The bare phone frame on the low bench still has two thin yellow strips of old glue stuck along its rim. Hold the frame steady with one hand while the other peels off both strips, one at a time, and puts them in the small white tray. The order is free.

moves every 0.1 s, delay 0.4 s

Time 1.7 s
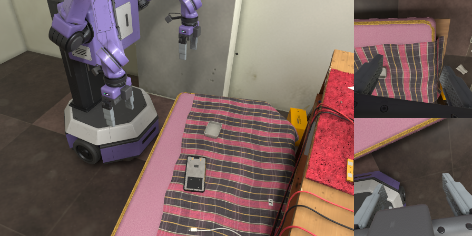C540 R455658441500600500454500411094e433558509 L514650538500600500546500589094e514582621

hold
R500502500 L500502500
R500506500e500506500 L500506500e500506500
R500513500e500514500 L500513500e500514500
R500521500e500522500 L500521500e500522500
R500528500e501526499 L500528500e501527500
R500533500e502528497 L500533500e501529500
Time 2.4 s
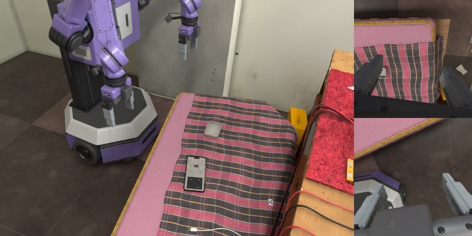C540 R455658441500600500454500411094e433558509 L514650538500600500546500589094e514582621

R500532500e501528498 L500532500e501528500
R500529500e500527499 L500529500e500528500
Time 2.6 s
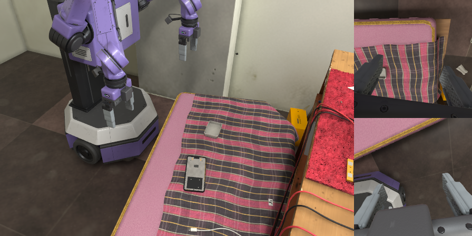C540 R455660441500600500454500411094e433560509 L514652538500600500546500589094e514584621

R500526500e500527500 L500527500e500527500
R500526500e500527500 L500527500e500527500
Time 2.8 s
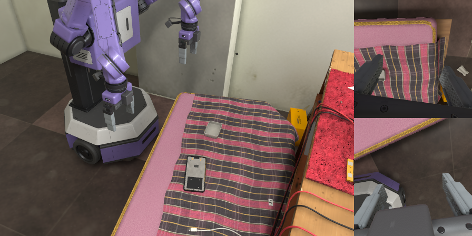C540 R455664441500600500454500411094e433564508 L514656538500600500546500589094e514588621

R500525500e500527501 L500526500e500526500
R500526500e500527501 L500526500e500526500
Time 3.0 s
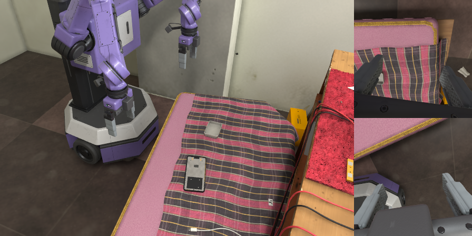C540 R455670441500600500454500411094e433569508 L514662538500600500546500589094e515593621

R500525500e499526501 L500525500e500526500
R500527500e500527500 L500526500e500527500
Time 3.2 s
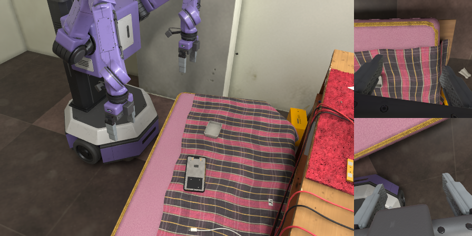C540 R455674441500600500454500411094e433573508 L514666538500600500546500589094e515597621

R500527500e500527500 L500527500e500527500
R500527500e500527500 L500526500e500527500
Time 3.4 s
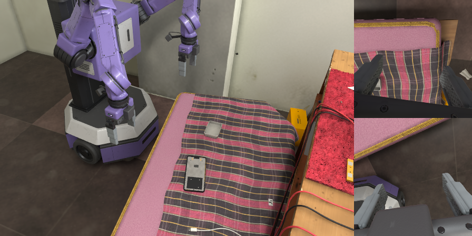C540 R455679441500600500454500411094e433578508 L514671538500600500546500589094e515602621

R500526500e499527500 L500526500e500527500
R500525500e499527501 L500525500e499527501
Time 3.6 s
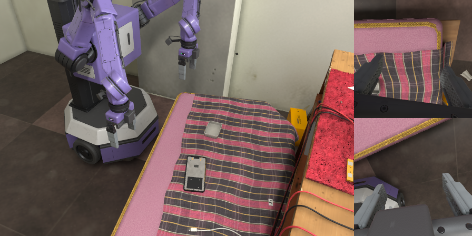C540 R455683441500600500454500411094e433582508 L514675538500600500546500589094e515606621

R500521500e498526503 L500521500e498525501
R500514500e499519503 L500515500e499518501
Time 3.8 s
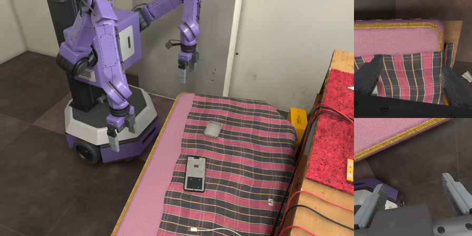C540 R455687441500600500454500411094e433587508 L514680538500600500546500589094e515611621

R500507500
hold
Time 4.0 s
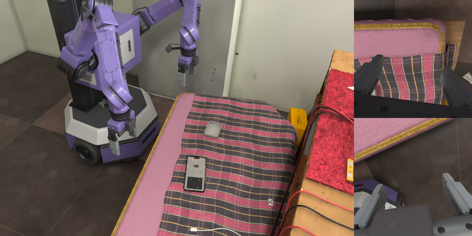C540 R455692441500600500454500411094e433591508 L514684538500600500546500589094e515615621

hold
R503501500500499500460 L500498496499498502500
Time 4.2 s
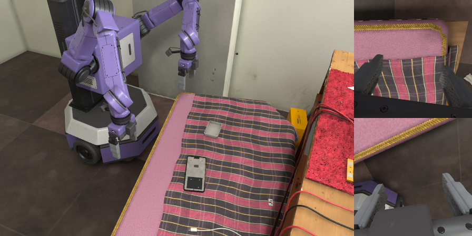C540 R455696441500600500454500411094e433596508 L514688538500600500546500589094e515619621

R508502500500499500460 L501495491498495504500
R517503499500497500460 L501494482496490507500
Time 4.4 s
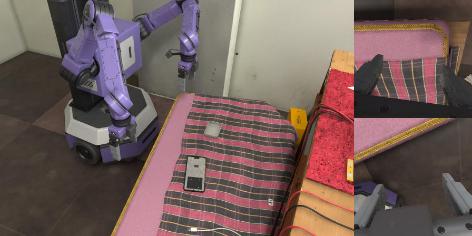C540 R455697441500600500454500411094e433598509 L514690538500600500546500589094e514622621

R524504498500496500500 L502495474495486510500
R530504497500496500500 L503496468494483512500
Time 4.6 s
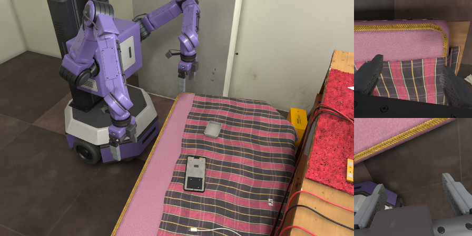C540 R455697441500600500454500411094e433598509 L514690538500600500546500589094e514622621

R532504497500495500500 L503497465493481513500
R534504497500495500460 L503498464492480514500
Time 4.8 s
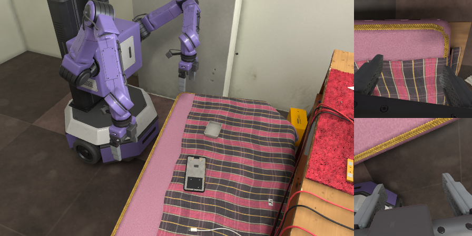C540 R456698441500600500455500411094e433598509 L514689537498600499544501590094e515622620

R534504498500495500474 L503499464492480514500
R534504497500495500500 L503499464492480514500
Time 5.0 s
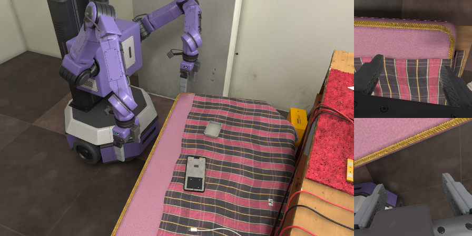C540 R460698441500600500456500410094e434599508 L514688533494600496538506593094e515624619

R534504497500495500500e515514493 L503499464492480514500
R533504497500495500500 L503500464492480514500
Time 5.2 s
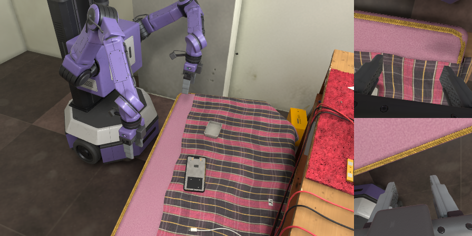C540 R465699440500600500459500409054e436601506 L515687527487599492527512596094e516626616

R534504497500495500500 L503501464492480514500
R534504498500495500500 L503502464492480514500
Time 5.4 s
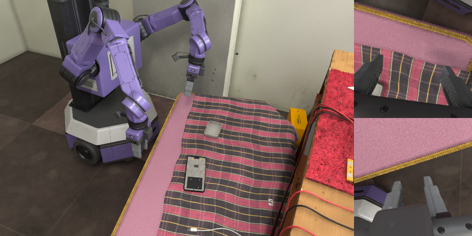C540 R471699440499600500461500408028e439602505 L516687521480597485514518597094e517629613

R534504497500495500500 L503503464492480514500
R534504497500495500500 L503504464492480514500
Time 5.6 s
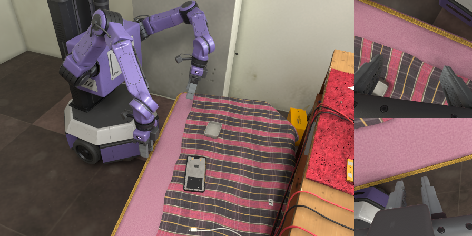C540 R476700439499600500464500407028e441605504 L516687515475594479502522597094e518632610

R534504497500495500500 L503505464492480514500
R534504498500495500500 L503506464492480514500
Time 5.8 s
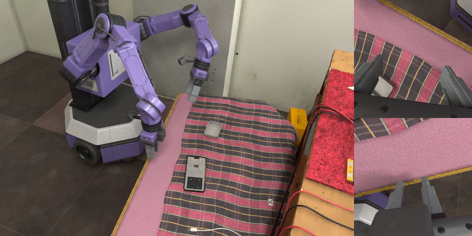C540 R480701439499600500466500406028e444607502 L517687511471592473492525596094e519636608

R534504497500495500500 L503507464492480513500
R534504497500494500500 L503508464492480513500
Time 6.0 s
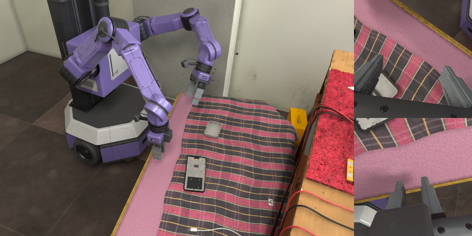C540 R488701439499600500470500405028e446610501 L517687503466587464475529593094e520639606

R533504497500495500500 L504509464492480513500
R533504497500495500500 L503510464492481514500
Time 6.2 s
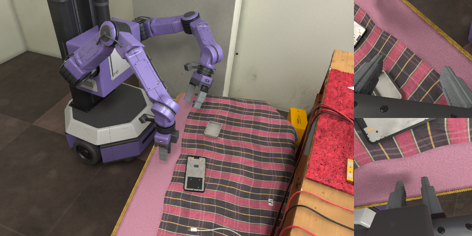C540 R493702438498600500472500404028e448612499 L518688497464583456462530588094e520643604

R534504497500495500500 L503510464492480514500
R534504497500495500500 L503512464492480514500
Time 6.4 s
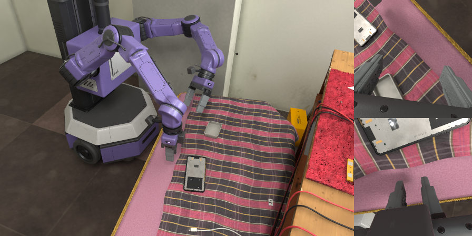C540 R499703438498600500475500403028e450615497 L518689491463578449450530581094e520646602

R534504497500495500500 L502512464492480514500
R533504497500495499500 L503514464492480513500e494520486
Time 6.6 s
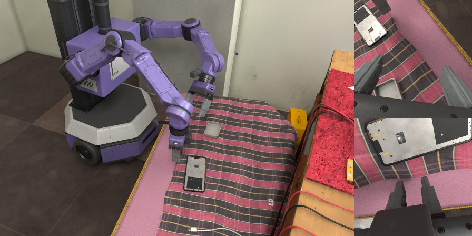C540 R505703437498600500478500402028e452619495 L519691485464573441439529574094e520650600

R531504497500495499500 L503514464492480513500e492518485
R525503498500496499500 L503515463492480513500
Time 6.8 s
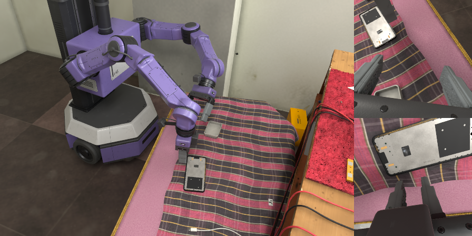C540 R510704437497600500481500402028e454623492 L519693479465567435429527565094e520654597

R518503499500497500500 L503515464492480514500
R511501499 L502516464492480514500
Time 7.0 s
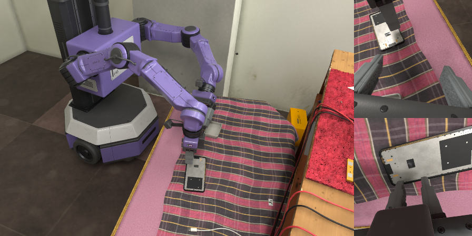C540 R516705436497600500484500401028e456629489 L520694473468561428420523555094e519658595

L502516465492481513500
L502515470493483511500
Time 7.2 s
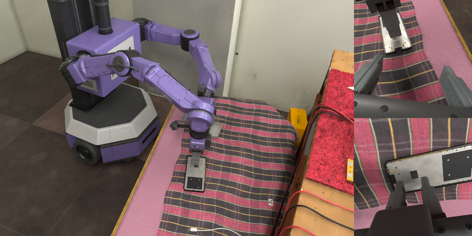C540 R521705436497600500487500401028e457634486 L521697467472556422413519545094e518661592

R500500500 L501513476494486508500
L501509485496491505500
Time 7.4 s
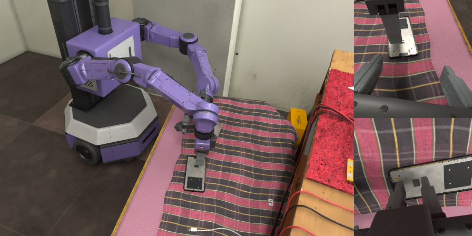C540 R525706436497600500489500401028e458640484 L521699461477550417407513534094e516664589

hold
hold
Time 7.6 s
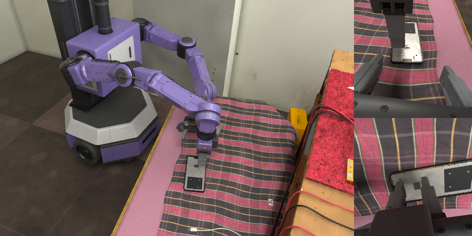C540 R526706436497600500490500401028e459643483 L522702456482545412403507523094e513668585

hold
hold
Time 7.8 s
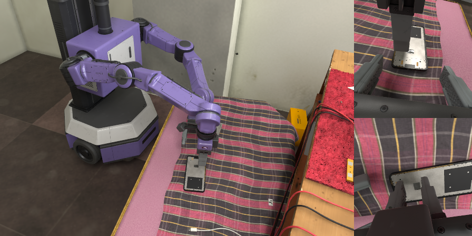C540 R526706436497600500490500401028e459643483 L522705451488541410401502514094e511670582

R500500500 L499502497500500500492
R500501500 L499504494
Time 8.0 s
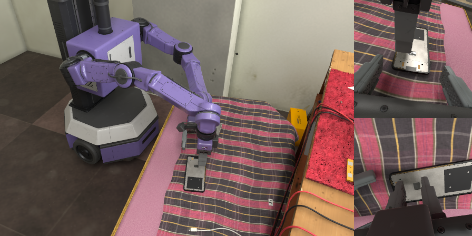C540 R526706436497600500490500401028e459643483 L522706449490539408401500511094e509672581

R500502500 L499507489
L499510486
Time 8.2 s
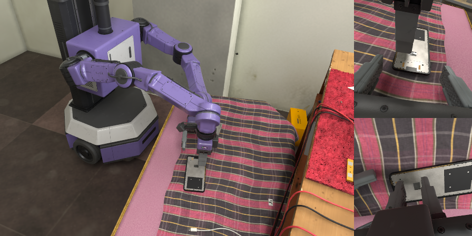C540 R526706436497600500490500401028e459643483 L522706449491539408401500510094e509672581

R500502500 L499510486501501500500
L499508489501501500496
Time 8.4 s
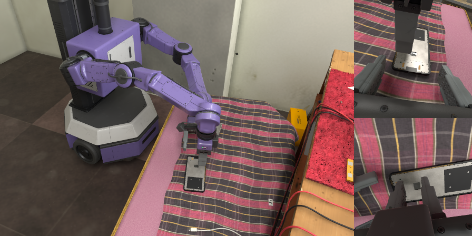C540 R526706436497600500490500401028e459643483 L522706449490539408401500510086e509672580

R500502500 L500504494
L499502497500500500492
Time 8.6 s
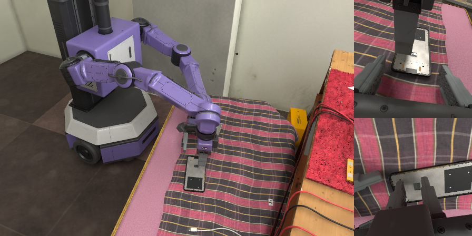C540 R526706436497600500489500401028e459643483 L522707447490539408401500510086e507673579

R499502499 L500501499
hold
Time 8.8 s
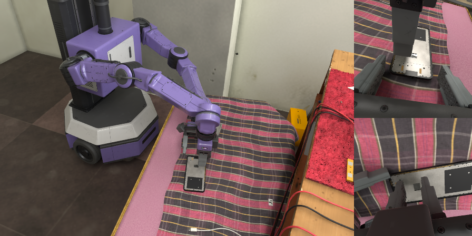C540 R526707436497600500489500401028e459643483 L522709444490539409401500511082e503675575

R499502499
hold
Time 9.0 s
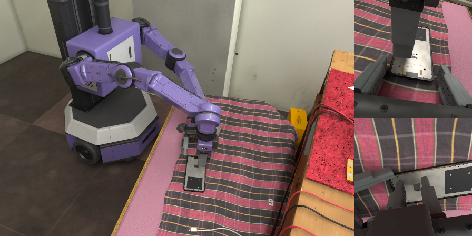C540 R526707436497600500490500401028e459643483 L522710444489540409401500511075e500675572

R500501500 L500500500
Le499507502
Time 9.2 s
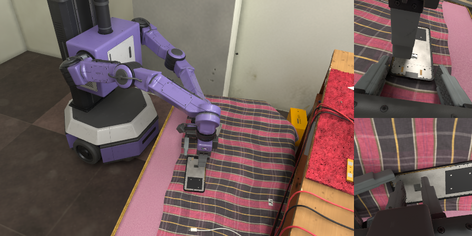C540 R526707435497600500490500401028e459643483 L522710443489539409401500511076e500675572

hold
Le497511501
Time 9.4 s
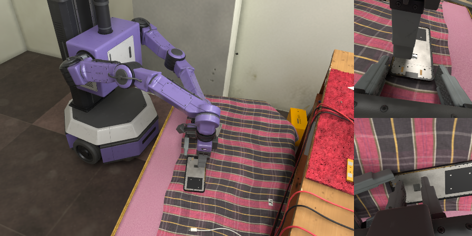C540 R526707435497600500490500401028e459643483 L522710443489539409401500511076e500675572

hold
R499500501 L499500500500499499500e499510502
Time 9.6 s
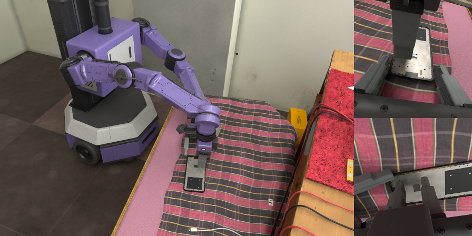C540 R526708435497600500490500401028e459643483 L522710443489539409401500511076e500675572

R498501501500499500500 L498500501500498500500
R496502503500496500500 L496500501500495499500
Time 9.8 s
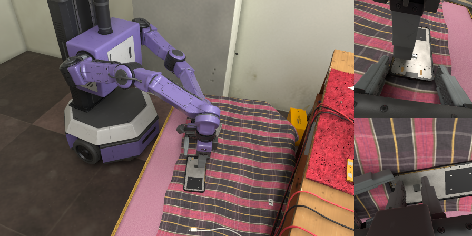C540 R526708435497600500490500401028e459643483 L522710443490539409401500511076e500677572

R494503504500494500500 L492500503500493500500
R491503505500492500500 L489499503500492499500
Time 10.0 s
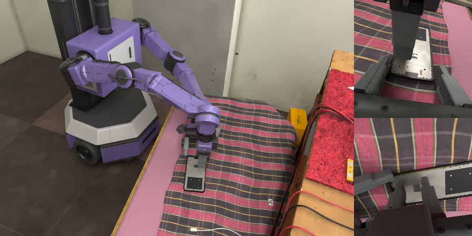C540 R526708435497600500490500401028e459643483 L522710443490539409401500511076e499678572

R490503505500491500500 L487500504500492500500
R490503505500491500500e500484512 L487500504500492500500
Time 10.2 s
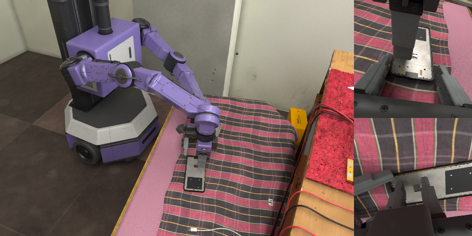C540 R525708435497600500490500400028e459643483 L521710444491540409400500510076e499680573

R490503505500491500500 L486501505500492501500
R490503505500491500500 L485502505500492501500
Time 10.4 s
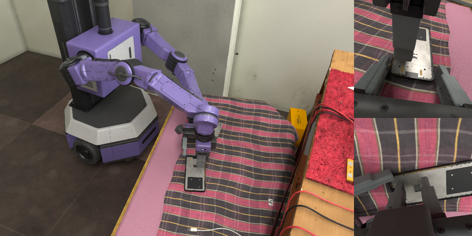C540 R524708436498600500494500400028e459641484 L520710444495540408400500505076e501680575

R489503505500491500500 L485502504500492501500e504499505
R491503505500493500500 L488501503500493501500e502503503
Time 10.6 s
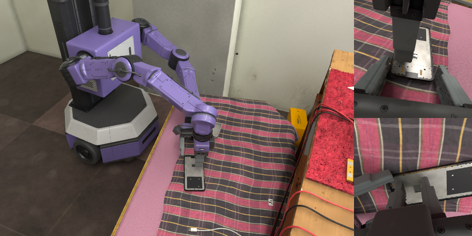C540 R523709437498600500499500400028e458638486 L518710444500540408400501500076e504678577

R494503504500494500500 L492500502500494501500e501503502
R496503502 Le500502501
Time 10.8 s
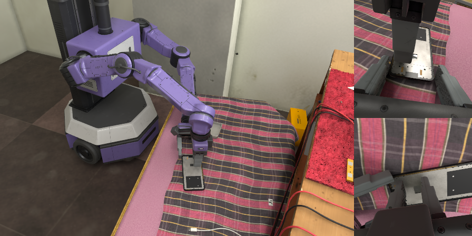C540 R521710438498600500504500400028e458635488 L516710445504540408400501496076e506675578

R498504501 L498500501500498500500
R499504500 L499500500500499500500
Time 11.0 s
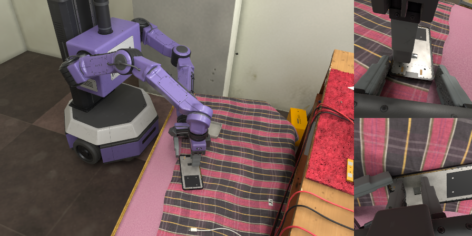C540 R519710439498600500510500400028e458633489 L514710446508539408400500491076e507675579

R500505500
L500500500
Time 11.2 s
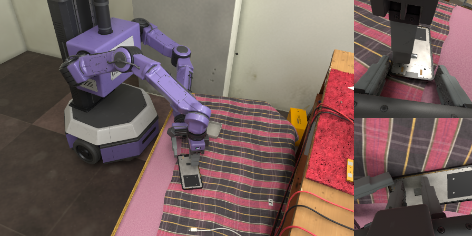C540 R518711439498600500513500401028e458631491 L512710446511539409401500488076e507675579

hold
hold
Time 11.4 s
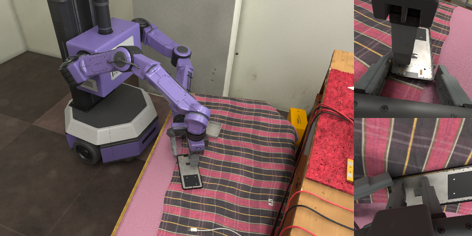C540 R518711439498600500514500401028e458631491 L512710446512539409401500487076e507676579

R501501500
R502501500
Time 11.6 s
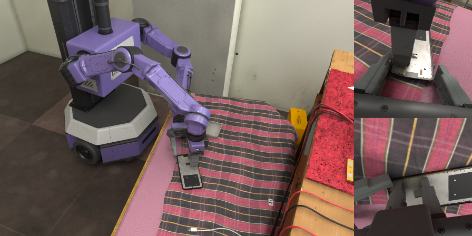C540 R518712439498600500514500401028e458631491 L512710446512539409401500487076e507676579

hold
R502501500
hold
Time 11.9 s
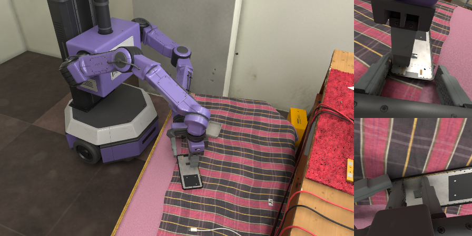C540 R518712439498600500514500401028e458631491 L512710446512539409401500487076e507676579

R501502500
R501502500
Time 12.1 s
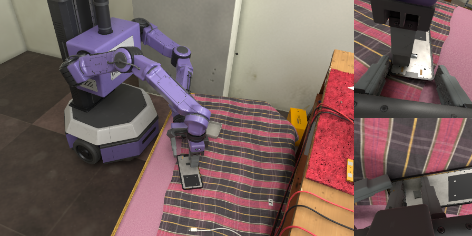C540 R518712439498600500514500401028e458632491 L512710446512539409401500487076e507676579

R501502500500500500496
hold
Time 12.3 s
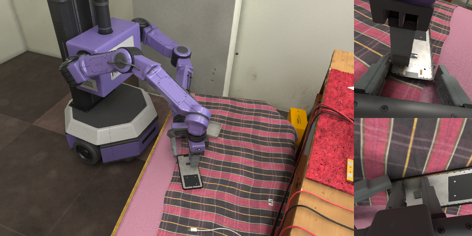C540 R519712439498600500514500401028e458632490 L512710446512539409401500487076e507676579

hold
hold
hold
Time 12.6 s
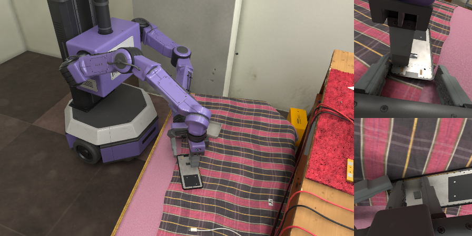C540 R519712439498600500514500401028e458632490 L512710446512539409401500487076e507676579

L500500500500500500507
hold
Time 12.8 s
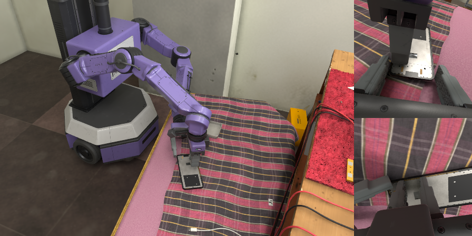C540 R519712439498600500514500401024e458632490 L512710446512539409401500487077e507676579

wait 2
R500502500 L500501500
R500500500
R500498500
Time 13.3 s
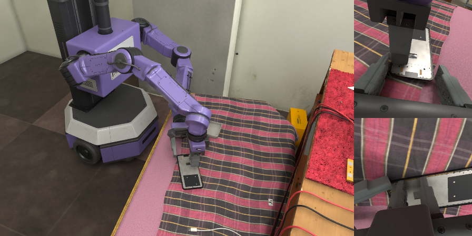C540 R519712439498600500514500401024e458632490 L512710446512539409401500487077e507676579

R500496500
R500492500
R499489500
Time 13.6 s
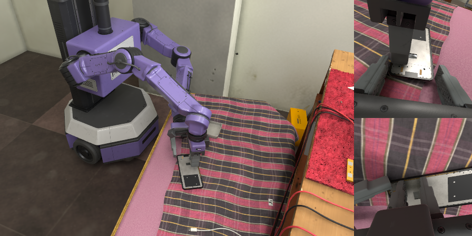C540 R519712439498600500514500401024e458632490 L512710446513539409401500486076e507676579

R499487500
R499487500
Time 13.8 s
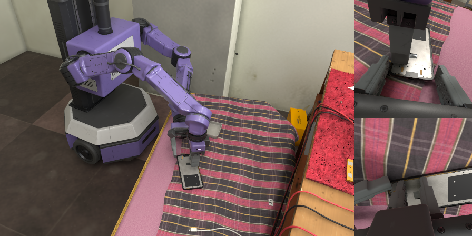C540 R519712439498600500514500401024e458632490 L512710446513539409401500486076e507676580

R500490500
hold
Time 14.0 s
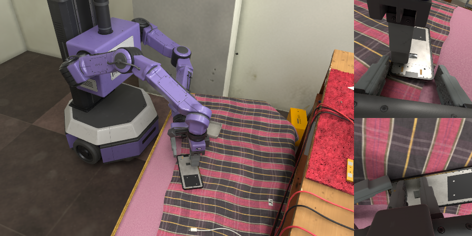C540 R519711439498600500513500401024e458632490 L512710446513539409401500486076e507676580

hold
hold
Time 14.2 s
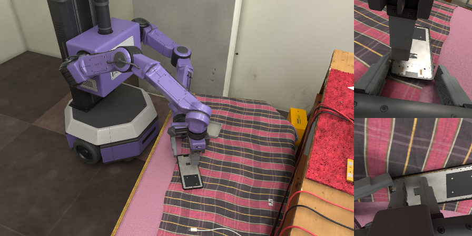C540 R519709439498600500514500401024e457631490 L512710446513539409401500486076e507676580

R499503500500500500506
R499506500
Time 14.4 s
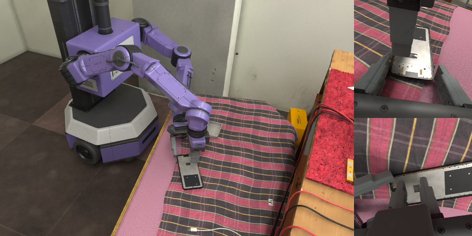C540 R519707439498600500514500401024e457630491 L512710446513539409401500486076e507676580

R498511500
R499513500500499500500
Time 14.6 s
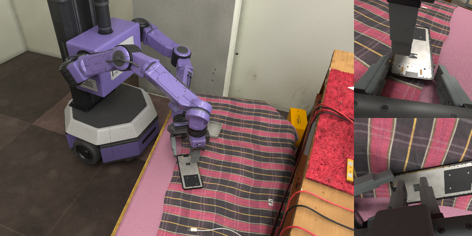C540 R519706439498600500514500401024e457630490 L512710446513539409401500486076e507676580

R499513500
R499510500
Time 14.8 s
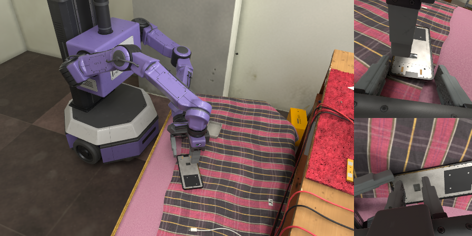C540 R519707439498600500513500401030e457630490 L512710446513539409401500486076e507676580

R499507500
R500504500
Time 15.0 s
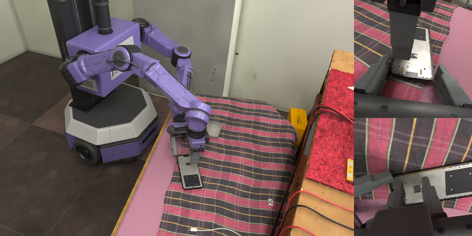C540 R518708439498600500514500401030e457630490 L512710446513539409401500486076e507676580

R500503500
hold
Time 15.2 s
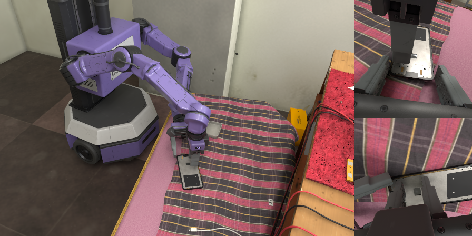C540 R518711439498600500514500401030e457631490 L512710446513539409401500486076e507676580

hold
hold
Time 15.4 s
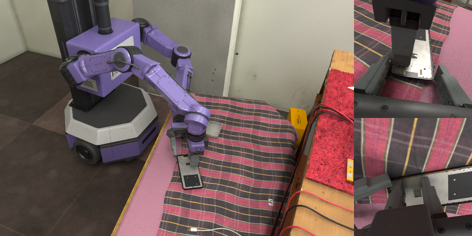C540 R518712439498600500514500401030e458631490 L512710446513539409401500486076e507676580

R501500499
R502500499
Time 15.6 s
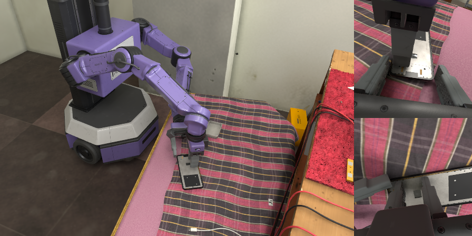C540 R518712439498600500514500401030e458631490 L512710446513539409401500486076e507676580

hold
R502500500
R502501500
hold
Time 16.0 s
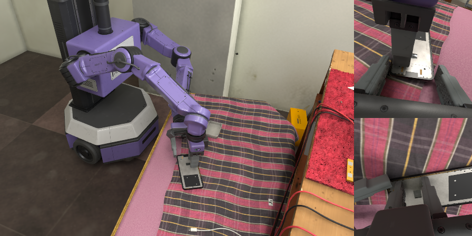C540 R518712439498600500514500401030e458631490 L512710446513539409401500486076e507676580

hold
hold
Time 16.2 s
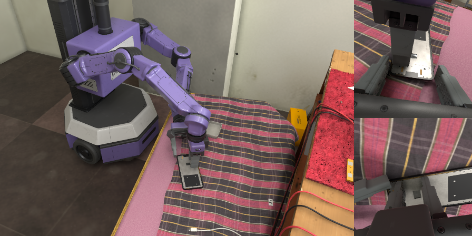C540 R518712439498600500514500401030e458632490 L512710446513539409401500486076e507676580

R500501500500500501497
R501502500
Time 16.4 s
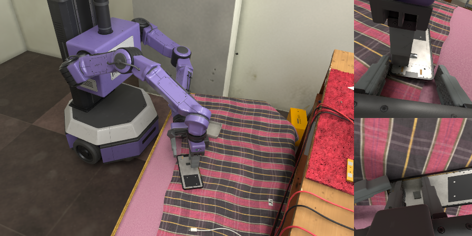C540 R519712439498600500514500401030e458632490 L512710446513539409401500486076e507676580

hold
R501502500500500500500
hold
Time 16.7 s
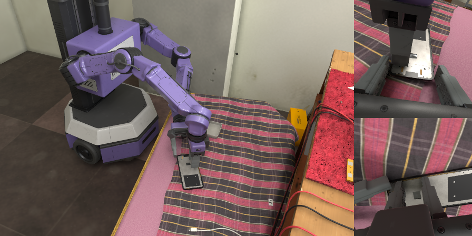C540 R519712439498600500514500401030e458632490 L512710446513539409401500486076e507676580

R500502500500500500497
hold
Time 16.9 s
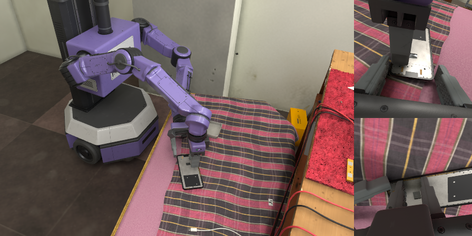C540 R519712439497600500514500401027e458632490 L512710446513539409401500486076e507676580

R500502500
hold
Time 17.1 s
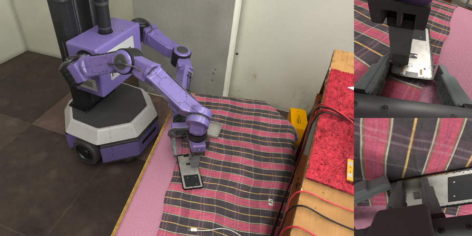C540 R519712439497600500514500401027e458633490 L512710446513539409401500486076e507676580

hold
hold
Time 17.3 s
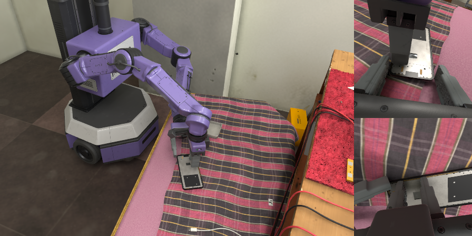C540 R519712439497600500514500401026e458633490 L512710446513539409401500486076e507676579

hold
R500501500
R500500500
R500497500
R500495500
R500491500
R499488500
R499487500
R499487500
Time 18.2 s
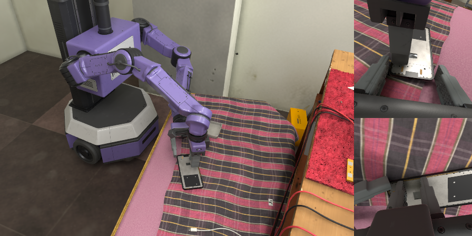C540 R519712439497600500514500401026e458633490 L512710446513539409401500486076e507676580

R500491500
R500495500
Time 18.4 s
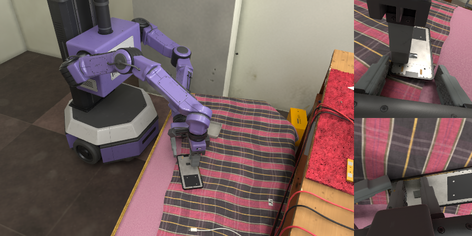C540 R519711439497600500514500401026e458632490 L512710446513539409401500486076e507676580

hold
hold
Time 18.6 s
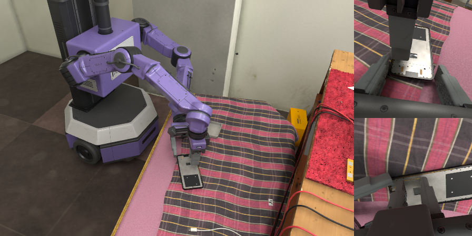C540 R519709439497600499514500401026e457631490 L512710446513539409401500486076e507676580

R503495504500502500500
R506489509501505501500
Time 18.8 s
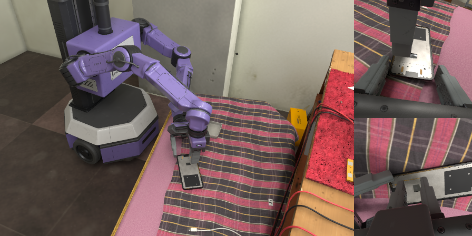C540 R519707439497600499514500401026e457630490 L512710446513539409401500486076e507676580

R512480519501510503500
R517475528502514504500
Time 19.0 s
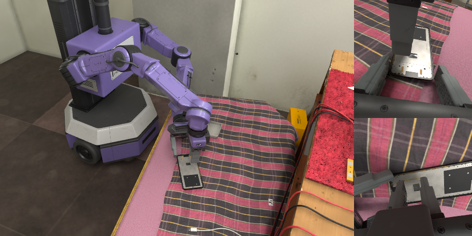C540 R519706439497600500514500401026e457630490 L512710446513539409401500486076e507676580

R521474536502517505500
R522477542502518505500
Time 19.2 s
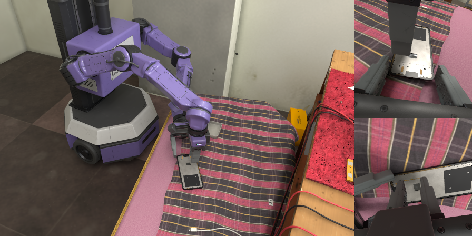C540 R519706440497600500513500401026e457630490 L512710446513539409401500486076e507676580

R523484545502518504500
R523492547502518503500
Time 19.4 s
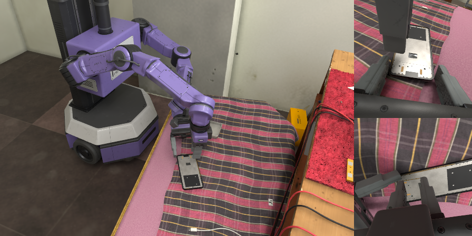C540 R521702443495600501507501400026e457630491 L512710446513539409401500486076e507676580

R522501548502517502500
R521508548502517501500
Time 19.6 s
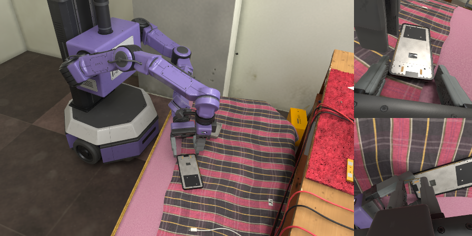C540 R525698449493600502497502400026e458631492 L512710446513539409401500486076e507676580

R521515547502516500500
R521520545502516499500
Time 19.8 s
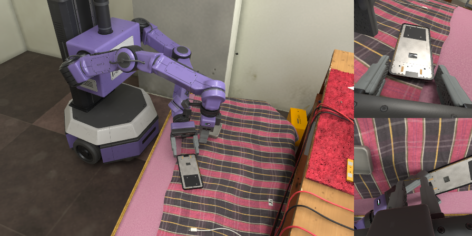C540 R528695457491599504487503401026e460632494 L512710446513539409401500486076e507676580

R519523542502515499500
R517524536502513499500
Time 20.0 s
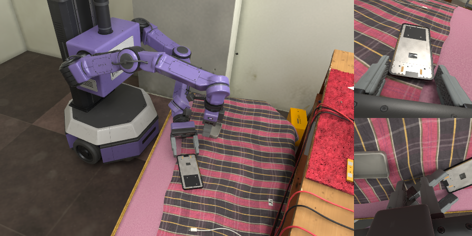C540 R532695464490599506477503403026e461634496 L512710446513539409401500486076e507676580

R513520527502510498500
R510515519501507498500e502505503
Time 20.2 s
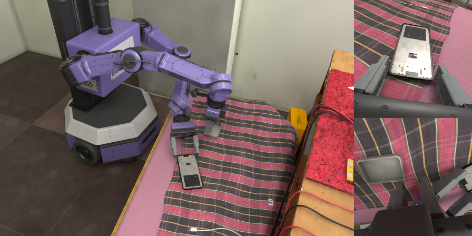C540 R535698472491599508468504405026e463636499 L512710446513539409401500486076e507676580

hold
hold
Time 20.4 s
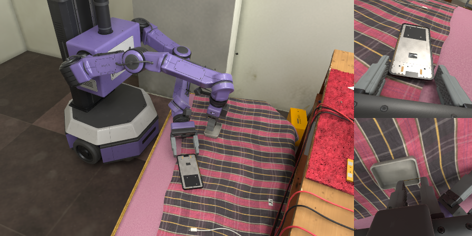C540 R538702479492599509460505409026e464638502 L512710446513539409401500486076e507676580

R501501501500501500500
R500500500
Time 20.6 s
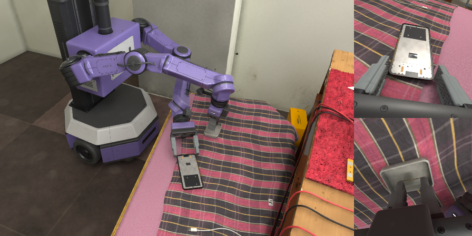C540 R541705484493599511455506411026e465640503 L512710446513539409401500486076e507676580

hold
hold
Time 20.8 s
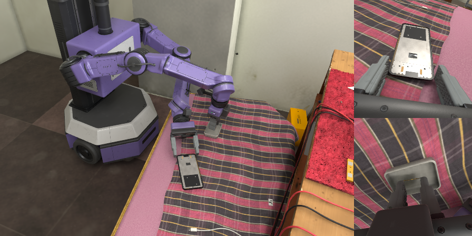C540 R541706485494599511453507412026e465640504 L512710446513539409401500486076e507676580

hold
R500504500
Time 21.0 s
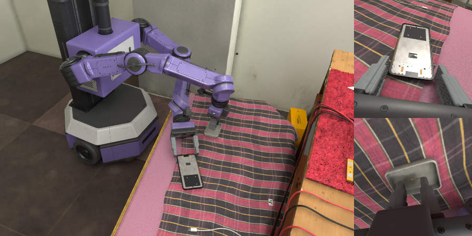C540 R542706486494599511452507412026e465640503 L512710446513539409401500486076e507676580

R501508500
R501512500
R501513500500500500504
R500510500
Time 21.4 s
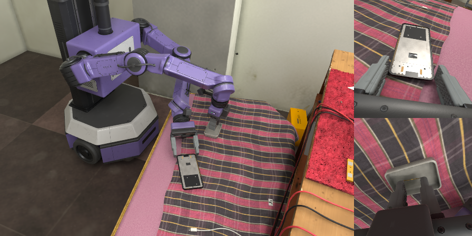C540 R542706486494599511452507412026e465641503 L512710446513539409401500486076e507676580

hold
hold
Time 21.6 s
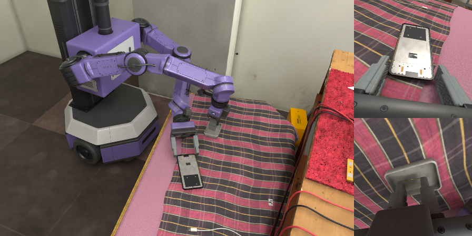C540 R542707486494599511452507412026e465641503 L512710446513539409401500486076e507676580

hold
hold
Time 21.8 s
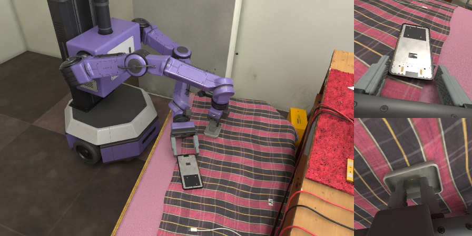C540 R542710486494599511452507412030e466642503 L512710446513539409401500486076e507676580

R500496500
R500492499
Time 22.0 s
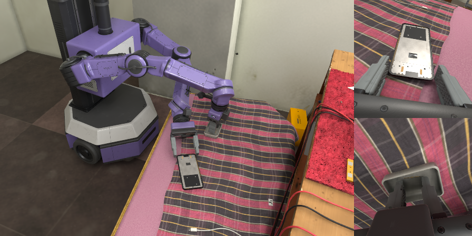C540 R542711486494599511452507412030e466643503 L512710446513539409401500486076e507676580

R498484494500498500500
R496477488500496500521
R491472477499492500500
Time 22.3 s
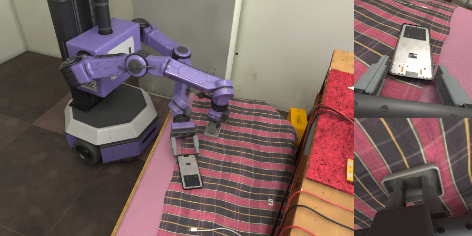C540 R542711486494599511452507412030e466643503 L512710446513539409401500486076e507676580

R487470467498489500500
R483473457498487500500
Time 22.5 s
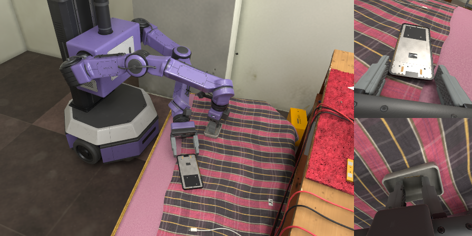C540 R542710486494599511452507412030e466642503 L512710446513539409401500486076e507676580

R482477453498486501500
R481482450498486500500
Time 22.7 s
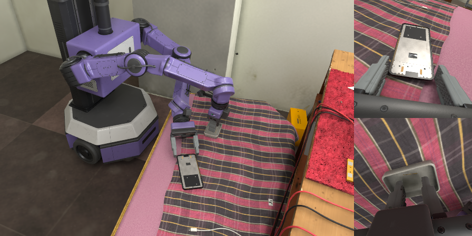C540 R541707484494599511454507412038e465641502 L512710446513539409401500486076e507676580

R480487449498485500500
R480493448498485499500
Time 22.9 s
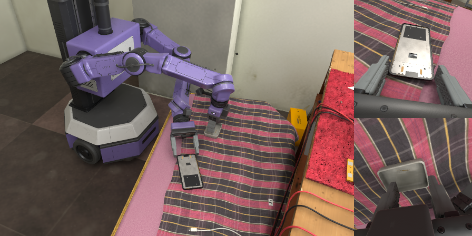C540 R540702479494599510459506409051e464639500 L512710446513539409401500486076e507676580

R480499447497485499500
R481505448498485498500
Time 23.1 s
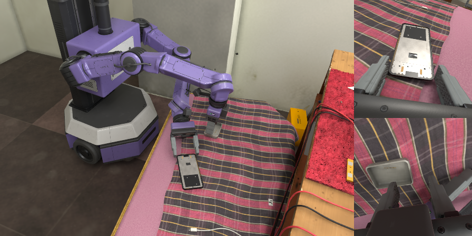C540 R537697472493599508466505406051e462637497 L512710446513539409401500486076e507676580

R481511449498485498500
R481517451498485498500
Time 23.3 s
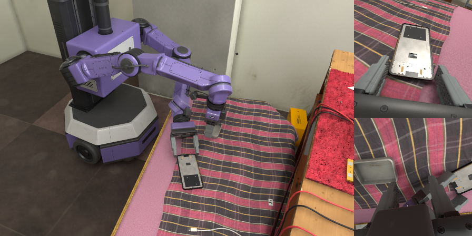C540 R534695463492599506474504403051e461636493 L512710446513539409401500486076e507676580

R482523453498485497500
R484527457498485497500
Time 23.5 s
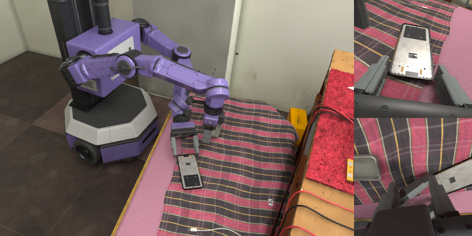C540 R530694454492600505483503402051e459636490 L512710446513539409401500486076e507676580

R486530463498487497500
R490528475499490498500
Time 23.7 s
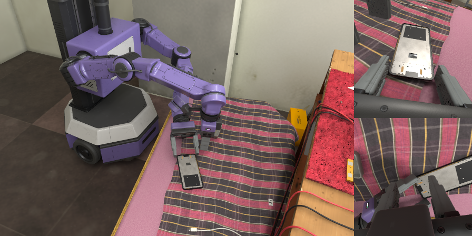C540 R527696446493600503492502400051e458637486 L512710446513539409401500486076e507676580

R493524485
R496518493500497499500
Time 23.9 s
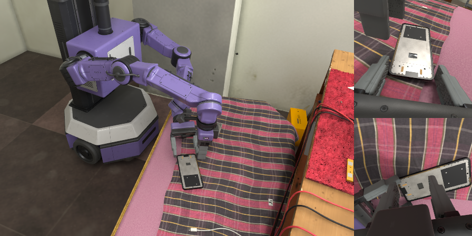C540 R524699438495600502500502400051e457638482 L512710446513539409401500486076e507676580

R498513497
R500507499
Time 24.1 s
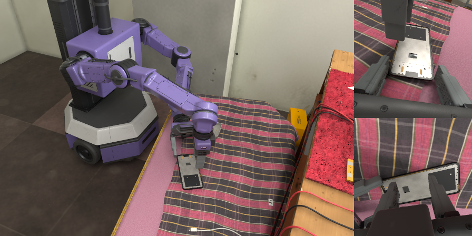C540 R522704431496600500509501400051e456640479 L512710446513539409401500486076e507676580

R501504500
hold
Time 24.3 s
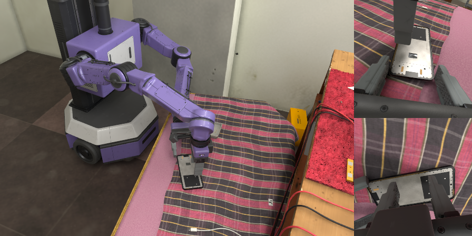C540 R520708428497600500513500401051e455642478 L512710446513539409401500486076e507676580

hold
hold
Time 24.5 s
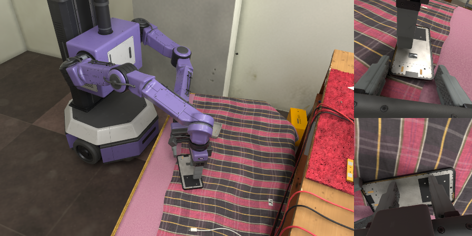C540 R520711427497600500514500401051e455642477 L512710446513539409401500486076e507676580

hold
R501501501499500500500
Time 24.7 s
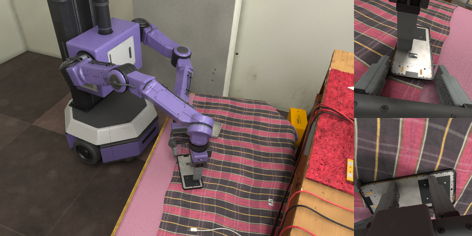C540 R520712427498600500514500401051e455643477 L512710446513539409401500486076e507676580

hold
R502501500
R502501500
hold
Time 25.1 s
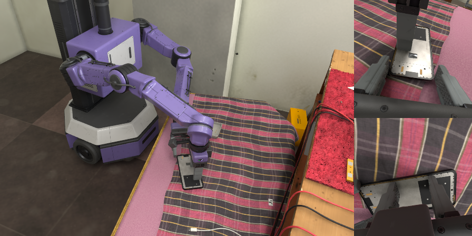C540 R520712427498600500514500401051e455643477 L512710446513539409401500486076e507676580

hold
hold
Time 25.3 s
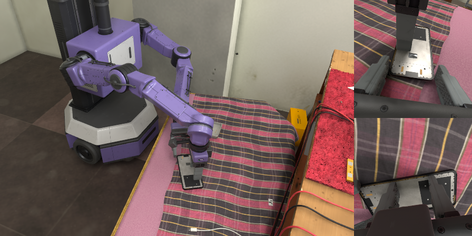C540 R520712427498600499514500401051e455643477 L512710446513539409401500486076e507676580

R500502500500500500496
hold
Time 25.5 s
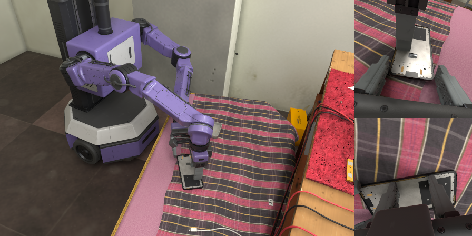C540 R520712427498600499514499401051e455643477 L512710446513539409401500486076e507676579

hold
hold
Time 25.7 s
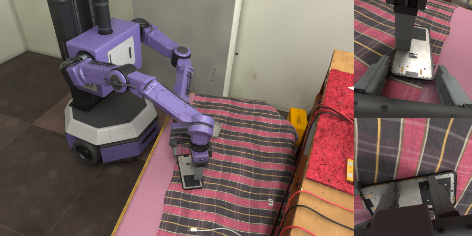C540 R521712427498600499514499401051e455643477 L512710446513539409401500486076e507676579

R500501500500500501497
hold
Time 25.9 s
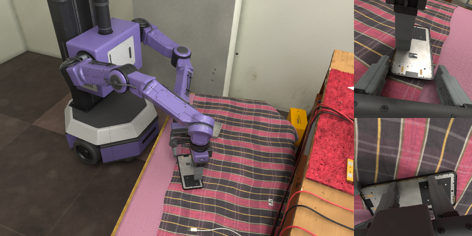C540 R521712427498600499514499401047e455643477 L512710446513539409401500486076e507676580

hold
hold
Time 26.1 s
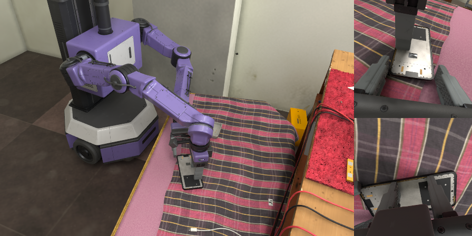C540 R521712427498600499514499401047e455643477 L512710446513539409401500486076e507676580

hold
hold
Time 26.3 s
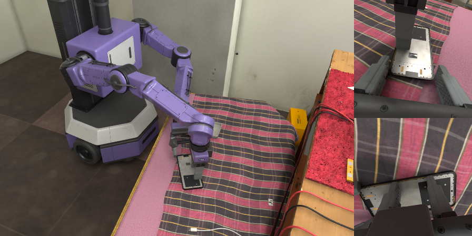C540 R521712427497600499514499401046e455644477 L512710446513539409401500486076e507676580

hold
R500500500
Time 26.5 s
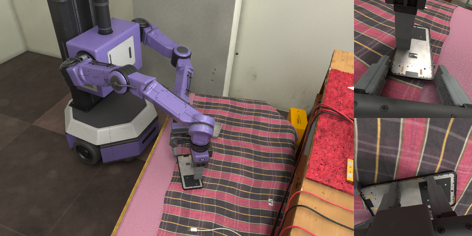C540 R521712427497600499514500401046e456644477 L512710446513539409401500486076e507676579

R500498500
R500496500
R500493500
R500489500
R500487500
R499486500
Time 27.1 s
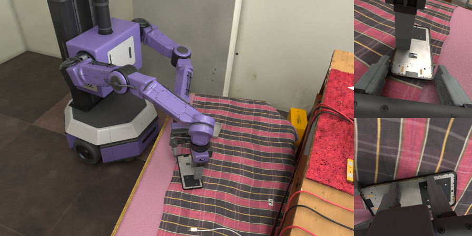C540 R520712427497600499514500401046e456644477 L512710446513539409401500486076e507676580

R499489500
hold
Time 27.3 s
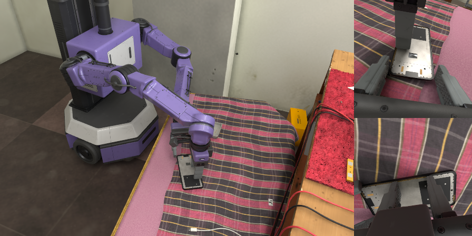C540 R521711427497600499514500401046e455644477 L512710446513539409401500486076e507676580

R500497500
hold
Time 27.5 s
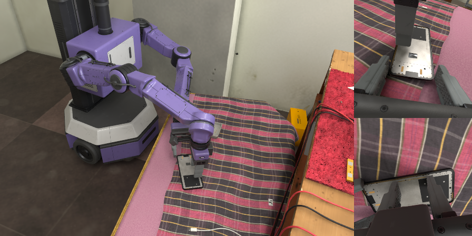C540 R521709427497600499514500401046e455643477 L512710446513539409401500486076e507676580

hold
hold
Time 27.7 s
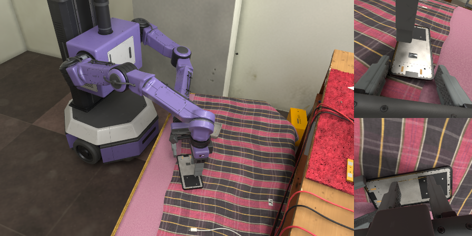C540 R520707427497600499514500401046e455642477 L512710446513539409401500486076e507676580

R502496505500502500500
R504492511501504501500
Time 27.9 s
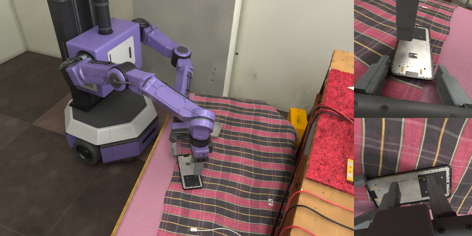C540 R520706427497600499514500401046e455641477 L512710446513539409401500486076e507676580

R507484522501508502500
R510479531501511503500
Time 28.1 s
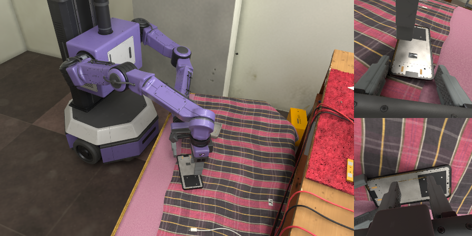C540 R520706427497600499514500401046e455642477 L512710446513539409401500486076e507676580

R513477539501513503500e509487521
R515477544502515503500
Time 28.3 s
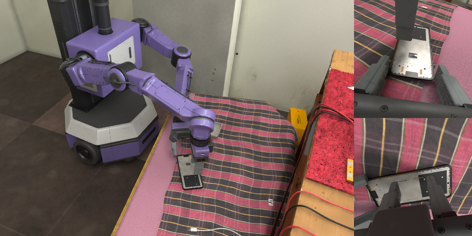C540 R521706428497600499513500401046e455641478 L512710446513539409401500486076e507676580

R517482548502515503500
R518486551502516503500
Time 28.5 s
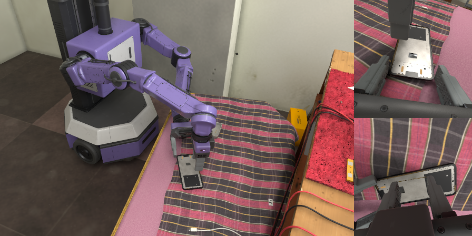C540 R522703432496600500509501400046e455640479 L512710446513539409401500486076e507676580

R520492554502516503500
R520498556502516502500
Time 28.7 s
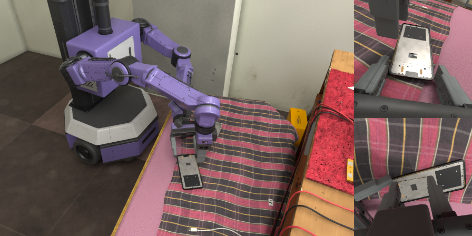C540 R523700437495600501503501400046e456638482 L512710446513539409401500486076e507676580

R520504555502516502500
R519510554503515501500
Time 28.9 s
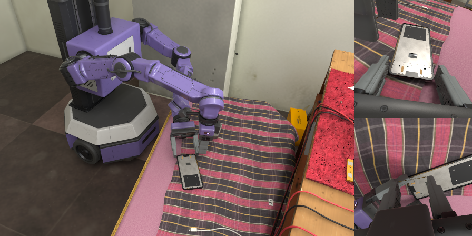C540 R526697444493600502494502400046e458636486 L512710446513539409401500486076e507676580

R518516550503515500500
R517520547502514499500
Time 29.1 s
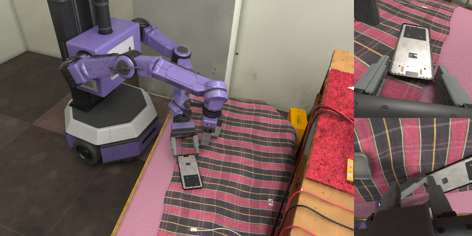C540 R530695455491600504482503402046e459636490 L512710446513539409401500486076e507676580

R515522542502513499500
R513522536502511499500
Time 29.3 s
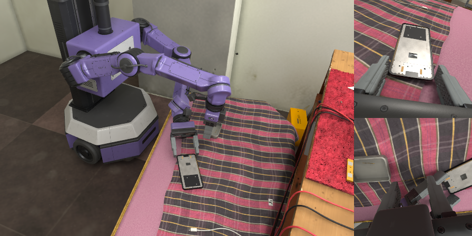C540 R533695465491599506473503404046e461636493 L512710446513539409401500486076e507676580

R510519527502509499500
R507514518501506499500
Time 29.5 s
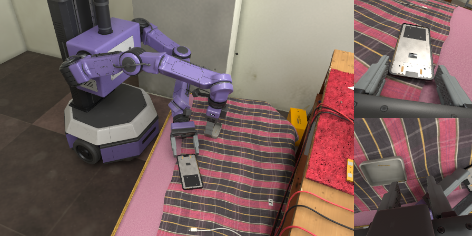C540 R536698473491599508465505406046e462637497 L512710446513539409401500486076e507676580

R504507509
hold
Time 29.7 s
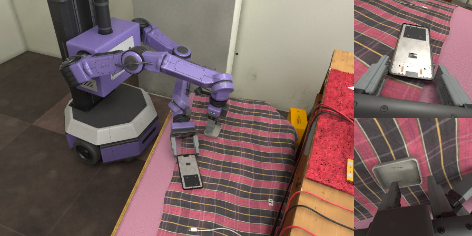C540 R539702480493599510458506409046e463637500 L512710446513539409401500486076e507676580

hold
hold
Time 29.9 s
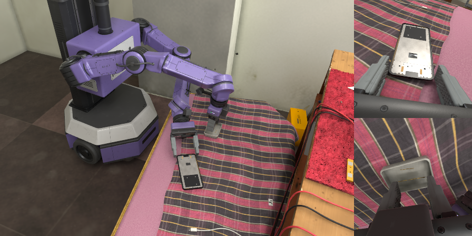C540 R540705484493599511454507412046e464638502 L512710446513539409401500486076e507676580

R500504500500501500500
R500507500500502500500
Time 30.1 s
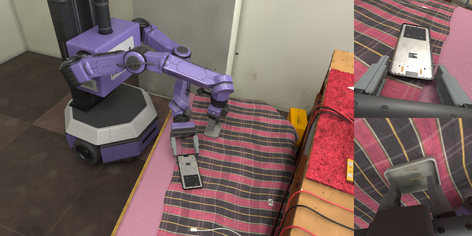C540 R541706486494599511452507412046e465639503 L512710446513539409401500486076e507676580

R500512501500503500500
R501513501500503500505
R500511501
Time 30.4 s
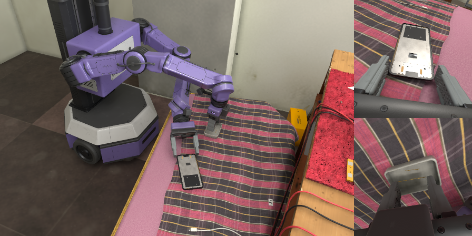C540 R541706486494599511452507412046e465639503 L512710446513539409401500486076e507676580

hold
R500502500
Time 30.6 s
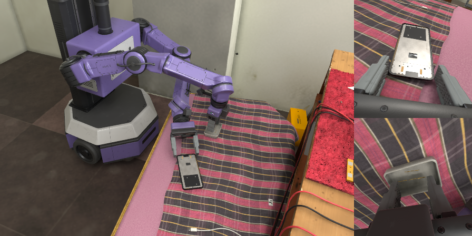C540 R541708486494599511451507413046e465639503 L512710446513539409401500486076e507676580

hold
hold
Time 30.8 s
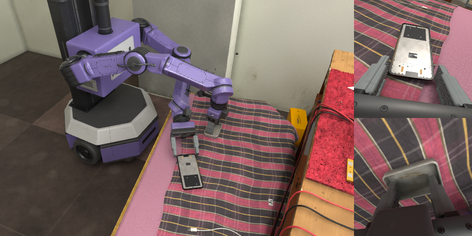C540 R541710486494599511450507414051e465640504 L512710446513539409401500486076e507676580

R500495500 L501501499500501500500
R500490500 L503501499500503500500
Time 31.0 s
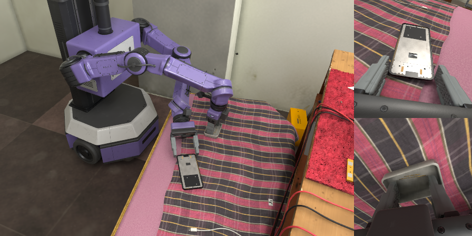C540 R541711486494599511449507414051e465640504 L512710446513539409401500486076e507676580

R502479500499500499500 L506502498501505500500
R503473500499500498500e493486497 L510501498500506500500
R503477500499501498500e493487496 L509500498
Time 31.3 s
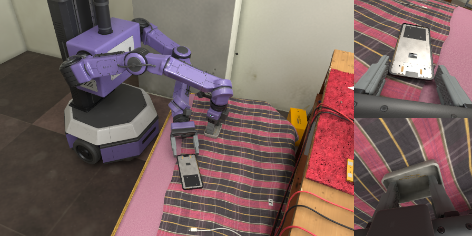C540 R541711486495599511449507414051e465640504 L512710446512539409401500487076e507676580

R501486500 L507500499e499499499
R502492500499500499540 L504501499501501500500e498508500
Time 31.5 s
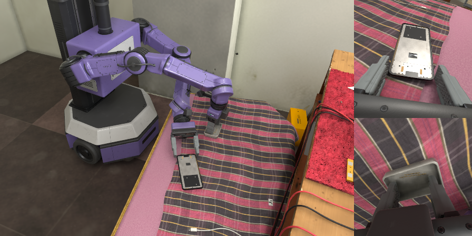C540 R541709486495599511449507414051e465640504 L512710446511539409401500488076e507676579

R506481500497500495540 L506502499501503500500e498506499
R511466501495500490540e490474507 L510501498501506500500e496502496
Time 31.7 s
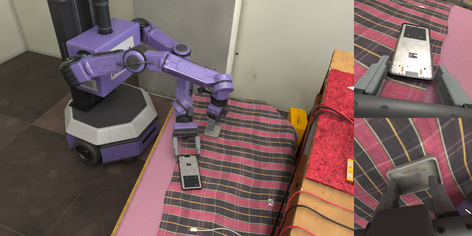C540 R542704486496599510449507414051e464638504 L514710446507539408400500492076e507673579

R516453502493500486513e485465507 L514500496500507500500e494505494
R518448502492500484500e483464507 L515500496500508500500e490512492
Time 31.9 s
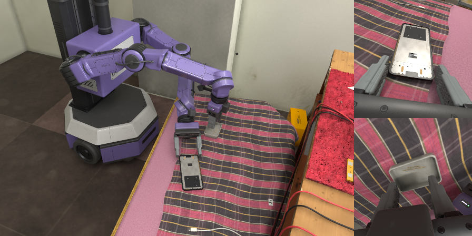C540 R542702486497599510449507414051e464636503 L514710445506539408400500493076e507672578

R517452502492500485500e484469508 L514499495499509499500e487515489
R514460502493500487500e486476507 L512499496499509500500e484513488
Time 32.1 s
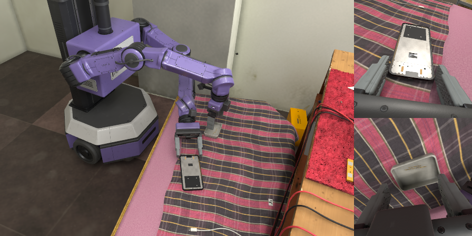C540 R543699486500600508449507414091e463635503 L515710445504539408400500495076e507673578

R509474501 L510500497499507500500
R504487501498500496500 L506501498499505500500
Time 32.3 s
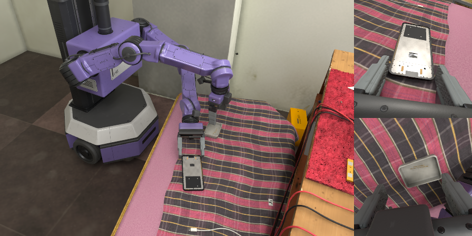C540 R546691487508600504450508414094e461629504 L517710445500540408400500500076e506674578

R502496500499500498500
L502500499500501499518
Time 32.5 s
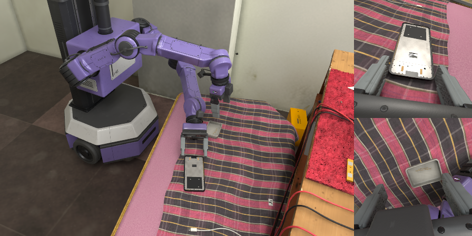C540 R548683487517599500450508414094e458624505 L520710444496540408400500505076e504676576

R500500500
hold
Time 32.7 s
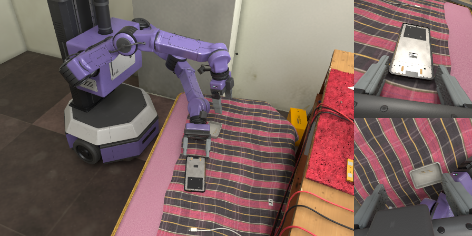C540 R550679487521598498451508413094e456621506 L521710444491539408400499509076e501678574

L500500500500500500500
hold
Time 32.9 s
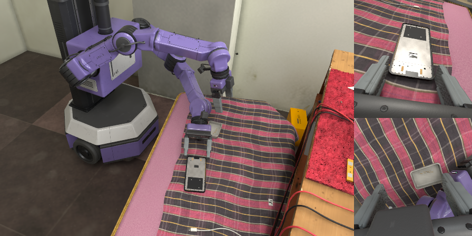C540 R550678487522597497451509413094e456620507 L522710444490539408401500511076e500678573

L500497502
L500494504
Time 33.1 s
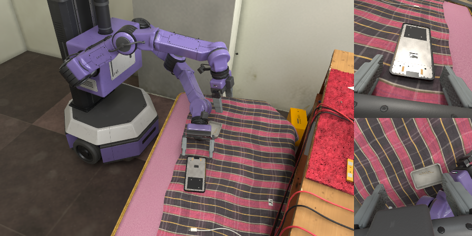C540 R550678487522597497451509413094e456620507 L522710443490539409401500511094e500678572

L500488509
L498484514
L497479520
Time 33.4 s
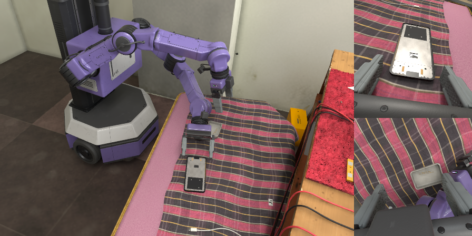C540 R550678487522597497451509413094e456620507 L522710443490539409401500511094e499678572

L493479524
L493482523
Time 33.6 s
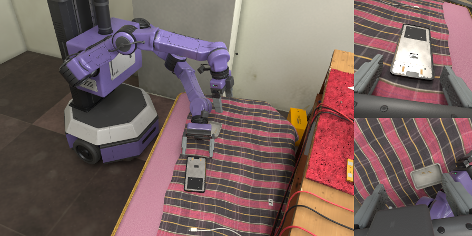C540 R550678487522597497451509413094e456620507 L522709444490539409401500510094e501678573

L493487519
hold
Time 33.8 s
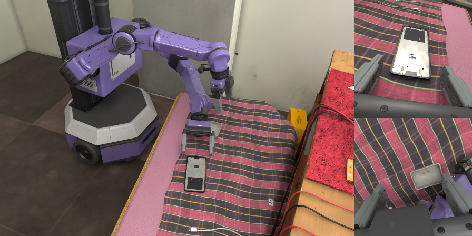C540 R550678487522597497451509413094e456620507 L522706446491539409401500510094e504677576

L497497506
hold
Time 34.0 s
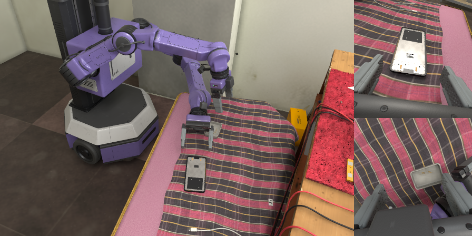C540 R550678487522597497451509413094e456620507 L521702450491539408401500510094e510674582

hold
hold
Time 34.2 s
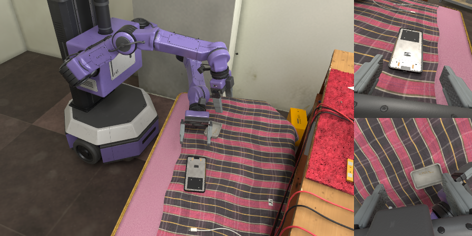C540 R550678487522597497451509413094e456620507 L520700453491539408401500510094e513671586

hold
hold
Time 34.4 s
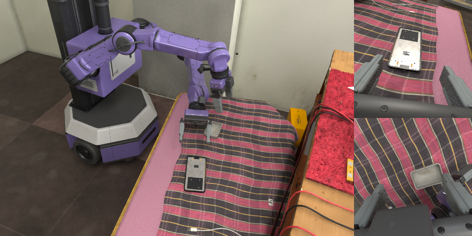C540 R550678487522597497451509413094e456620507 L519700454491539409401500510094e514670587

hold
hold
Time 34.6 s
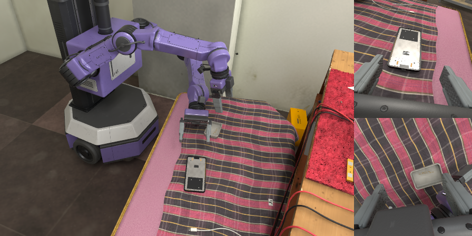C540 R550678487522597497451509413094e456620507 L519700454490539409401500510094e514670588

hold
hold
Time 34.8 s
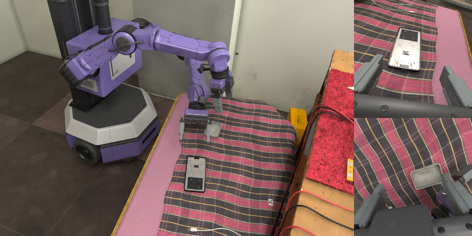C540 R550678487522597497451509413094e456620507 L519700454490539409401500511094e514670588

hold
hold
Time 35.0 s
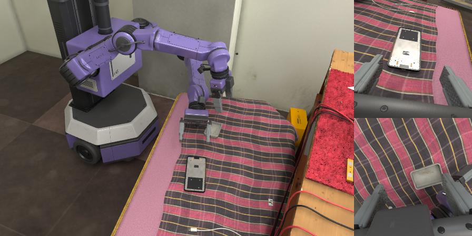C540 R550678487522597497451509413094e456620507 L519700454490539409401500511094e514670588

hold
hold
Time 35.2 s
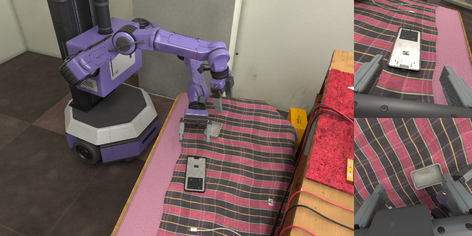C540 R550678487522597497451509413094e456620507 L519700454490539409401500511094e514670588

done
